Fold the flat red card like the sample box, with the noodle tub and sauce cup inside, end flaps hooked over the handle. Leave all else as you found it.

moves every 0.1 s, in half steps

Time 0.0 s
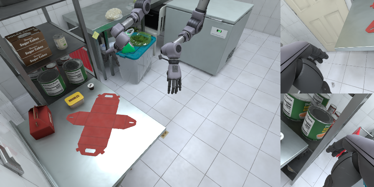C547 R443682504496600494413500550096t515488623i526605624m505606625r484606622l460602603e501611568 L540685443494600494499506600096t515512623i526395624m505394625r484394622l460398603e590633538

hold
B500500503
B502499511
B504499522
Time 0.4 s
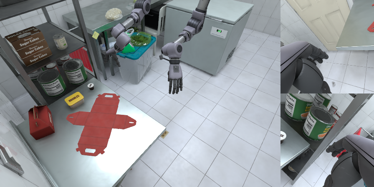C547 R445682502497600494413500548096t515488623i526605624m505606625r484606622l460602603e501611567 L543685443494600494497506600096t515512623i526395624m505394625r484394622l460398603e591633538

B506498534
B507498546
B509497555
B511497564
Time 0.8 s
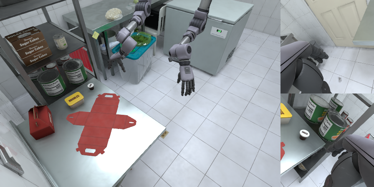C547 R456682483497600493407500536096t515488623i526605624m505606625r484606622l460602603e502611557 L561685438495600493484506598096t515512623i526395624m505394625r484394622l460398603e595633538

B512497569
B513497575
B513496580
B513496582
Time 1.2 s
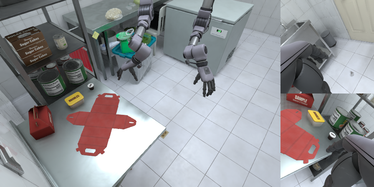C547 R478682456499600493401500515096t515488623i526605624m505606625r484606622l460602603e507611539 L590685436496600492463506593096t515512623i526395624m505394625r484394622l460398603e601633541

B514496584
B514497582
B513497580
B512497573
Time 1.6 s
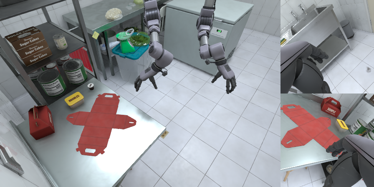C547 R504682436500600493400500494096t515488623i526605624m505606625r484606622l460602603e517611521 L619685439498600492444506583096t515512623i526395624m505394625r484394622l460398603e608633545

B511497567
B510497559
B509497552
B507498541
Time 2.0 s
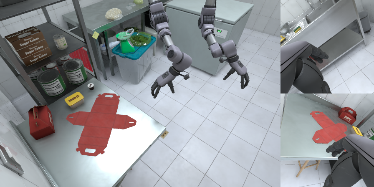C547 R532682423502600493403500475096t515488623i526605624m505606625r484606622l460602603e527611510 L643685448500600492430506571096t515512623i526395624m505394625r484394622l460398603e613633550

B505498530
B503499519
hold
hold
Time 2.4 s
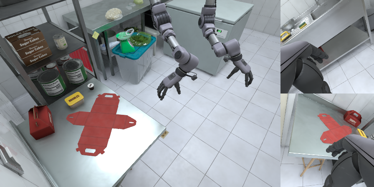C547 R538682421502600493404500471096t515488623i526605624m505606625r484606622l460602603e531611506 L649685451500600492426506567096t515512623i526395624m505394625r484394622l460398603e614633551

hold
hold
hold
R475502497495504509500t500502501i500498501m500498500r500498500l500499501 L497504497501512502500
R447504496490510517500t500505501i499495501m500494500r500495500l501496502 L491508493499526503500
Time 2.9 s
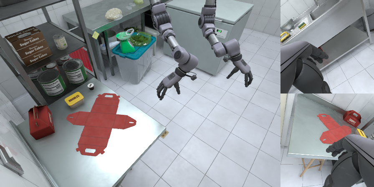C547 R538682421502600493404500471096t515488623i526605624m505606625r484606622l460602603e530611506 L649685451500600492427506568096t515512623i526395624m505394625r484394622l460398603e614633551

R415504493481514527500t500508501i499492501m500491500r501492500l501494503 L484512487494540502500
R392502490473514535500t500510501i499490500m500490500r501490500l502493503 L480512482493552503500
R383494487468512539500t500511500i499490500m500490500r501489500l501494503 L480506482487556499500
R382486485466508539500t500505500i500496500m500495500r500495500l501494502 L484498481481554497500
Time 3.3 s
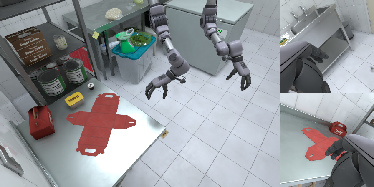C547 R515682418477594476405472483079t515500625i525593626m505594625r485594622l462594607e526614508 L645687447495599488456509589096t515512623i526395624m505394625r484394622l460398603e618634553

R382476485463504541500t500504500i500496500m500495500r500495500l501495502 L484494481478550494500
R386468484461498542500t500503500m500499500 L487488479475546491500
R391458481460490544500t500510500i500494500m500497500 L492482480469542487500
R404454481460482544500t500501500i500499500m500499500 L496478480468536485500
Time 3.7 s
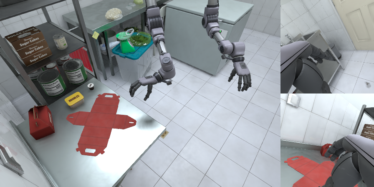C547 R490675414452574453418443494069t515506625i524589626m505591625r485590622l463589609e520619512 L642685442495596472488528595096t515512623i526395624m505394625r484394622l460398603e622634556

R417450477462474544500 L500480485472526485500
R434450475464466540500 L499482487480518489500
R451454475470458538500i500501500 L500490494489510494500
R469466476479452534500 L501496497
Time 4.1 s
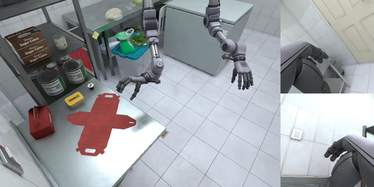C547 R476664408450544426439421494069t515505625i524589626m505590625r485589622l463589609e512622517 L642681439498591458505542591096t515512623i526395624m505394625r484394622l460398603e625635558

R485480478491446532500
R495494483500444528500
R504514490512444523500
R509532496522444521500
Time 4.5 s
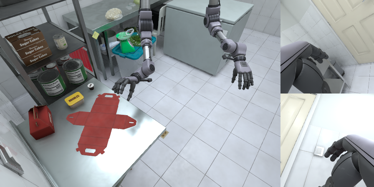C547 R475662403474536410462411474070t515504625i524589626m505590625r485589622l463589609e504626522 L642681439498591458505542591096t515512623i526395624m505394625r484394622l460398603e625635558

R507550508532450520500
R502566516541456516500
R492578529549464515500
R482588540554472517500
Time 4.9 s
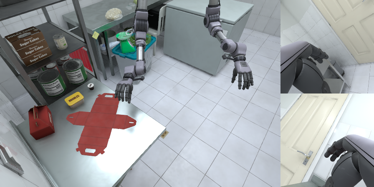C547 R477675406497559419486420442070t515504625i524589626m505590625r485589622l463589609e497628527 L642681439498591458505542591096t515512623i526395624m505394625r484394622l460398603e625635558

R466590550557482518500
R454588557557492518500
R445576561553500520500
R439568563551504518500
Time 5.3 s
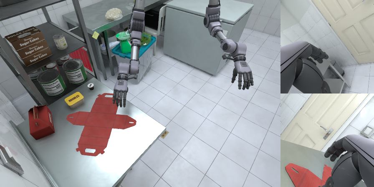C547 R468694419492585448500448415070t515504625i524589626m505590625r485589622l463589609e490629532 L642681439498591458505542591096t515512623i526395624m505394625r484394622l460398603e625635558

R433556564545510521500
R429546563541516522500
R422540568538520526500
R416528569537522528500
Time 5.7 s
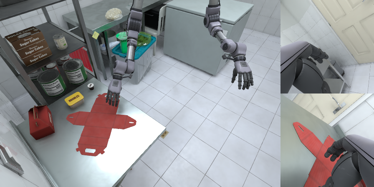C547 R452705434475594478496477403070t515504625i524589626m505590625r485589622l463589609e486629536 L642681439498591458505542591096t515512623i526395624m505394625r484394622l460398603e625635558

R411516573534526531500
R407506574531528533500
R405494575528530536500
R408482572524530538500
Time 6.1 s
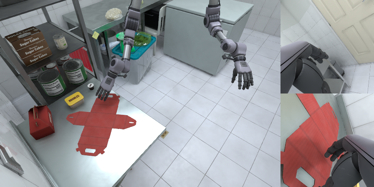C547 R432707451452587507479496402070t515504625i524589626m505590625r485589622l463589609e481629540 L642681439498591458505542591096t515512623i526395624m505394625r484394622l460398603e625635558

R411468568519532542500
R412458570515532543500
R427456560509528539500
R446460543505522533500
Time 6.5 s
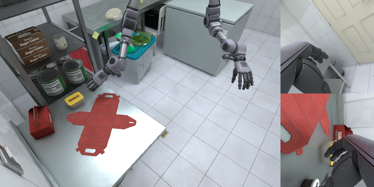C547 R414698465433569528459498409070t515504625i524589626m505590625r485589622l463589609e477628543 L642681439498591458505542591096t515512623i526395624m505394625r484394622l460398603e625635558

R470474527503514523500
R487488512
hold
hold
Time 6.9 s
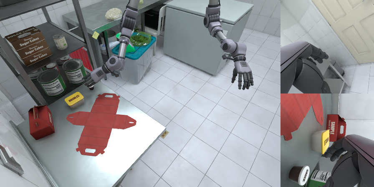C547 R410695469429562533454494411070t515504625i524589626m505590625r485589622l463589609e476628543 L642681439498591458505542591096t515512623i526395624m505394625r484394622l460398603e625635558

hold
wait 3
Re498510505 Le501510502
Re495516509 Le501516504
Re494520511 Le500520504
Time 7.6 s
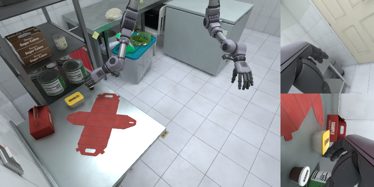C547 R410695469429562533454495411070t515504625i524589626m505590625r485589622l463589609e476629544 L642681439498591458505542591096t515512623i526395624m505394625r484394622l460398603e625636558

R498498501e494518511 L500496500e501518504
Re494520511 Le501520504
Re494522511 Le501522502
Re492524512 Le501526502
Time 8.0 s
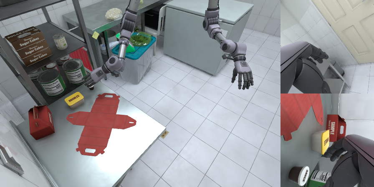C547 R409694469429562533454494411070t515504625i524589626m505590625r485589622l463589609e474633547 L642681439498591458505542591096t515512623i526395624m505394625r484394622l460398603e626640559

Re492528512 Le501528502
R500498500e490530513 Le501532502
Re490530513 Le503532501
Re488532513 Le503534501
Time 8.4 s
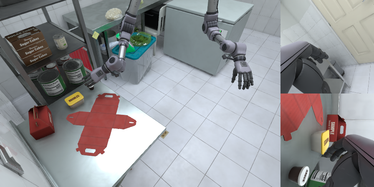C547 R409694469429562533454494411070t515504625i524589626m505590625r485589622l463589609e472639550 L642681439498591458505542591096t515512623i526395624m505394625r484394622l460398603e626647559

Re487534512 Le502536499
Re487534512 Le502538499
Re485536510 Le503540497
Re485536510 Le503542497
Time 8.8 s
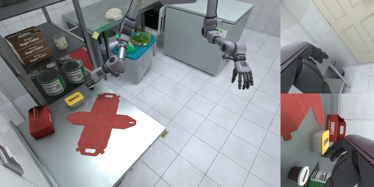C547 R409694469429562533454494411070t515504625i524589626m505590625r485589622l463589609e469646552 L642681439498591458505542591096t515512623i526395624m505394625r484394622l460398603e626654559

Re484538509 Le504544494
Re484536509 Le504544494
Re483536507 Le503542492
Re483534507 Le503542492
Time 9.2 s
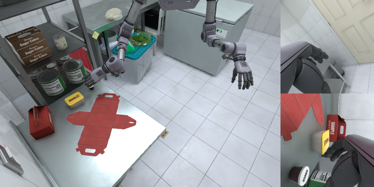C547 R410694469429562533454494411070t515504625i524589626m505590625r485589622l463589609e466654554 L642681439498591458505542591096t515512623i526395624m505394625r484394622l460398603e627663558

Re483534505 Le504540490
Re482534503 Le504542490
Re482534503 Le504542488
Re481532501 Le504540488
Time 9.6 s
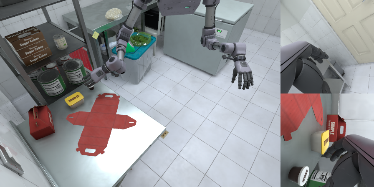C547 R410694469429562533454494411070t515504625i524589626m505590625r485589622l463589609e462661555 L642681439498591458505542591096t515512623i526395624m505394625r484394622l460398603e628672556

Re481532501 Le505540485
Re481532501 Le505540485
Re480530499 Le504540483
Re482530499 Le504538483
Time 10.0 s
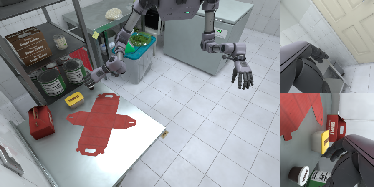C547 R409694469429562533454494411070t515504625i524589626m505590625r485589622l463589609e458667556 L642681439498591458505542591096t515512623i526395624m505394625r484394622l460398603e629680553

Re481528497 Le505538481
Re481528497 Le505538481
Re480528497 Le504538479
Re479528496 Le504538479
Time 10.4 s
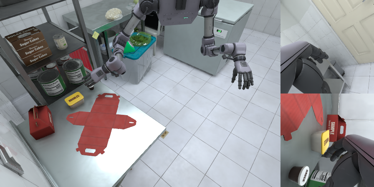C547 R410694469429562533454495411070t515504625i524589626m505590625r485589622l463589609e454673555 L642681439498591458505542591096t515512623i526395624m505394625r484394622l460398603e630688549

R500500500e479526496 Le506536478
Re481526495 Le505536476
Re480524493 Le505534476
Re480522493 Le505532476
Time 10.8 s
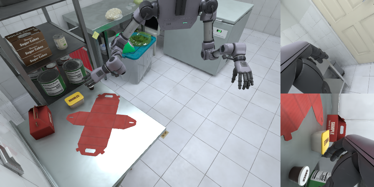C547 R410694469429562533454494411070t515504625i524589626m505590625r485589622l463589609e449678554 L642681439498591458505542591096t515512623i526395624m505394625r484394622l460398603e631695544

Re480522493 Le505532474
Re477522492 Le505532474
Re480520493 Le504532473
Re477520492 Le504530473
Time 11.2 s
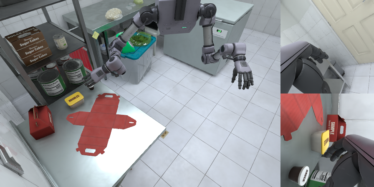C547 R410694469429562533454494411070t515504625i524589626m505590625r485589622l463589609e444682553 L642681439498591458505542591096t515512623i526395624m505394625r484394622l460398603e632702539

Re481516495 Le505528474
Le504522479
Re487510494 Le503518481
R500502500e490512496 L500502500e502516484
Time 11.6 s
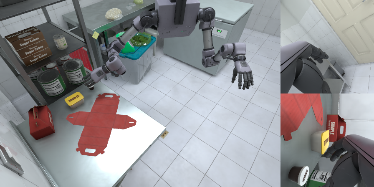C547 R410694469429562533454494411070t515504625i524589626m505590625r485589622l463589609e441684552 L642681439498591458505542591096t515512623i526395624m505394625r484394622l460398603e633707534

Re491510495 Le501514487
Re492508497 Le501512487
Re492506497 Le500510489
hold
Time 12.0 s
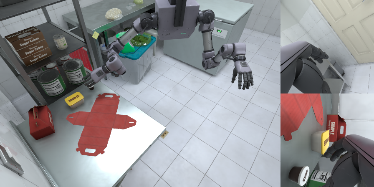C547 R410694469429562533454494411070t515504625i524589626m505590625r485589622l463589609e439686551 L642681439498591458505542591096t515512623i526395624m505394625r484394622l460398603e633709531

Re495504498 Le501506493
hold
hold
R500500500
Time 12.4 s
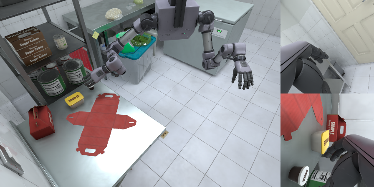C547 R410694469429562533454494411070t515504625i524589626m505590625r485589622l463589609e438686551 L642681439498591458505542591096t515512623i526395624m505394625r484394622l460398603e633710530

hold
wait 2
R494520507
R490540513503500501500t500501500i500499500m500498500r500498500l501497500
R486552519t500504500i500496500m500495500r500495500l501496500
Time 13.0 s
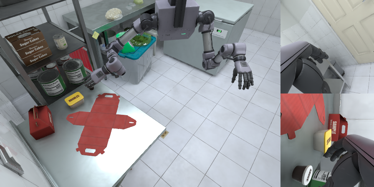C547 R408698470428561533454495411069t515504625i524589626m505589625r485589622l463588609e438686553 L642681439498591458505542591096t515512623i526395624m505394625r484394622l460398603e633710530

R487552516 L500502500
R486544512t500502500i500499500m500499500
R487538510t500506500i500497500m500499500
R486534508t500502500i500499500m500499500
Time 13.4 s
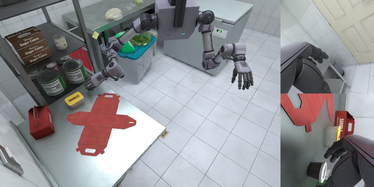C547 R406707473428561534454495411063t515508625i524586626m505586625r486585622l464585609e437686558 L642681439498591458505542591096t515512623i526395624m505394625r484394622l460398603e633710530

R488532507t500503500i500498500m500498500
R491520506t500499500m500499500
hold
R499500498
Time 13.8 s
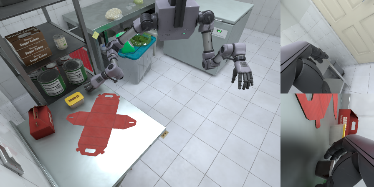C547 R404712474428561534454495411059t515510625i524584626m505584625r486585622l464585609e437686560 L642681439498591458505542591096t515512623i526395624m505394625r484394622l460398603e633710530

Rt500501500i500499500m500498500r500498500l501497500
Rt500505500i500495500m500495500r500495500l501493500
Rt500508500i499492500m500491500r501492500l502491500
Rt500511500i499490500m500490500r501490500l502490500
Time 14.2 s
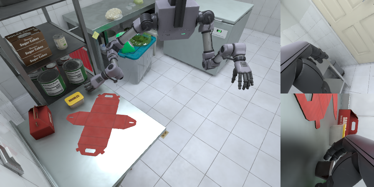C547 R404712474428561534454495411050t515514625i523579626m505580625r486580622l465579609e437686560 L642681439498591458505542591096t515512623i526395624m505394625r484394622l460398603e633710530

Rt500511500i499489500m500489500r501489500l501494500
Rt500510500i499494500m500495500r500495500l501494500
Rt500503500i499494500m500495500r500495500l501495500
Rt500502499i500498499m500499499r500495500l501494500
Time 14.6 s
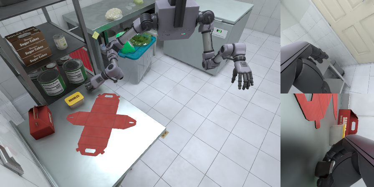C547 R404712474428561534454495411034t515522625i523571626m505572626r487571622l467570609e437686560 L642681439498591458505542591096t515512623i526395624m505394625r484394622l460398603e633710530

Rt500506498i500496499m500498499
Rt501512497i500495499m500498499
hold
Ri499493499m500496499r500498500l500498500
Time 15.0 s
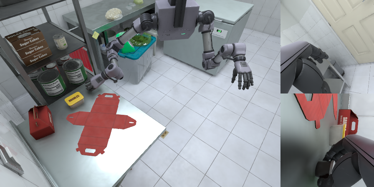C547 R404712474428561534454495411032t515524624i523571626m505571625r488566622l468566609e437686560 L642681439498591458505542591096t515512623i526395624m505394625r484394622l460398603e633710530

Ri499492498m500495499
hold
Rt501510498
R500496500
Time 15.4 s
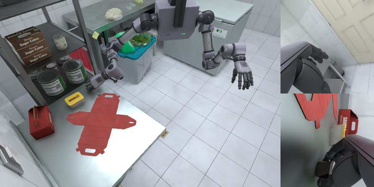C547 R404712474428561534454495411031t515523624i522569625m505570625r488565622l468565609e437686560 L642681439498591458505542591096t515512623i526395624m505394625r484394622l460398603e633710530

R500474500
R501450497
R502434488
R504430479
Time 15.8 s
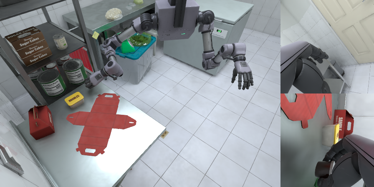C547 R404703473428561534454495411031t515523624i522569625m505570625r488565622l468565609e432678558 L642681439498591458505542591096t515512623i526395624m505394625r484394622l460398603e633710530

R510448459
R515468442
R522486426
R523492413
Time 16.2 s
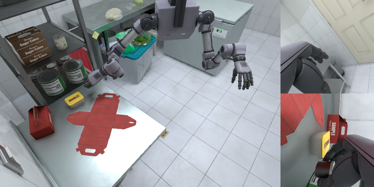C547 R407696463429562534454495411031t515523624i522569625m505570625r488565622l468565609e445692544 L642681439498591458505542591096t515512623i526395624m505394625r484394622l460398603e633710530

R525496402
R528498398
R529500396
R528500394
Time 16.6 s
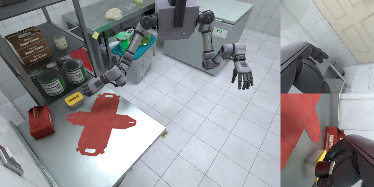C547 R411695445429562534454496411031t515523624i522569625m505570625r488565622l468565609e466698520 L642681439498591458505542591096t515512623i526395624m505394625r484394622l460398603e633710530

R527502401
R525508412
R520516427
R516524438
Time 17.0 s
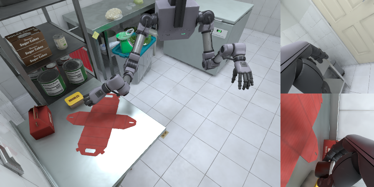C547 R417696424429561534454496411031t515523624i522569625m505570625r488565622l468565609e479691503 L642681439498591458505542591096t515512623i526395624m505394625r484394622l460398603e633710530

R512530445
R513534447
R513536452
R511536457
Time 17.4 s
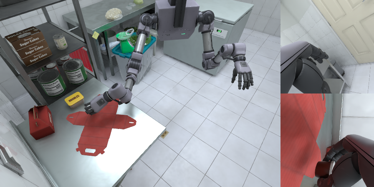C547 R419702413429561534454496411031t515523624i522569625m505570625r488565622l468565609e485684495 L642681439498591458505542591096t515512623i526395624m505394625r484394622l460398603e633710530

R509530468
R504516483
hold
hold
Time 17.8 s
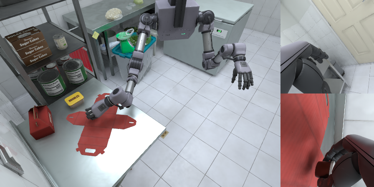C547 R420706409428561534454495411031t515523624i522569625m505570625r488565622l468565609e487680491 L642681439498591458505542591096t515512623i526395624m505394625r484394622l460398603e633710530

hold
hold
R500510500
R500520500
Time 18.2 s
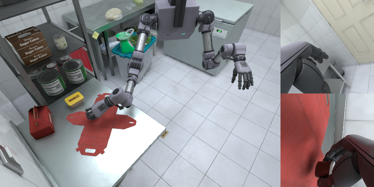C547 R420708409428561534454495411031t515523624i522569625m505570625r488565622l468565609e487680491 L642681439498591458505542591096t515512623i526395624m505394625r484394622l460398603e633710530

R503526501
R503524501t501508498i500496499m500497499
Rt500503500i500498500m500499500
R500506500t500499500i500501500m500501500r500501500
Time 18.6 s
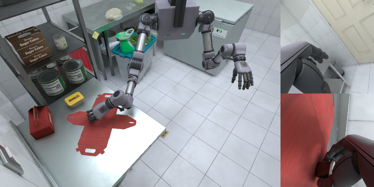C547 R421712409428561534454495411032t515523624i523570625m505570625r488565622l468565609e487681492 L642681439498591458505542591096t515512623i526395624m505394625r484394622l460398603e633710530

R499500498l500501500
Ri500501500m500501500r500502500l500502500
Rt500499500i500501500m500501500r500502500
Rt500497500i500503500m500503500r500503500l499504500
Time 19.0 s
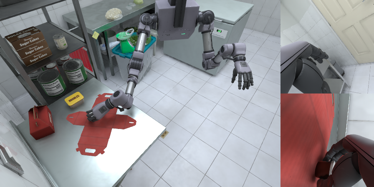C547 R420712409428561534454495411036t515521624i523572626m505572625r487567622l468566609e487681492 L642681439498591458505542591096t515512623i526395624m505394625r484394622l460398603e633710530

Rt500493500i501507500m500506500r499508500l498508500
Rt500491500i501509500m500509500r499514500l497514500
Rt500494500r499511500
Rr499507500l498508500
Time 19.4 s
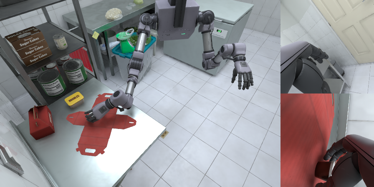C547 R420712409428561534454495411053t515513624i524580625m505581626r486580622l465580609e487681492 L642681439498591458505542591096t515512623i526395624m505394625r484394622l460398603e633710530

hold
Rl500501500
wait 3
R511474496t500497500i500503500m500503500r500503500l499503500
R522446489t500494500i501507500m500506500r499507500l499506500
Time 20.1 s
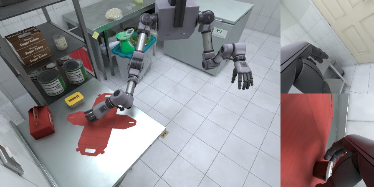C547 R422708408428561534454495411056t515511624i524582626m505583626r486583622l464584609e488681491 L642681439498591458505542591096t515512623i526395624m505394625r484394622l460398603e633710530

R530426484497502499500t500493500i501508500m500507500r499508500l499504501
R526424490493506499500t500499500i500501500m500501500r500501500l500499500
R507432506480518497500t500499500i500501500m500501500r500501500l500501500
R484450524468532496500t500496500i500503500m500504500r500503500l499504499
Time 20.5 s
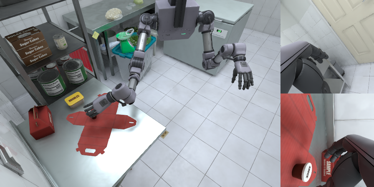C547 R425694408432566533447487416065t515507624i524587626m505587626r486587622l464587609e490678489 L642681439498591458505542591096t515512623i526395624m505394625r484394622l460398603e633710530

R465468536461540494500t500492500i501508500m500508500r499508500l499506498
R457482539457542494500t500489500i501510500m500511500r499510500l498508497
R457492539457540494500t500489500i501511500m500511500r499511500l498507497
R459494538459540495500t500489499i501509500m500511500r499509499l498509496
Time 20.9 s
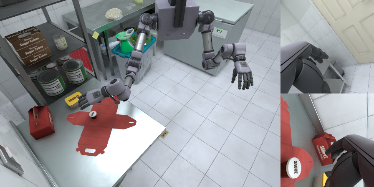C547 R417691415445578529425468442091t515494624i525600626m505600626r485600622l462595607e484679491 L642681439498591458505542591096t515512623i526395624m505394625r484394622l460398603e633710530

R459492536457542496500t501492499i501507499m500508500r499508499l498507496
R459494536457542494500l499506497
R463494537457540494500r500503500
R463492537458540493500t500499500l499504498
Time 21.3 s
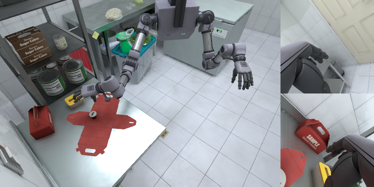C547 R411690422454587519412460474096t515488623i526605625m505606626r484606621l461600604e478680494 L642681439498591458505542591096t515512623i526395624m505394625r484394622l460398603e633710530

R465494536458540493500
R463494537457542494500
R463496537457540496500
R462494539457540494500
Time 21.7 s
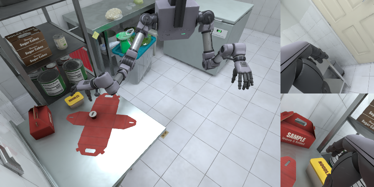C547 R402689430462592501409462517096t515488623i526605625m505606626r484606622l460602603e473680497 L642681439498591458505542591096t515512623i526395624m505394625r484394622l460398603e633710530

R460494540457542494500
R460494540458542493500
R460496540458542493500
R459496542457540494500
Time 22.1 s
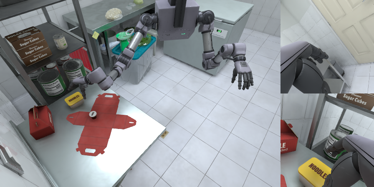C547 R394688437464592483418478553096t515488623i526605625m505606626r484606622l460602603e465679501 L642681439498591458505542591096t515512623i526395624m505394625r484394622l460398603e633710530

R460496544457540494500
R460496544461538494500
R473496528474524495500
R489498511490510497500
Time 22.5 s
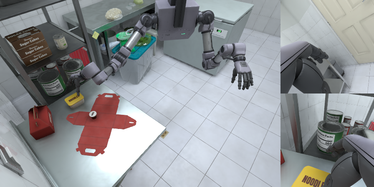C547 R387687444462587470431495572096t515488623i526605625m505606626r484606622l460602603e457679507 L642681439498591458505542591096t515512623i526395624m505394625r484394622l460398603e633710530

hold
hold
R498522494
R494546490501502502500
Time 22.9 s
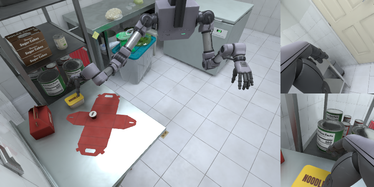C547 R387690443462588470432495573096t515488623i526605625m505606626r484606622l460602603e457679507 L642681439498591458505542591096t515512623i526395624m505394625r484394622l460398603e633710530

R492562486
R492560486
R494552490
R494544491
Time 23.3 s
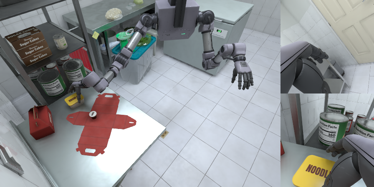C547 R386702441461587471432494573096t515488623i526605625m505606626r484606622l460602603e460680506 L642681439498591458505542591096t515512623i526395624m505394625r484394622l460398603e633710530

R493540492
R493536492
R496520495
R499506498
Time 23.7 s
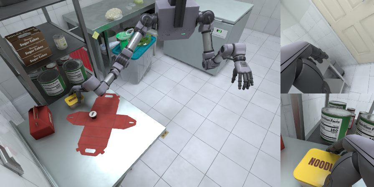C547 R384708440461587471432494573096t515488623i526605625m505606626r484606622l460602603e462680504 L642681439498591458505542591096t515512623i526395624m505394625r484394622l460398603e633710530

hold
Rt500503501i500497501m500499500r500498500l500499501
Rt500507502i499493501m500495500r501494500l501496502
Rt500510502i499490501m500492500r501491500l501494503
Rt500511501i499490500m500490500r501490500l502493503
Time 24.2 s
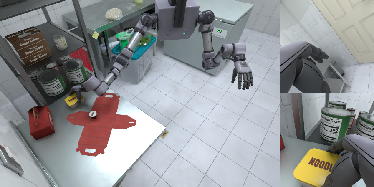C547 R385708440461587471432494573088t516496625i525597626m505600626r485599622l461597606e462680504 L642681439498591458505542591096t515512623i526395624m505394625r484394622l460398603e633710530

Rt499510500i500502500m500489500r501490500l501494503
Rt499498500i500500501m500501500r500496500l501496502
Rt500501501i500496501m500503500
R500500500t501508502i499492501m500502500
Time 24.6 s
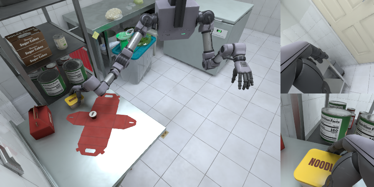C547 R385708439461587471432494573085t514496625i525597626m505597626r485593622l462593608e462680504 L642681439498591458505542591096t515512623i526395624m505394625r484394622l460398603e633710530

Rt502515502m500498500
hold
Rt501511501i499493501r500497500
Ri499491501l500499500
Ri499490501m500499500
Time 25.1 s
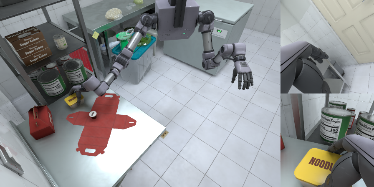C547 R385708440461587471432494573079t516503626i525597626m505596626r485593621l462592608e462680504 L642681439498591458505542591096t515512623i526395624m505394625r484394622l460398603e633710530

R500496500t500508501
R500472500500496500500
R502446499500488500500
R507428495500476500500
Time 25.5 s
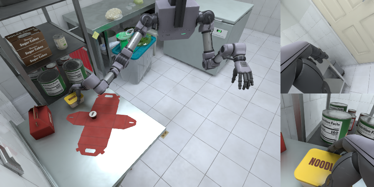C547 R385703439462587469430495571079t515502626i525596626m505595626r485593621l463591608e460680506 L642681439498591458505542591096t515512623i526395624m505394625r484394622l460398603e633710530

R515428490500464500500
R529444482500452500500i500493501
R538468476500446500500
R543486472500442500500t501511501m500499500
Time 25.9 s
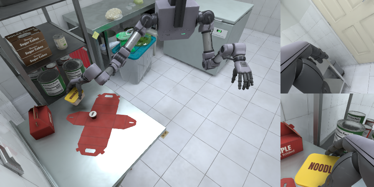C547 R391692436474588460411494546079t515501626i525595626m505596626r485593621l463591608e455683514 L642681439498591458505542591096t515512623i526395624m505394625r484394622l460398603e633710530

R544492469500440500500
R542496470500442500500
R542498470498440501500
R538498472497442499500
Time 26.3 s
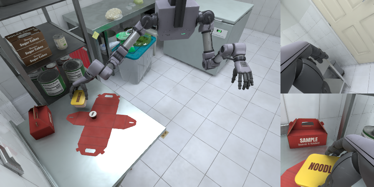C547 R399691430490588453401494510079t515501626i525595626m505596626r485593621l463591608e448685524 L642681439498591458505542591096t515512623i526395624m505394625r484394622l460398603e633710530

R536496472499442498500t502510501
R536494471499442498500
R537496470500442500500
R537496470500442500500
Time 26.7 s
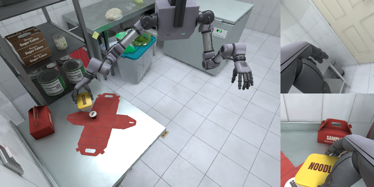C547 R409691423512588454407494464079t516501626i525595626m505596626r485593621l463591608e442682530 L642681439498591458505542591096t515512623i526395624m505394625r484394622l460398603e633710530

R537496470499442498500
R537496468497442499500
R540496465499442498500
R541498464499442498500t500510501
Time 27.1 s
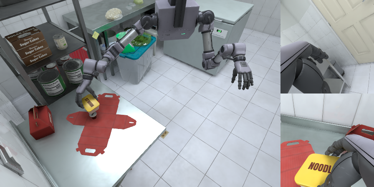C547 R418691417530588463429494429079t516501626i525595626m505596626r485593621l463591608e441679528 L642681439498591458505542591096t515512623i526395624m505394625r484394622l460398603e633710530

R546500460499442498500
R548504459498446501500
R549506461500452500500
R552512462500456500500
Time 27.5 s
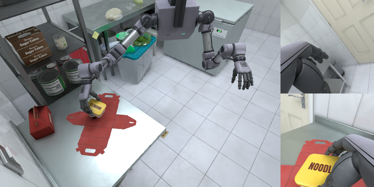C547 R429692410543587477461495408079t515501626i525595626m505596626r485593621l463591608e448677516 L642681439498591458505542591096t515512623i526395624m505394625r484394622l460398603e633710530

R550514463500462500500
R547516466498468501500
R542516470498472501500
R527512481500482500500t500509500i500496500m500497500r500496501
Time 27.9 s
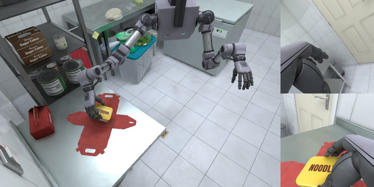C547 R439695403547587488485494401077t516502626i524591626m505597626r485594621l463591608e456672504 L642681439498591458505542591096t515512623i526395624m505394625r484394622l460398603e633710530

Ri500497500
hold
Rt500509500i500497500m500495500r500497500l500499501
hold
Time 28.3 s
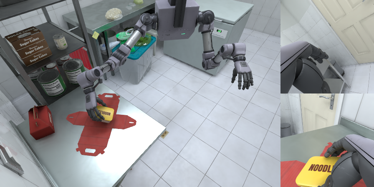C547 R440696402548587489488494401076t516502625i524589626m505597626r485594622l463591608e457671502 L642681439498591458505542591096t515512623i526395624m505394625r484394622l460398603e633710530

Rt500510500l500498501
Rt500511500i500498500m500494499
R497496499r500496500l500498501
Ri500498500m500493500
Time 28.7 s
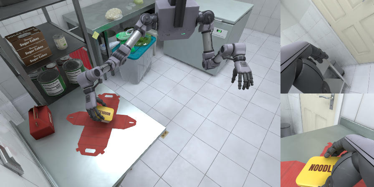C547 R440696402548587489488494401075t516502625i524588626m505596625r485593621l463589609e457671502 L642681439498591458505542591096t515512623i526395624m505394625r484394622l460398603e633710530

Rt500512500m500493500
Ri500498500l500499500
hold
R499508498
R501526497
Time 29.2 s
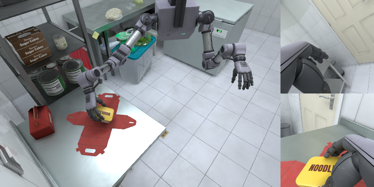C547 R440697402548587489488494401074t516502625i524588626m505596626r485593621l463588609e457671502 L642681439498591458505542591096t515512623i526395624m505394625r484394622l460398603e633710530

R501538497
R501538497
R499530498500502500500
R502532499
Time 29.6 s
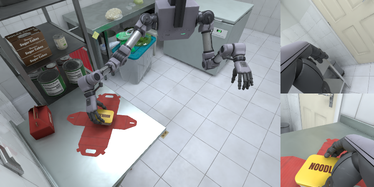C547 R440702401548587488487494401075t516502625i524588626m505596626r485593621l463588609e458672502 L642681439498591458505542591096t515512623i526395624m505394625r484394622l460398603e633710530

R505534502t500507500i500499500m500497500r500498500
Rt499500500i500500501m500501500r500499500
Ri500501500r500500499
Rt500500501m500501500r500501500l500501500
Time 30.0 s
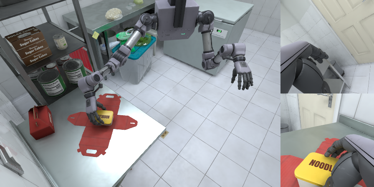C547 R439704401548587486487492401078t515501625i524590625m505598626r485595621l463588609e458673502 L641681439498591458505542591096t515512623i526395624m505394625r484394622l460398603e633710530

R511520506505498502500t500499500i500500501m500501500l500499500
Rt500498500i500500501r500501501l500499500
R509518507t500495500i500503501m500504500r500504500l499504499
Rt500491500i501507501m500507500r500505500l498510497
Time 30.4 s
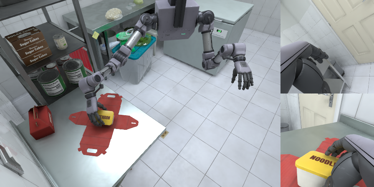C547 R440705401547587487487492401087t515497625i525596625m505602626r485599621l463591608e459673502 L642681439498591458505542591096t515512623i526395624m505394625r484394622l460398603e633710530

Rt500490499i501509500m500508500r499510500l498511495
Ri501506499m500506500r499509500l498509496
Ri501505498m500501500
Rm500498500r500501500
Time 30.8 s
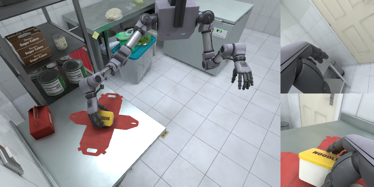C547 R440706401547587488487494401096t515489623i526607624m505608626r484609621l461600604e459673502 L642681439498591458505542591096t515512623i526395624m505394625r484394622l460398603e633710530

Rr500497500
Ri500499500r500496500
Ri500497501
hold
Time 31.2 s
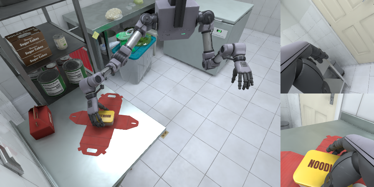C547 R440707402547587489488494401096t515488623i526605624m505607626r484605621l461601604e459673502 L642681439498591458505542591096t515512623i526395624m505394625r484394622l460398603e633710530

Rm500499500
hold
hold
R501500502
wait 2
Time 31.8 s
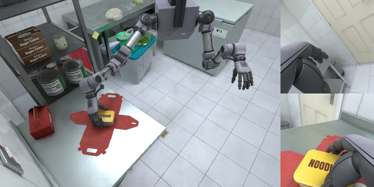C547 R440707402547588489488494401096t515489623i526605624m505606626r484605621l461601604e459674502 L642681439498591458505542591096t515512623i526395624m505394625r484394622l460398603e633710530

hold
R499472498
R500442500
R497420503499502503500
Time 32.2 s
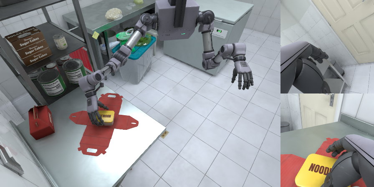C547 R441703402547587489487494401096t515489623i526605624m505606626r484605621l461601604e458672502 L642681439498591458505542591096t515512623i526395624m505394625r484394622l460398603e633710530

R496426512498506505500t500504501i499494501m500499499r500497500l500498501
R493442531491516515500t500508501i499491501m500495499r501494500l501496502
R494464550486524523500t500511501i499489501m500492500r501491500l501494503
R496480564482528531500t500511500i499490500m500490500r501490500l502493503
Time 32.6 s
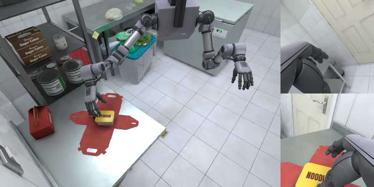C547 R438689407536591479478487403088t515495624i525596625m505601625r485599621l462596606e451678513 L642681439498591458505542591096t515512623i526395624m505394625r484394622l460398603e633710530

R496490571479532534500t500508500i499490500m500489500r501489500l502492503
R494496571476536536500i499489500m500489500r501489500l502491502
R497498572476536538500t499502498i499489500m500489500r501489500l502491501
R497500572476536538500t499505500i500495500m500489500r501489500l502491500
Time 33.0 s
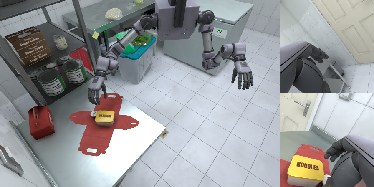C547 R436687421504591460461464415066t515504624i524582625m505587625r486586621l464585609e440684538 L642681439498591458505542591096t515512623i526395624m505394625r484394622l460398603e633710530

R496500571476536538500t500508500i500495500m500489500r500495500l501495500
R494502569476534538500t500510500i500496500m500495500r500495500l501496500
R493502568478534537500t501500500i500499500m500501500
R494502550484526526500t500504500i500496500m500499500
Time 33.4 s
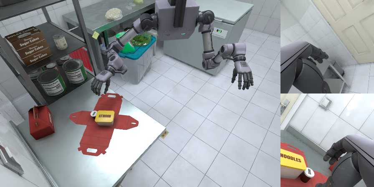C547 R434686435469580449455440433051t515513624i523577625m505579625r486578621l465578609e439687552 L642681439498591458505542591096t515512623i526395624m505394625r484394622l460398603e633710530

R496500523493514514500t500501500i500499500
Rt500505500
Rt500504500i500499500
R498502501t500509499i500496499m500498500
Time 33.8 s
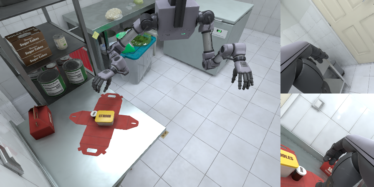C547 R433686438461576448455435438046t515515624i523576625m505577625r486577621l465578609e441690554 L642681439498591458505542591096t515512623i526395624m505394625r484394622l460398603e633710530

Rt499500500i500501500m500501500
Rt500499500i500502500m500500501
R501500497 B500500499
R503500497500498500500 B500501498
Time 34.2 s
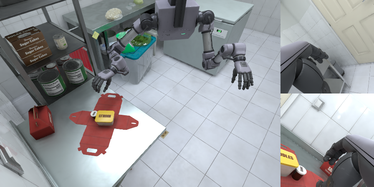C547 R433686438461576448455435438045t515517624i523577625m505577626r486577621l465578609e441690554 L642681439498591458505542591096t515512623i526395624m505394625r484394622l460398603e633710530

R504500494m500500499 B500501497
R504500494500498500500 B501501496
R507500491 B501501495
R509500490500498500500 B501502493
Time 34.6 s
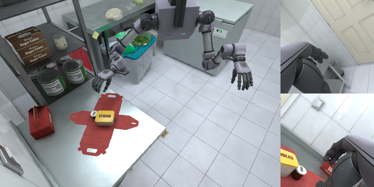C547 R433686438462576448455435438045t515517624i523577625m505577625r486577621l465578609e443693553 L641681438498591458506542591096t515512623i526395624m505394625r484394622l460398603e633710529

R512500487500496500500 B501502492
R513502488500496500500 B501503491
R513500484500496500500 B501503490
R514500481500496500500 B501503489
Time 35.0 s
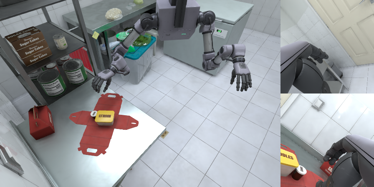C547 R433686438462576448455435438045t515517624i523577625m505577625r486577621l465578609e448697553 L638681436497591458508542590096t515512623i526395624m505394625r484394622l460398603e633710527

R518500480500494500500 B501503488
R518500480500494500500 B502504487
R520500479500494500500 B502504485
R523500476500494500500 B502504485
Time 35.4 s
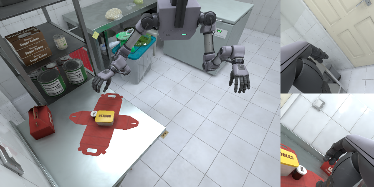C547 R433686438462577448455436438045t515517624i523577625m505577625r486577621l465578609e455701552 L634681432495591458512542590096t515512623i526395624m505394625r484394622l460398603e632710524

R522498474500494500500 B502504484
R522500474500494500500 B502505483
R526500472500494500500 B502505482
R527500470498492501500 B502506481
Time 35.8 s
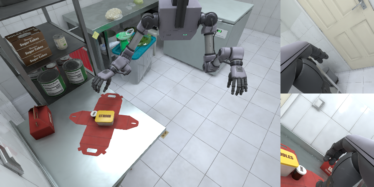C547 R433686438462577448455436438045t515517624i523577625m505577625r486577621l465578609e463705549 L629681428493591459516542589096t515512623i526395624m505394625r484394622l460398603e631710520

R527500470500492500500 B503506480
R527502470500492500500 B503506479
R530500466500492500500 B503505479
R530500466500492500500 B503506478
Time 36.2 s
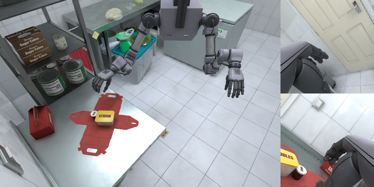C547 R433686438462576448455436438045t515517624i523577625m505577625r486577621l465578609e471708547 L623681423491591459522542588096t515512623i526395624m505394625r484394622l460398603e630710515

R531500466500490500500 B503506478
R533498463500490500500 B503506477
R533500463500490500500 B503507476
R533500463500490500500 B503507476
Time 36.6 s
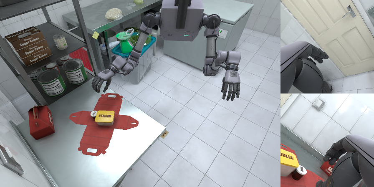C547 R433686438462577448455436438045t515517624i523577625m505577625r486577621l465578609e479709544 L615681419488591460527542587096t515512623i526395624m505394625r484394622l460398603e629710509

R534502462500490500500 B503507475
R536500460500490500500 B503507474
R534498461498490501500 B503507474
R536500460500490500500 B503507474
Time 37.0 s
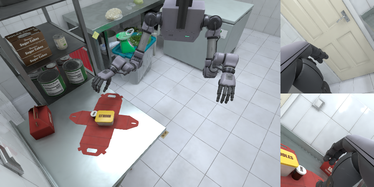C547 R433686438462576448455435438045t515517624i523577625m505577625r486577621l465578609e487710542 L606681414485591461534542584096t515512623i526395624m505394625r484394622l460398603e626710503

R536500462500490500500 B503507474
R536500460500490500500 B503507474
R536500460500490500500 B504507474
R536500460500490500500 B504507474
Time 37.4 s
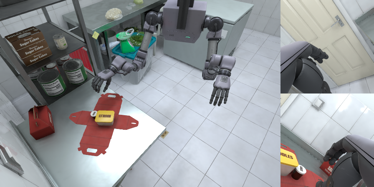C547 R433686438461577449455436438045t515517624i523577625m505577625r486577621l465578609e493709539 L597681410482591462540542582096t515512623i526395624m505394625r484394622l460398603e624710498

R536500460499490498500 B503508474
R536500460499488498500 B503508474
R536500462500488500500 L501500502 B503507473
R536500460500490500500 B504507473
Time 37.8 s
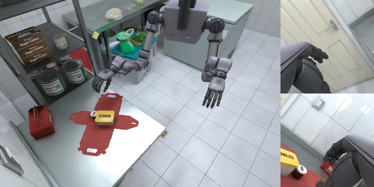C547 R433686438462577448455436438045t515517624i523577625m505577625r486577621l465578609e499707537 L588681407479591464546542578096t515512623i526395624m505394625r484394622l460398603e621710492

R533498459500490500500 B503507474
R536500460500490500500 B503507474
R536500462498490501500 B503507475
R534502462500490500500 B504507475
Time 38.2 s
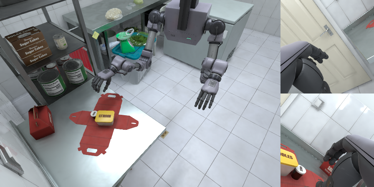C547 R433686439462576448455436438045t515517624i523577625m505577625r486577621l465578609e504705535 L577681405477591465552542575096t515512623i526395624m505394625r484394622l460398603e617710487

R533498463500490500500 B503507476
R533498463500490500500 B503507476
R531502466500490500500 B503507476
R531502466500490500500 B503506477
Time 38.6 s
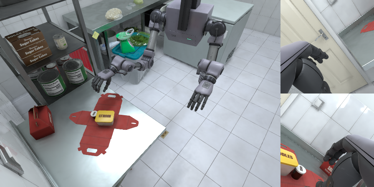C547 R433686439462577448455436438045t515517624i523577625m505577625r486577621l465578609e508703533 L568681403474591467557542571096t515512623i526395624m505394625r484394622l460398603e613710482

R529498465500492500500 B503506478
R528498467500492500500 B503506479
R528500469500492500500 B502506479
R528502469500492500500 B502505480
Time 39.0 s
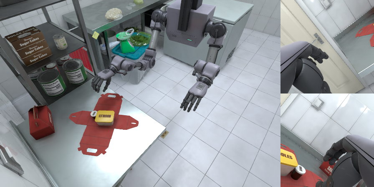C547 R433686439461576448455436438045t515517624i523577625m505577625r486577621l465578609e511702531 L560681402472591469561542567096t515512623i526395624m505394625r484394622l460398603e610710478

R525500471500492500500 B502505481
R523498471500492500500 L500500500501500502500 B503505482
R523498471500494500500 B502505482
R524502473500494500500 B502505484
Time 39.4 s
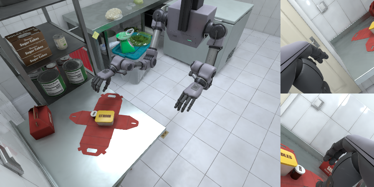C547 R433686439461576449455436438045t515517624i523577625m505577625r486577621l465578609e513700530 L553681401470591470564542564096t515512623i526395624m505394625r484394622l460398603e607710475

R521502478500494500500 B502504485
R520500479500494500500 B502504485
R517498478500494500500 B502504486
R516500481499494498500 B502504488
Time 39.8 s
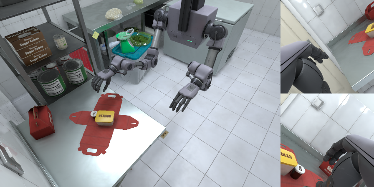C547 R433686439461576449455436438045t515517624i523577625m505577625r486577621l465578609e515698529 L547681401469591472567542561096t515512623i526395624m505394625r484394622l460398603e605710472

R517500482 B501503489
R513500484500496500500 B501503489
R510500487 B501502491
R511500489500496500500 B501502492
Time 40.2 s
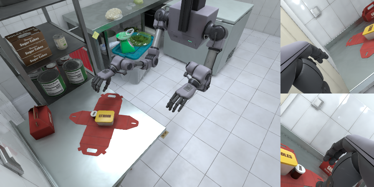C547 R432686439461577449455436438045t515517624i523577625m505577625r486577621l465578609e516697528 L543681401468591473569542559096t515512623i526395624m505394625r484394622l460398603e603710471

R511500489 B501502493
R508500493500498500500 B501502494
R506502493500498500500 B501501496
R502500495 B500501497
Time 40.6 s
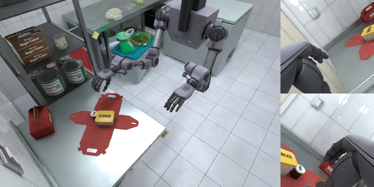C547 R433686439461577448455436438045t515517624i523577625m505577625r486577621l465578609e517697528 L541681401467591473570542558096t515512623i526395624m505394625r484394622l460398603e602710470

R501500497
hold
R502500499
hold
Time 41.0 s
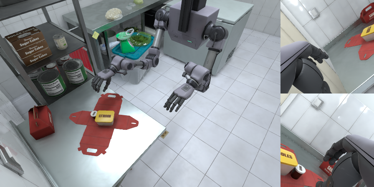C547 R433686439462577448455436438045t515517624i523577625m505577625r486577621l465578609e517697528 L540681402467591473570542558096t515512623i526395624m505394625r484394622l460398603e602710469

hold
Lt505497501i500497499m500499500
Lt534476501i501487494m500492499r500497499
Lt557446489i502478488m500478495r499488496l499496497
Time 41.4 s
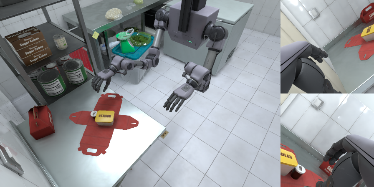C547 R433686439461577448455436438045t515517624i523577625m505577625r486577621l465578609e517697528 L540681402467591473570542558096t536500625i527387621m505389625r484392621l460398603e602710469

Lt553420469i504466475m500465486r498475488l498492495
Lt516412454i503475479m500468484r497472484l497485488
Lt485433461i502487487m500480486r498480486l496483485
Lm500490491r499490491l497489489
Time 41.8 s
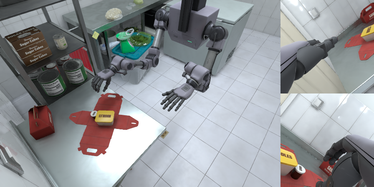C547 R433686439461577448455436438045t515517624i523577625m505577625r486577621l465578609e517697528 L540681402467591473570542558033t567404578i530359600m505353608r481362605l457383592e602710469

Lt490491496i500501501m500497496
Lt494502506i499508508m500518512r501508507l500500499
Lt492511513i498515514m500575517r505548519l505522513
Lt483516515i498521516m500605481r508592498l513563507
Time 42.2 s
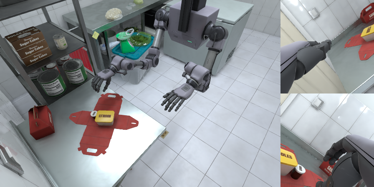C547 R433686439461577448455436438045t515517624i523577625m505577625r486577621l465578609e517697528 L540681402467591473570542558006t554405585i529370610m505399626r484390620l460395600e602710469

Lt477516512i498522513m500583445r507590451l516579474
Lt482512508i498514508m500536443r504553441l511555451
Lt490506501i499509504l503520459
Lt497505502m500500492
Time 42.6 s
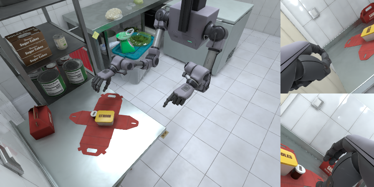C547 R433686439461577448455436438045t515517624i523577625m505577625r486577621l465578609e517697528 L540681402467591473570542558000t534419594i527389621m505460565r489464563l473465559e602710469

Lt498503501r500499494l500500495
L484512498499504496500m500500499r500498496l500499497
L455534496495508493500t499501500
L429554494493514488500t500500499
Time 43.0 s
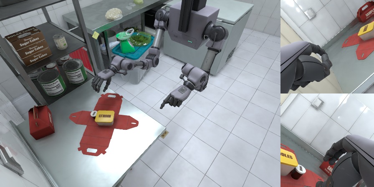C547 R433686439461577448455436438045t515517624i523577625m505577625r486577621l465578609e517697528 L535685401469591473573541554000t533422595i526390621m505460564r489462559l473464555e598710472

L416564495492516486500
L413566492490516485500
L415566491490516485500
L415566493490516485500
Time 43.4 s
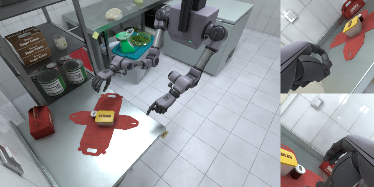C547 R433686439461577448455436438045t515517624i523577625m505577625r486577621l465578609e517697528 L517699399476592470583535542000t533422595i526390621m505460564r489462559l473464555e585708479

L413566492490516487500
L422562493490516487500
L441550494492512490500
L462544496495508493500
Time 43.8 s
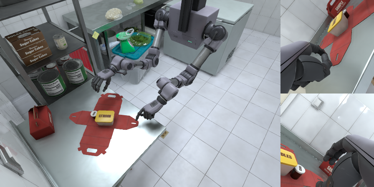C547 R433686439461576448455436438045t515517624i523577625m505577625r486577621l465578609e517697528 L504710398481593467590530532000t533422595i526390621m505460564r489462559l473464555e576703481

L478540498497504497500
L489538500497502499500
L496540500
L497532499
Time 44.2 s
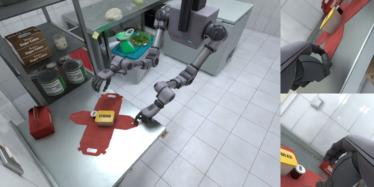C547 R433686439461577448455436438045t515517624i523577625m505577625r486577621l465578609e517697528 L500719398481592466591529530000t533422595i527389621m505460564r489462559l473464555e576703482

L500516500
hold
hold
hold
L511506506501504497500i500503501
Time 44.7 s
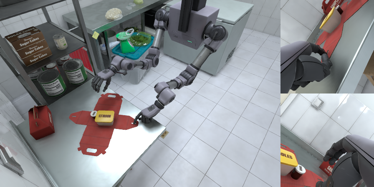C547 R433686439461577448455436438045t515517624i523577625m505577625r486577621l465578609e517697528 L500719398480592466590531530000t533422595i527388620m505460564r489462559l473464555e577704482

L525506514501508497500i500503502
L536506520501510497500
L543504521501512497500i499505502
L548504524501514497500i499507503
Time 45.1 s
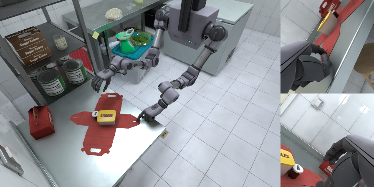C547 R433686439462577448455436438045t515517624i523577625m505577625r486577621l465578609e517697528 L506719401478592467592531524000t533422595i527386620m505460564r489462559l473464555e582708484

L552504527501514497500i499508503
L549504525501514497500i499507503
L544506523501514497500i499506502
L529506514i499507502
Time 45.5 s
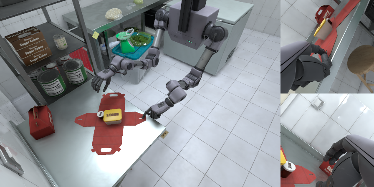C547 R433686439462577448455436438045t515517624i523577625m505577625r486577621l465578609e517697528 L514719405475592469594531516000t533422595i527387620m505460564r489462559l473464555e590712485

L514504507
Li499509503
Li499510503
R503504503500498500500t500498500i500502500m500502500r500502500l500502500 L505500502
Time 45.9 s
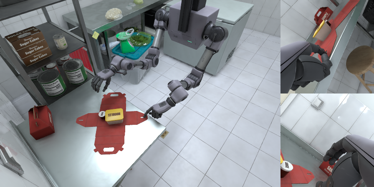C547 R432686439461576448455436438045t515517624i523577625m505577625r486577621l465578609e517697528 L516719407474592470594531514000t533422595i527388620m505460564r489462559l473464555e591713485

R510518513500492500500t500494500i501506500m500505500r500505500l499505500 L505478502i499509503
R516534524500484500500t500491500i501509500m500509500r499509500l499507500 L504452500i499509503
R523546531500478500500t500489500i501511500m500510500r499511500l498509500 L502424499i500503501
R526550533500476500500t500490500i501509500m500510500r499510500l498508499 L500412500i501495499
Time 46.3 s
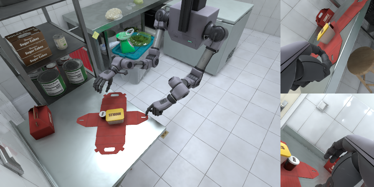C547 R436692443467576445461436434062t515508624i524586625m505586625r486586621l464586609e517702533 L517711407475592470594530514000t533422595i526397623m505460564r489462559l473464555e589711482

R522548528499478498500 L500426500i501493498
R515544522499484498500i500503500 L500448500
R508540514500490500500l500501500 L500468500
R505536507 L500480500
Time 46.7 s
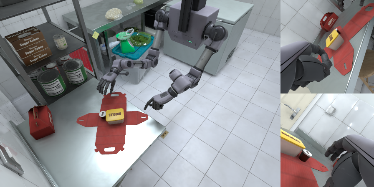C547 R440700447473576441468435431074t515502624i525591625m505592625r485592621l463591608e517707541 L517699407475592470594530514000t533422595i526391622m505460564r489462559l473464555e585707478

R503536503502498499500
R503534501
R500522500
hold
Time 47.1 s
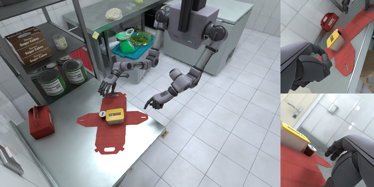C547 R440707448474577441469436430073t515504624i525592625m505592625r485592621l463590609e518708543 L517697407475592470595530514000t533422595i526390621m505460564r489462559l473464555e584707478

hold
Rt499497500
R498508501t499496500 L500500500
R486506503498508501500
R472506505498516501500t499495500
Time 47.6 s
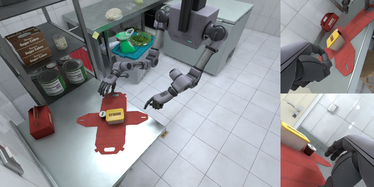C547 R439707448473577442468436430072t516505625i525592625m505592625r485592621l463590609e518708543 L517698407475592470595530514000t533422595i526390621m505460564r489462559l473464555e584707478

R460506508500522500500t498494499
R454506508500524500500t497493499
R447506508501524502500
R443506508501518502500t496492499
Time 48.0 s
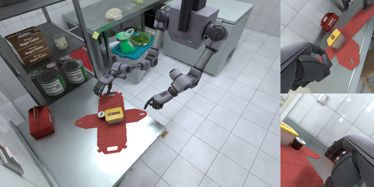C547 R430707450465577446457436436072t517504625i525592625m505592625r485592621l463590609e516707541 L517697407475592470595530514000t533422595i526390621m505460564r489462559l473464555e584707478

R438506506501510502500
R434508503t495492499
R435508500501502502500t495492499
R438508497
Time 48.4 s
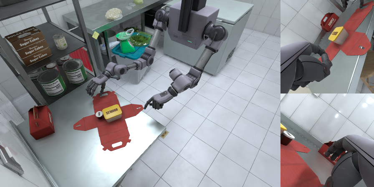C547 R418706450462577448454436438073t516503624i525592625m505592625r485592621l463590609e506702540 L517697407475592470595530514000t533422595i526390621m505460564r489462559l473464555e584707478

R439510494t496492499
R439510492501502502500
R438510491501504502500
R440512485501504502500
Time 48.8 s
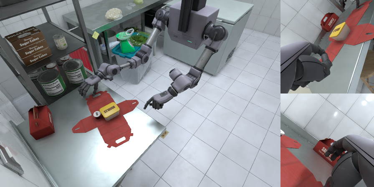C547 R406706448462577449453436439076t515501625i525592625m505592625r485592621l463590609e496694538 L517697407475592470595530514000t533422595i526390621m505460564r489462559l473464555e584707478

R441512483499504503500
R448512484499504503500t497495499
R468512491
hold
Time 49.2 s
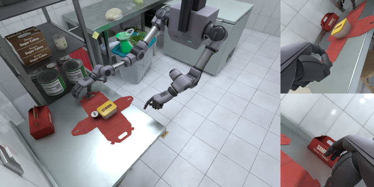C547 R394706445460577450452436440076t514500624i525592625m505592625r485592621l463590609e489682533 L516697407475592470594530514000t533422595i526390621m505460564r489462559l473464555e584707478

Rt498496499
R501512504
Rt500498499i500499500m500499500r500499500l500501500 L497502497
R503512503t500502500i500498500r500497500l500498501 L479512485500496500500
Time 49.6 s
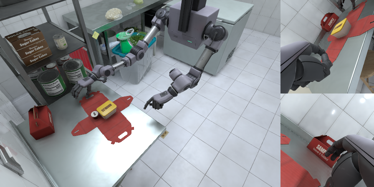C547 R394706445460577450452436440075t515501624i525592625m505592625r485592621l463590609e489682533 L516698407475592470595530514000t533422595i526390621m505460564r489462559l473464555e584707478

R507512506t500507500i500496500m500498500r501494500l501495501 L458522472500492500500
R512512508t500507501m500498500 L447526465500486500500
R515510509 L449524465500482500500
R519508510t500505500i500495500m500495500 L452522466500478500500
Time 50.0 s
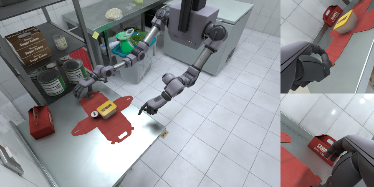C547 R395708446460577450452436440064t515510625i524588625m505590625r486586621l464583611e490686535 L509702401478592469593529520000t533422595i526390621m505460564r489462559l473464555e578703477

R520506511t501505500i500494500m500494500r500497500l500501499 L453522469500478500500
R520506511t501506499i499493500m500494500l500502498 L456520470498478501500
R519504510500498500500t500506499i499493500m500494500r500495500l500500498 L456522470497478499500
R517504510t500509499i499492500m500493500 L456522470497478499500
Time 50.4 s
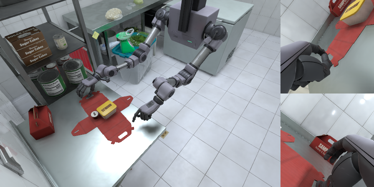C547 R400709449460577450453436440048t516518624i524580625m505583625r486583621l465582610e494691537 L498707393484593466589529536000t533422595i526390621m505460564r489462559l473464555e571698478

R515504511t499497500i500499500m500499500r500499500l499503499 L453520469498478501500
R515504511t500495501i500501500m500498500r500497500l500501500 L455522469498478501500
R516504508t500495501i500501500m500501500l500498500 L456524472498478501500
R514504507m500499500r500497500l501496500 L465528477498482501500
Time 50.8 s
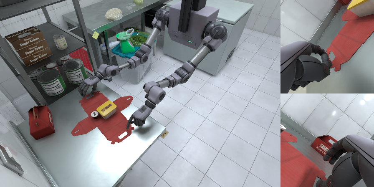C547 R403709451460576450453435440045t515519624i523578625m505580625r486580621l464583609e496695540 L490711388489592464583529548000t533422595i526390621m505460564r489462559l473464555e565691475

R511506506m500498500r500498500l501496500 L477534486500488500500
Ri500499500l501497500 L488540492
Rm500498500 L497538497
Rt500495500 L499524498
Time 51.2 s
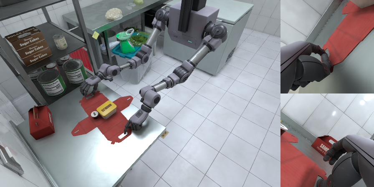C547 R404709452460576449453435440042t515521624i523577625m505578625r486578621l465578609e498697540 L486719385492593463580529554000t533422595i526390621m505460564r489462559l473464555e564688474

R501504502t500494500 L502510499
L503508501500500500500
Rt500493501
Rt500493501
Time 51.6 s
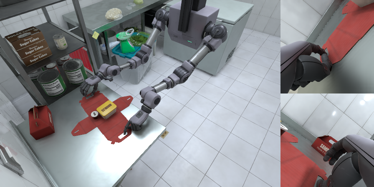C547 R404709452460576449453435440042t515520624i523577625m505577625r486578621l465578609e498697540 L486719385490592462579530553000t533422595i527389621m505460564r489462559l473464555e564689474

R503504501t500492501 L505506502
R511504506 L516506507501502497500i500502501
R522506511499498498500t499492500 L529506512501504497500
R530508511t499492500 L541506516501506497500i500504502
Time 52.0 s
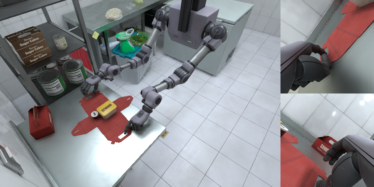C547 R406709453460576449453435440044t515518624i523577625m505577625r486578621l466578609e499699542 L488719386490592462580530552000t533422595i527387620m505460564r489462559l473464555e566692475

R534508510502496499500 L547506515
R540508508 L554506517501506497500
R543508506t500491501 L564506519501506497500
R547508505 L568506520504506499500
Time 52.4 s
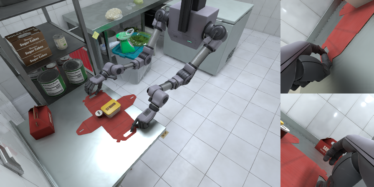C547 R412709454461577449454436439044t514518624i523577625m505577625r486578621l466578609e504703543 L496719388488592462582530549000t533422595i527387620m505460564r489462559l473464555e572699479

R548508507499498498500 L568506520504506499500
R547508505t501491500 L568506518501506497500i499506502
R547508505500498500500 L567506521501506497500i499507502
R550510506502498499500 L568506520501506497500
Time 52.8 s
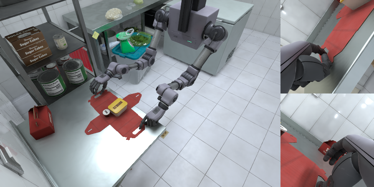C547 R422709455461576448455435439045t514517624i523577625m505577625r486578621l466578609e512707545 L510719392486592463584531545000t533422595i527387620m505460564r489462559l473464555e581707483

R550510506502496499500t501491500 L569506522501508497500i499509503
R550508512499490498500 L568506524501510497500
R551508520499484498500t501491501 L565506528503512497500i499509503
R549510530502482499500 L560506530503514497500
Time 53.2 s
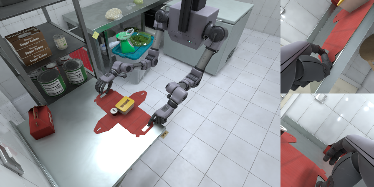C547 R431709457465576446458435436045t515517624i523577625m505577625r486578621l466578609e518711547 L523719396484592464586531540000t533422595i527389621m505460564r489462559l473464555e592713485

R543510532502480499500 L551506531503516497500
R529510523500484500500 L535506523501512497500i499508503
R513508512
Rt500489500
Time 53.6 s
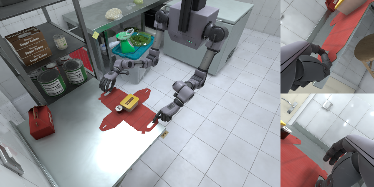C547 R437709461470576442465435432043t516519625i523577625m505577625r486578621l466578609e519714553 L529719400481592465589531533000t533422595i526390621m505460564r489462559l473464555e600716485

hold
R503504503t499489500 L504504505
R501484504 L503486503504500500500
R501466504498496501500t499489500 L503468501509500507500
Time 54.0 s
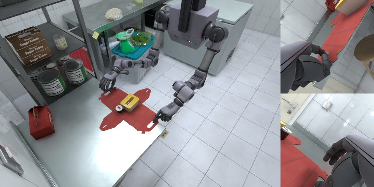C547 R437708461470576443465435432049t516513625i523577625m505577625r486578621l466578609e519713553 L529718400481592466589531534000t533422595i526393623m505460564r489462559l473464555e599715484

R505468513495492504500t499493500 L507472506515498522500
R510484524492486507500t500505500 L513492510524494538500i500496498
R516500534490484508500t500508500 L520512518529494546500i501494498
R517504536490484506500t500509500 L522518521530494548500i501494498
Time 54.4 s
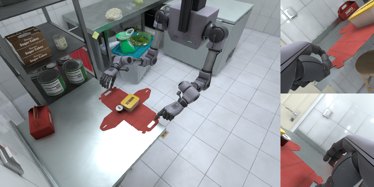C547 R439704465472572437474431433050t515512625i523577625m505577625r486578621l466578609e516715560 L531716403461590479579544542000t533422595i526393622m505460564r489462559l473464555e611717481

R515504533490484506500 L518516519529494546500
R512502530489484509500 L514514514530494548500
R513504532490484508500 L515516516530494548500
R513502533490484506500 L518520519530494548500
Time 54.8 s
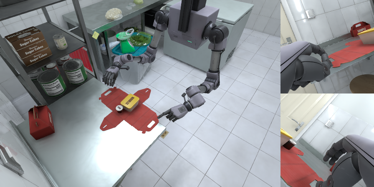C547 R443704471476566429485425436045t515517625i523577625m505577625r486578621l466578609e513717572 L533718407434575495560557556000t533422595i526390622m505460564r489462559l473464555e629718483

R513502533490484506500 L516520519529494546500
R513504532490484506500 L514520518530494548500
R513504532490484506500 L514518518528494547500
R515504531490484506500 L516520517529494544500
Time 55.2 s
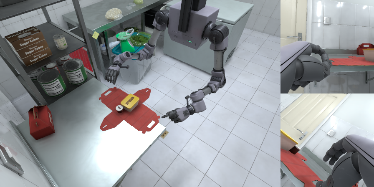C547 R446704478481559422496420440045t515517625i523577625m505577625r486578621l466578609e508716586 L536721411413548504537560571000t533422595i526390622m505460564r489462559l473464555e640718487

R512512525490486506500 L510522515526498539500
R507518519491488506500 L507524512525502531500
R505524513491488506500 L504524509524504527500
R503534503490488506500 L497530508528508526500
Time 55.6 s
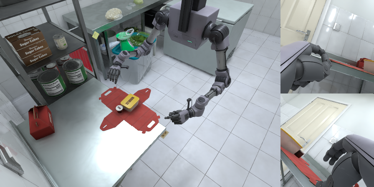C547 R448707482485553417505416446045t515517625i523577625m505577625r486578621l466578609e504713596 L537725414404526511523553582000t533422595i526390622m505460564r489462559l473464555e647715484

R501550493488488507500 L486538508530514527500
R500542472489490504500 L468530511524516523500
R498518451 L451512511513512512500
R496502441498498501500 L442500511505508502500
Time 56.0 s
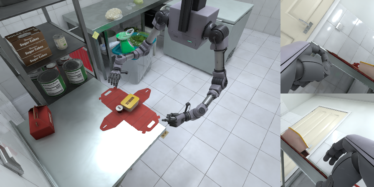C547 R448715477489547412511413452045t515517625i523577625m505577625r486578621l466578609e502713590 L531730417403509522523543587000t533422595i526390622m505460564r489462559l473464555e638717482

R496498443 L444498510502506499500
R498498462 L464500506
hold
hold
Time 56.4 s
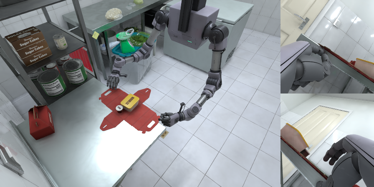C547 R447714468489547412511413452045t515517625i523577625m505577625r486578621l466578609e503714581 L523730418403509524526542587000t533422595i526390622m505460564r489462559l473464555e631718483

L503500501
hold
hold
hold
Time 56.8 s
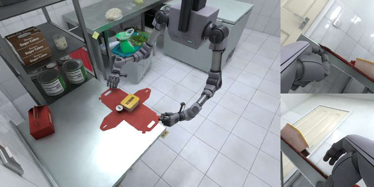C547 R448714469489547412511413452045t515517625i523577625m505577625r486578621l466578609e503714581 L523730418403509524526542587000t533422595i526390622m505460564r489462559l473464555e631718483

R500500500
hold
R497500499
hold
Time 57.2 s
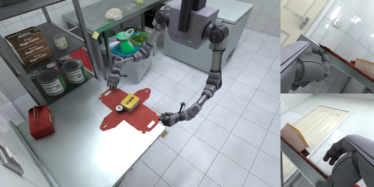C547 R447714468489547412511413452045t515517625i523577625m505577625r486578621l466578609e503714581 L523730418403509524526542587000t533422595i526390622m505460564r489462559l473464555e631718483

hold
R504476500 L500478500499504498500
R507452497501498502500t500498500i500502500m500501500r500501500l500502500 L500452500499506498500
R512436493501498504500 L497436503499506496500
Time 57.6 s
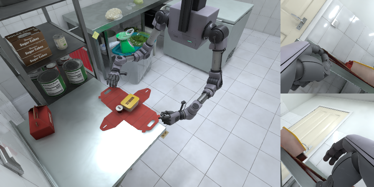C547 R448708468489547412512413452047t515516625i523578625m505578625r486578621l465579609e503714581 L524724418404510527529542586000t533422595i526390622m505460564r489462559l473464555e632718483

R513434488500498504500m500502501 L494436507499508496500
R519434484500496506500t500498500i500502500m500503501r500503500l500502500 L487436512499510496500
R524438479501492508500m500502500r500502500 L484440513498510494500i500499500
R529440475499490509500t501496500i500504500m500503500r500504500l499503500 L479442517496510495500
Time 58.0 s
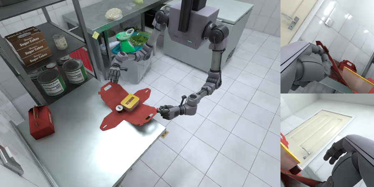C547 R453695465491547412519414452053t514512625i523580625m505580626r486580621l465581609e503714576 L521711421407514533536542583000t533422595i526390621m505460564r489462559l473464555e630718484

R532446472500490511500t501498500i500502500m500501500r500501500l500501500 L476448521496512495500
R535450469500488511500t501496499i500504500m500504500r500504500l499504500 L473454524499514496500
R540454466502486510500i500502500m500502500r500502500l500502500 L471456525499516496500i500500499
R540460466502486510500t501496500i500505500m500505500r500505500l499505500 L469462525498516494500
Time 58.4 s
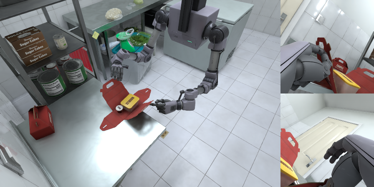C547 R460685458495547412529417453062t514506624i524584625m505583626r486584621l464584609e504712567 L516702426411518542545542579000t533422595i527389621m505460564r489462559l473464555e624719485

R542466466499488509500t501499500i500502500m500502500r500502500l500501500 L468470528498516494500i500501500
R545470462499488509500t501497500i500504500m500505500r500505500l499503500 L466476529498516494500
R547476462500488506500t501500500i500502500m500502500r500502500 L466480529496516495500
R548482459500488506500t502496500i500505500m500505500r500505500l499504499 L463484530496516495500i500502501
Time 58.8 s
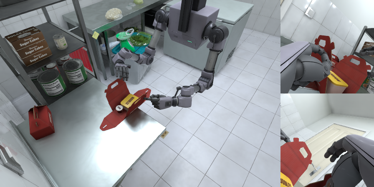C547 R470679450499547412538419456069t515503624i524588626m505588626r486588621l463588609e508711556 L509697432417522551555542572000t533422595i527389621m505460564r489462559l473464555e615719485

R550486458500488506500t502499501i500502500m500501500r500501500l500501500 L460488534496516495500
R547490457500490504500t501496501i500504500m500504500r500504500l499503499 L457494532498514494500i500502501
R540494456500492504500t501496501i500504500m500505500r500505500l499504499 L456498531499512496500i500502501
R524500452504492509500t501496500 L459500521
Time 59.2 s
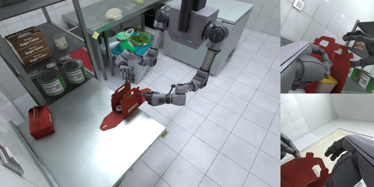C547 R479677441503548412544420459080t516497625i525593626m505593626r485593622l462592608e515708545 L500696439422525558563541566000t533422595i526390622m505460564r489462559l473464555e605718487

R506502446508492514500t500498500 L466500512497502499500
R485502446515494522500i500501500 L479500502
R475504448523494530500 L490502497499500498500
R479508459534492530500t500503501i500499500r500499500
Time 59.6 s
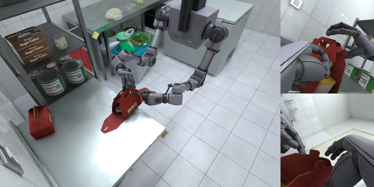C547 R476679431499559419559436452084t515495624i525594626m505594626r485595622l462593607e512700533 L497696440423526558563541566000t533422595i526390622m505460564r489462559l473464555e599717488

R491508471541490527500t500509501i500496500m500498499r500495500l501496501 L499502496
R497508482546490523500r501494500l501495502
R500510485548490522500m500499500
R503510486548490522500t500506500i500498500m500498500r500496500l501497501 L499500498
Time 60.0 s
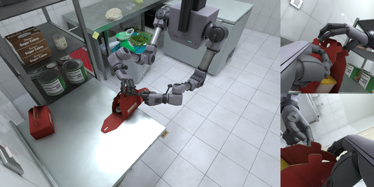C547 R475682428492581442572464440074t515502625i524590626m505593625r485589622l463589609e509686521 L497697439423526558563541566000t533422595i526390622m505460564r489462559l473464555e599716488

R505510485549490521500t500505500i500497500m500497500l501497500
R503510486549490519500t500505500m500497500r500497500 L499500498
R503510486544492517500t499496499i500501500r500503500l499503499 L497500499i500500499
R501508491532494515500t499501500i500499500r500500501l500501500 L497502499
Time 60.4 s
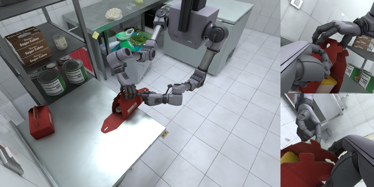C547 R475684426484594471579494439072t515502625i524588626m505590625r486588622l463588609e509669511 L496697439423526558563541566000t533422595i526391621m505460564r489462559l473464555e599716487

R499504496519496510500t499498500m500498501r500501500l500501500 L500502500i500499499
R498502501t500504500m500499500r500497500l501497501 Li500501500
R496500501t500512500i500495500m500497500r500496500l501496500 L501502502
R494502502500500500500t501523499i499490500m500495499
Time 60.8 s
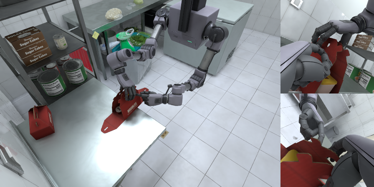C547 R474685426481595475580500439064t515507625i524585626m505587625r486585622l464584609e508664509 L497697439423526558563541566000t533422595i526390621m505460564r489462559l473464555e599716487

Rt501524499i499489500m500494500r500498500
R497500503t501524497i499490499m500494499 L501502502i500501501
Rt501510499i500496500m500498500 Li500501501
R497500503t501506498i499490498m500490499r500498500l500498500 L501502502i500501501
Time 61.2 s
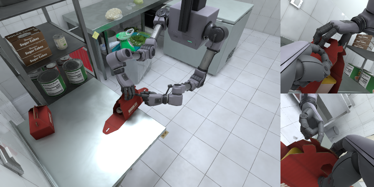C547 R474685427481595475580500440038t515526624i523578626m505581625r486584622l464584609e508664509 L497697439423526558563541566000t533422595i526391621m505460564r489462559l473464555e600716488

R495500504t500499500i500494499m500493500r500497500l501497500 Li500499500
Ri500499500m500499500r500499500l500499500 L500502500
R494500502i500503500m500506500r500502500l500502500
R496502501t500501500m500506500r500502500
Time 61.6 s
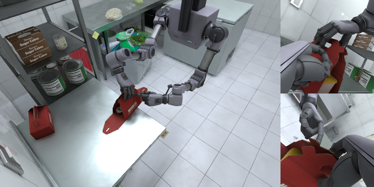C547 R473685427481595476580500440040t515524624i523578625m505580625r486583622l464583609e507664510 L497698439423526558563541566000t533422595i526390621m505460564r489462559l473464555e600717488

Ri500501500m500503500r500501500l500501500
Rm500499500r500499500l500499500
Rr500498500l501498500
Rt500497501i500500501m500499501l501497500 L503500501
R501502497m500497501r500496500l501495500 L514502503500496500500
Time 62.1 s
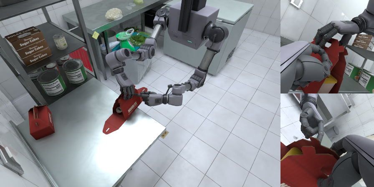C547 R473685427481595475580500439043t515522624i524580626m505580625r486582622l465581609e507664510 L497697439423526558563541566000t533422595i526390621m505460564r489462559l473464555e600717488

Rm500496501r500495500l501494500 L526504505501492502500
R503502497499498498500i500499499m500500499r500495500l501494500 L533506508501490502500
R502502495t501511498i500494499m500499500r500495500 L533506508501490502500
R500502496t502524494i499488498m500496499 L531504507501490502500
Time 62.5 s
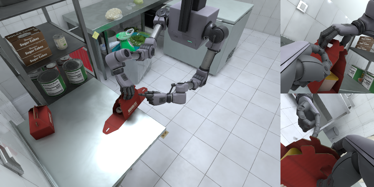C547 R473685427482595475580499440043t515521625i523579625m505579625r487577622l466575609e507663510 L503698440419525553558541570000t533422595i526390621m505460564r489462559l473464555e606719492

R500504496t503533489i499483497m500492498 L531506507501490502500
R500504496497500499500t503527490i499484497m500493498r500498500 L529508508500492500500
R501504497t502522492i499481496m500490498r500495499l500499500 L525512509500492500500
R500502500497500499500i498481495m500489498r501494500l501496500 L520514511500492500500
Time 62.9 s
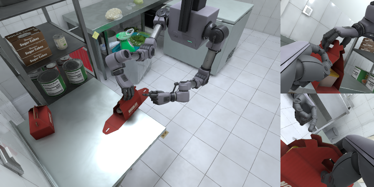C547 R473686426483595474580498440018t515538621i523571625m505572624r487573622l466574609e507664510 L509700442415525547553541574000t533422595i526390621m505460564r489462559l473464555e611721498

R500502500499500498500i499482495m500490498r500495499l501495500 L518518512500494500500
R498504501499500498500t502518493i499483495m500491498r500495499l501494500 L518518512500494500500
R497504499499500498500m500492498r500495499l500498500 L517518510500494500500
R500504500t502518493i499486496l500498500 L515516511501494502500
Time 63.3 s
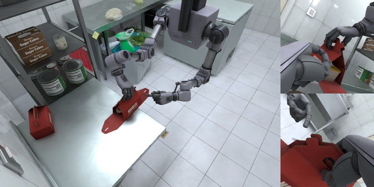C547 R473688426484595474580497440009t515541621i522565624m505566624r487568621l467570609e506664510 L513704444413525543549541576000t533422595i526390621m505460564r489462559l473464555e615722503

R500504500497500499500m500494498r500497499l500498500 L516518513501494502500
R500508500497500497500t502517493i499487496m500494498r500497499l500498500 L518524519501494502500
R498514501t502517493i499487496m500494498r500497499l500498500 L520530529501492502500
R499524503499500496500 L521546546502490506500
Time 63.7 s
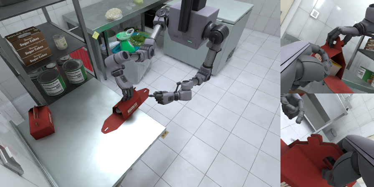C547 R473689426486595472580494440002t515544620i522561623m505562623r488565620l467569609e506665511 L516709448410523538545542579000t533422595i526390621m505460564r489462559l473464555e620722510

R499532503497500497500m500495499r500498500l499497500 L521558556503488507500
R499538503496500495500t502515493 L519554553505490507500
R499546503498500494500t503518492i499491498 L514540540502492506500
R499548503497500493500t503516493i499492499m500498500r500499500 L509522522501496504500
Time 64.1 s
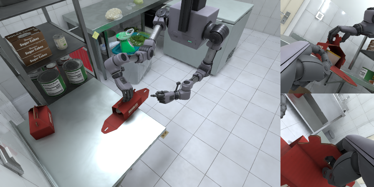C547 R473693426490594469580489441000t515546620i522561623m505561623r488564621l468568609e505668512 L519719458407518532537542583000t533422595i526390621m505460564r489462559l473464555e624721524

R498540505498500494500t502511496i499493499m500499500
R497528503499500496500t502512495i499490497m500496499
Rt502514494i499489496m500494498
hold
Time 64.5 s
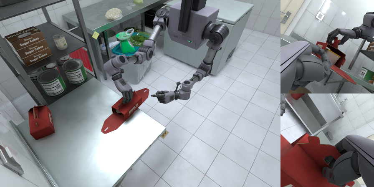C547 R473696426493594467580486441000t515547620i522561624m505562624r488564621l468568609e504670514 L520719458407517532537542583000t533422595i526390621m505460564r489462559l473464555e625721525

R499512503t503516492i499487496r500499500l500498500
Rt503516492m500493497
Rt503517491i499486495r500498500
Rt503519490i499486495m500492497l500497500
hold
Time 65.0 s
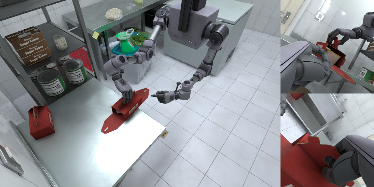C547 R472696426493594467580486441000t515547621i522560624m505561624r488563621l468567610e504670514 L520719458407517532537542583000t533422595i526390621m505460564r489462559l473464555e625721525

L501506502
R497510503497502497500 L507530508501508502500
R496510506493502492500 L513554516501518504500
R494510507492500490500 L505556528502524506500
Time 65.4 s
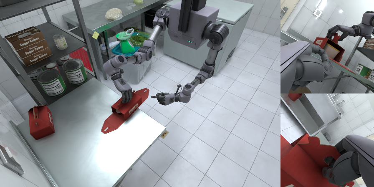C547 R472696427496593464579481441000t515547620i522560624m505561625r488563621l468567610e504672515 L521726461410516540543542580000t533422595i526390621m505460564r489462559l473464555e629721521

R495510504494500491500 L484542541501524504500
L465520551501524502500
L459504549501520502500
L474498528500512500500
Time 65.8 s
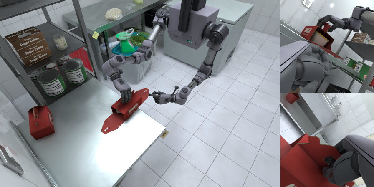C547 R472696427499593462578477442000t515548620i522560624m505561625r488563621l468567610e502672516 L515730471416513553553543573000t533422595i526390621m505460564r489462559l473464555e624722520

Ri499485494m500491496r500498500l500497499
hold
hold
hold
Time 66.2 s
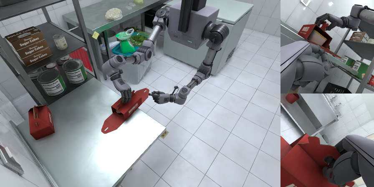C547 R472696427499593462578477442000t515548620i522560624m505561625r488563621l468567609e502672516 L515730471417514554554542573000t533422595i526390621m505460564r489462559l473464555e623722520

R499508503r500497499l500499500 L499474498499502498500
L500446496498502494500
L496426489
L489426483499502496500
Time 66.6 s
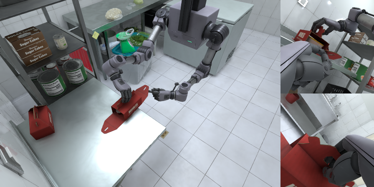C547 R472696427499592462578477442000t515548620i522560624m505561625r488562621l468567609e502673516 L514719469418517554556542572000t533422595i526390621m505460564r489462559l473464555e620721522

L479426474
R499508503499500498500 L473430466
L468438457i500499500
L463448452
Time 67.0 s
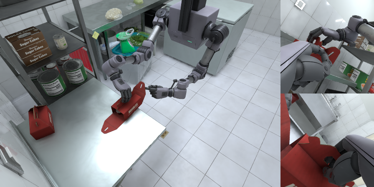C547 R471696427499592461578476443000t515548620i522560624m505561625r488562621l468567609e502673516 L508705462418517555557542571000t533422595i526390622m505460564r489462559l473464555e612721517

R500508500 L460462449
L460472449
L468482459
L477490469
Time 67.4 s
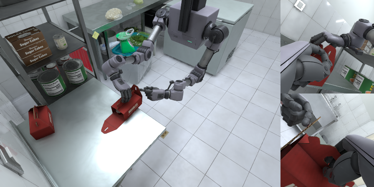C547 R471696427499592461578476443000t515548620i522560624m505561625r488562621l468567609e502673516 L501700452419517555557542571000t533422595i526390622m505460564r489462559l473464555e604720506

L484496476i500499499
Rt504518491i499485494m500490495r500498500l500498500 L485498480
L491498489
L496500495
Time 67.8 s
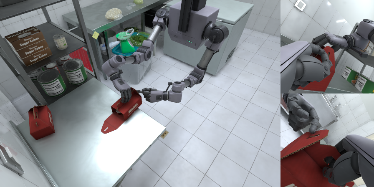C547 R471696427499592461578476443000t515548620i522560624m505561624r488562621l468567609e502673516 L498699449418517555557542571000t533422595i526392622m505460564r489462559l473464555e602719501

hold
hold
R501512502 L499502496
R501514502 L494504491
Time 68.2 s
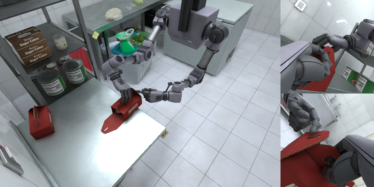C547 R471696427499592461578476443000t515548620i522560624m505561624r488562621l468567609e502673516 L498700448418517555557542571000t533422595i526392622m505460564r489462559l473464555e601719501

L491504489i500497499
L490506487
R501510502 L491506489
L494508490i500496499
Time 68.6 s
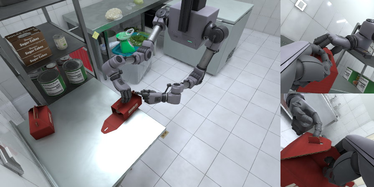C547 R471697427499592461578476442000t515548620i522560624m505561624r488562621l468567609e502673516 L496700446418517555557542571000t533422595i526393622m505460564r489462559l473464555e600719498

L495506493
L496508495
Li501493497
hold
L502504499i501492497
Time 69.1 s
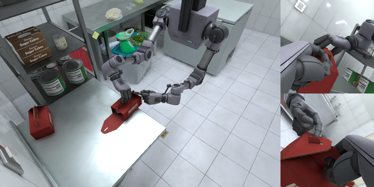C547 R471697427499592461578476442000t515548620i522560624m505561624r488562621l468567609e502673516 L496700445418517555556544570000t533422595i526394622m505460564r489462559l473464555e601719497

R501508502 L525494507502500495500i501491497
R499504503502502499500 L549480515501500493500i501491497
R484502509500514500500i499484493r500497499l499498500 L554472517499502492500i500498499
R467500515500528500500 L534474514497504493500i500504501
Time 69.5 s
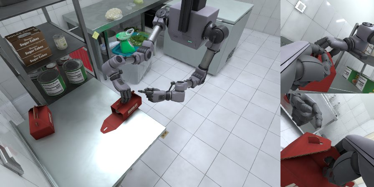C547 R470697427498592461576476440000t515548620i522560624m505561624r488562621l468566609e502674517 L504697447419520555558542570000t533422595i527385619m505460564r489462559l473464555e606720499

R452498519500540500500 L502482506497504497500
R446500522500546500500t504517491l499498500 L480490497497504499500i500503501
R444500522500550500500 L469496493497506497500
R446500522501550502500r500499500l500498500 L467498492497506497500
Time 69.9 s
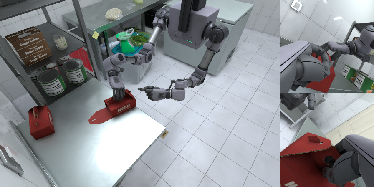C547 R460697432487592464554476419000t515547621i522560624m505560624r488561621l468565610e504682521 L502695448421523557561542567000t533422595i527389621m505460564r489462559l473464555e603719497

R446500522501550502500 L467498492497506497500
R448500521500548500500 L468498491497504497500
R450500520498548501500m500491495l500498500 L468496489497504497500
R452500519499548503500 L466498486
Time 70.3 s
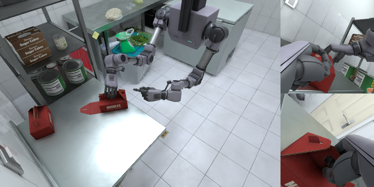C547 R448697437475592471522476405000t515547621i522560624m505560624r488561621l468564610e506687523 L495694446424526560564542564000t533422595i526390621m505460564r489462559l473464555e596717493

R457500517501548502500 L465498482497502499500
R463500515500548500500l500497499 L463498478499502498500
R467500513500548500500 L462498476
R470500512500548500500 L462500474
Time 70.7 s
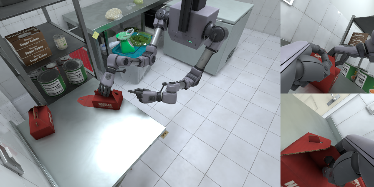C547 R440697441467592481489476403000t515547621i522560624m505560624r488561621l469563609e510688523 L487694442425527561566542562000t533422595i526390621m505460564r489462559l473464555e590713488

R475500512501548502500t503518492i499483493m500491495l500499500 L463500472498500501500
R477500512501550502500 L460500471
R482500509500548500500 L460500471
R484500509500548500500 L456500472499500498500
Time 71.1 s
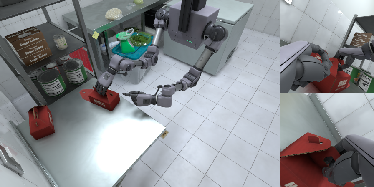C547 R435696444463593494456477413000t515547621i522559624m505560624r488561621l468564610e514687520 L479694436426527561566543562000t533422595i526390621m505460564r489462559l473464555e584708481

R490500506501548502500 L455498475499500496500
R493500505501548502500 L454496477
R498500505501548502500 L452496478497498497500
R501500504500548500500 L453496480495498498500
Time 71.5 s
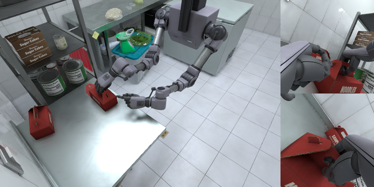C547 R433696445462592507430477432000t515547621i522559624m505560624r488561621l468564610e516684516 L470694431426529561567542561000t533422595i526390621m505460564r489462559l473464555e577701475

R506500504500550500500 L452496483495500498500
R507500501501550502500 L450496483497500497500
R507500501501548502500 L452496483496500495500
R505500502500542500500 L457496485496500495500
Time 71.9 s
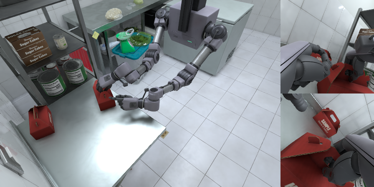C547 R434696446467592520411477460000t515547621i522559624m505560624r488561621l468565610e516677512 L460693428427533560568543560000t533422595i526390621m505460564r489462559l473464555e569691469

R503500503500526500500t504515492i499485493 L473496492
R503500501500510500500t503511495i499489496m500494497l500498500
Rt501504499i500496499m500498499r500500501l499500500
R502498499t499500500i500501500m500501500r500501500l500502500 L501502502
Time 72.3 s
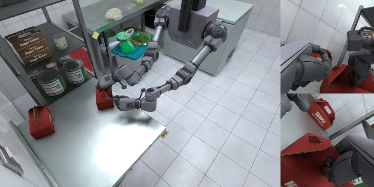C547 R435696447470592523407477471000t515547621i522560625m505560624r488561621l468564610e515673510 L456693427427534560569542559000t533422595i526390621m505460564r489462559l473464555e567687467

Rt499499500m500501500r500502500
R500498500t500501500i500499500m500499500r500501500
R500496500t500501500m500499500
R500494500t500500499i500500499m500501500r500502500l500502500
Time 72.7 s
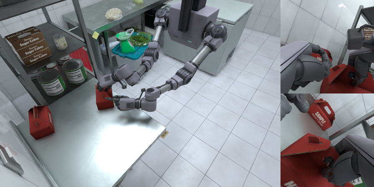C547 R435696447470592523407477471002t515545622i522562625m505562625r488562622l468566610e515673510 L456693427427534560569542559000t533422595i526390621m505460564r489462559l473464555e567687467

R500492500t500495499i500504499m500505499r500505500l499505500
R500490500t500494500i500501499m500502499r500500499l500499500
R500492500t500492501i500504500m500503500r500502500l500501500
R500492500t500490502i500504501m500503501r500502500l500501500
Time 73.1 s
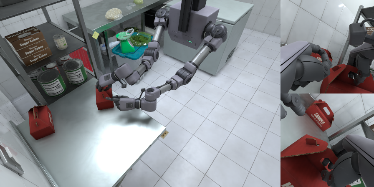C547 R435694447469592523407477471010t515539622i522564624m505565624r488564621l468567610e515672510 L456693427427534560569542559000t533422595i526390621m505460564r489462559l473464555e567687467

R500492500t500487502i501508501m500507501r499507500l499506500
R500492500t500488502i501507501m500507501
R500494500i500504500m500504500l499503500
Ri500501500l500499500
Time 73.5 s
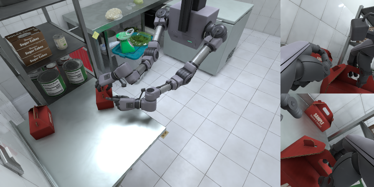C547 R435693447470592523407477471031t515526624i523572625m505572625r487571621l467573610e515671510 L456693427427534560569542559000t533422595i526390621m505460564r489462559l473464555e567687467

Rt500498500i500498500m500498500l500499500
hold
Ri500499500
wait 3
R502500499
hold
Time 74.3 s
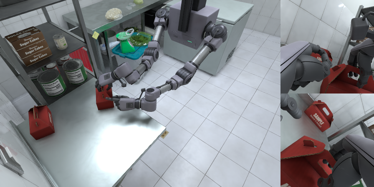C547 R435692447469592523407477471031t515524624i523570625m505570625r487571621l467572610e515671510 L456693427427534560569542559000t533422595i526390621m505460564r489462559l473464555e567687467

hold
hold
R498470512t500496500i500504500m500504500r500503500l499503500
R495440526498500501500t500493500i501506500m500507500r499506500l499506500
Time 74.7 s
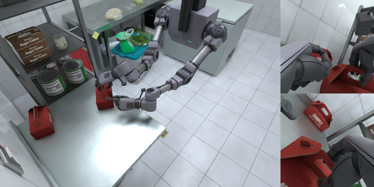C547 R435691448470592523407477471033t515523624i523571625m505571625r487572621l467572610e515672510 L456693427427534560569542559000t533422595i526390621m505460564r489462559l473464555e567687467

R490424545494492502500 L498502501
R487432564489482504500 L496506506
R487464579483468505500 L496510510
R486500583477460507500 L495512515
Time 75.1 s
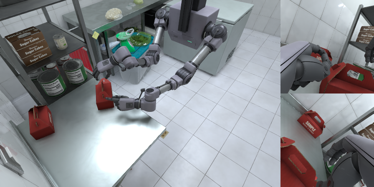C547 R433678459465593512412472461044t515517624i523576625m505577625r487577621l466577610e517681514 L455694427427534560569543559000t533422595i526390621m505460564r489462559l473464555e566687468

R486518588473456509500 L495512515
R486518583473456509500 L493510514
R484518584471454509500 L492510512
R484518582471454509500 L493512514
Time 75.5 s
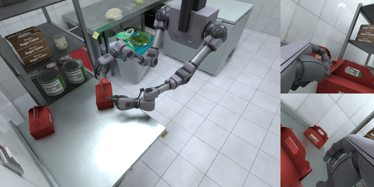C547 R429682477460589477433455441044t515517624i523576625m505577625r487577621l466577610e515701533 L454696430427534560568543559000t533422595i526390621m505460564r489462559l473464555e566688470

R484522582471454509500 L493512516
R487528581471454509500 L493512516
R492544577471456509500 L493512516
R501560566470460510500 L496512517
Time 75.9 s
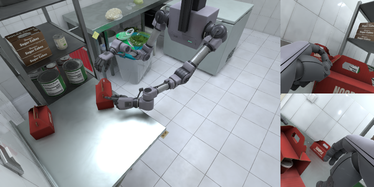C547 R428689492465579449458438433045t515517624i523576625m505577625r487577621l466577610e502713573 L453699434427534560569542559000t533422595i526390621m505460564r489462559l473464555e565689472

R512578551470468510500 L497512514
R517588536470476510500 L498510512
R517588526473482509500 L499510509
R515580522475486508500 L497508510
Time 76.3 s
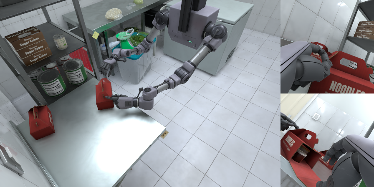C547 R431705498470564430474424441045t515517624i523576625m505577625r487577621l466577610e504712603 L452701436427534560569542559000t533422595i526390621m505460564r489462559l473464555e565690474

R507566512480488508500 L497506508
R492550497481490507500 L497504508
R478528479485494506500
R469510467489498504500 L498502501498500501500i500502501
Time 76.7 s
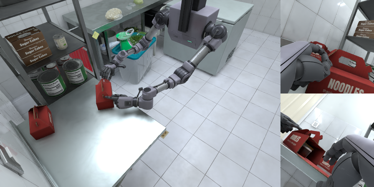C547 R429714496470554421481416450045t515517624i523576625m505577625r487577621l466577610e501709609 L452702438427534559568543559000t533422595i527388620m505460564r489462559l473464555e565691475

R474488467493498503500t500499500i500502500m500501500r500501500l500501500
R488462481492496501500
R499442492492496501500t500497500i500503500m500503500r500503500l499503500 Li500502501
R503430492493496503500 Li500502501
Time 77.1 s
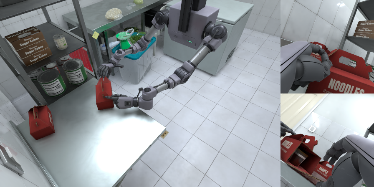C547 R427706493471549417484413454049t515515624i523579625m505579625r486579621l465579610e497708605 L452702438427534559568543559000t533422595i527388621m505460564r489462559l473464555e565691475

R505428481496496501500t500497500i500502500m500503500r500503500l499503500 Li500503501
R507428469498496501500t501497500i500503500m500502500r500503500
R507432458498496501500t501497500m500502500l500502500
R508440451500496500500t501497500i500503500m500503500r500503500l499503500 Li500502501
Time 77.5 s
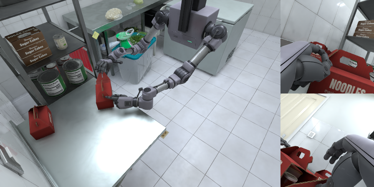C547 R428691486474547416486412455056t515510624i524582625m505582625r486582621l465582610e496709597 L452702438427534559568543559000t533422595i526390621m505460564r489462559l473464555e565691475

R510446444500496500500t501498500
R514456438500496500500t500497500i500503500m500503500r500503500l499503500
R513464436500496500500i500503500m500503500
R511478446500496500500t500498500i500503500r500503500l500502500
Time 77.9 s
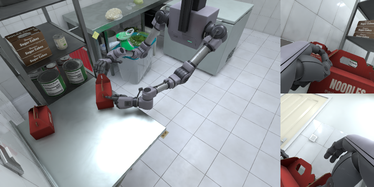C547 R431683473476547415487412454064t515506624i524585625m505585625r486585621l464586610e497711580 L452702437427534559568543559000t533422595i526390622m505460564r489462559l473464555e565691475

R510486459t500499500m500502500
R506494472
R504496479 Li500501500
R504498479
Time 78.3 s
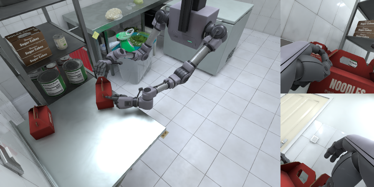C547 R432681467477547415488412454066t515505624i524586625m505586625r486587621l464587610e499711572 L452702438427534559568543559000t533422595i526390621m505460564r489462559l473464555e565691475

R504500479
R504502479t501502500
R504504479
R505506476t501504500
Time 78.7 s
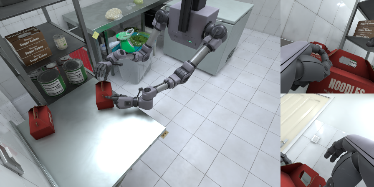C547 R433682463477548415488412454067t514504624i524586625m505586625r486587621l464587610e500710567 L452702437427534559568543559000t533422595i527389621m505460564r489462559l473464555e565691475

R505506481
Rt502504501
Rt504504501
hold
Rt505504501 Li499506502
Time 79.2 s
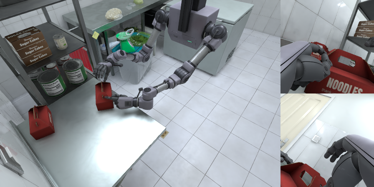C547 R433682462477548415488412454065t513506624i524586625m505586625r486587621l464587610e501710565 L452702437427534559568543560000t533422595i527387620m505460564r489462559l473464555e565691475

R501498502t505501501i500504500m500504500r500504500l499503499 L500494496i499507503
R496486517t505496500i501507500m500507500r499507500l499506498 L504484479
R497474529t504490500i501510500m500510500r499510500l498508497 L514472464i499507503
R501468540t499487499i501511500m500511500r499509500l498509496 L525466460i500501500
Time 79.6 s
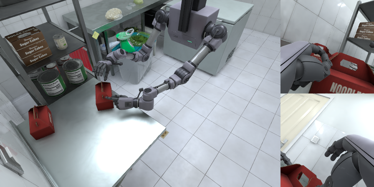C547 R433679465477548415488412454075t518503625i525593625m505593625r485593621l462592608e500710567 L453699433427534559568543559000t533422595i526393623m505460564r489462559l473464555e566689472

R516466545t497487499m500511501r499508500l498508496 L546466464i500497499
R534466551t497490498i501509499m500510500r499509500l498507496 L572466475
R548464556m500506500r499507500l499503498 L594464482
R554462558l500501500 L602462485
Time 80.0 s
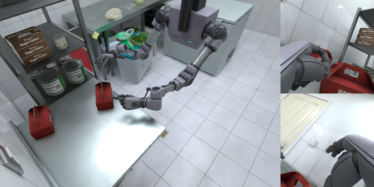C547 R438672475477547415488412454096t515489623i526605624m505606625r484605621l460601603e500712577 L467691427427535559568543559000t533422595i526391622m505460564r489462559l473464555e574696471

R550464553l500499501 L594464486
R544466549 L586464484
R535474538l500501499 L566474488
R518486519 L535488495
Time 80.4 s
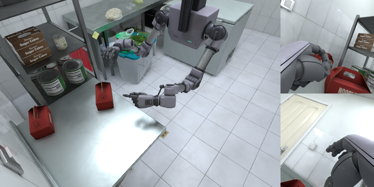C547 R448665485477547415487412454096t515488623i526606624m505606625r484606621l461600604e501713588 L484684424427535559568543559000t533422595i526391622m505460564r489462559l473464555e585703470

R504496505 L508496499
Rl500499501
hold
Rl500499501
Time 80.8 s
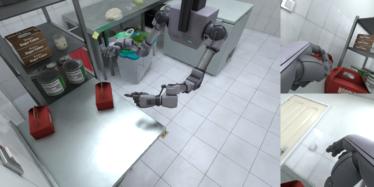C547 R448664486477547415488412454096t515488623i526606624m505606625r484606621l460601604e501713588 L485684424427534559568543559000t533422595i526391622m505460564r489462559l473464555e586704469

Rl500501500
hold
hold
hold
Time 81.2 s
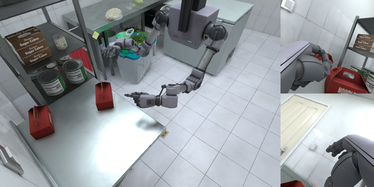C547 R448665486477547415488412454096t515488623i526606624m505606625r484606621l461600604e501713588 L485684424427534559568543559000t533422595i526391622m505460564r489462559l473464555e586704469

hold
hold
hold
hold
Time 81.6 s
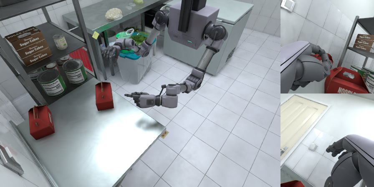C547 R448665486477547415488412454096t515488623i526606624m505606625r484606621l461600604e501713588 L485684424427534559568543559000t533422595i526391622m505460564r489462559l473464555e586704469

done
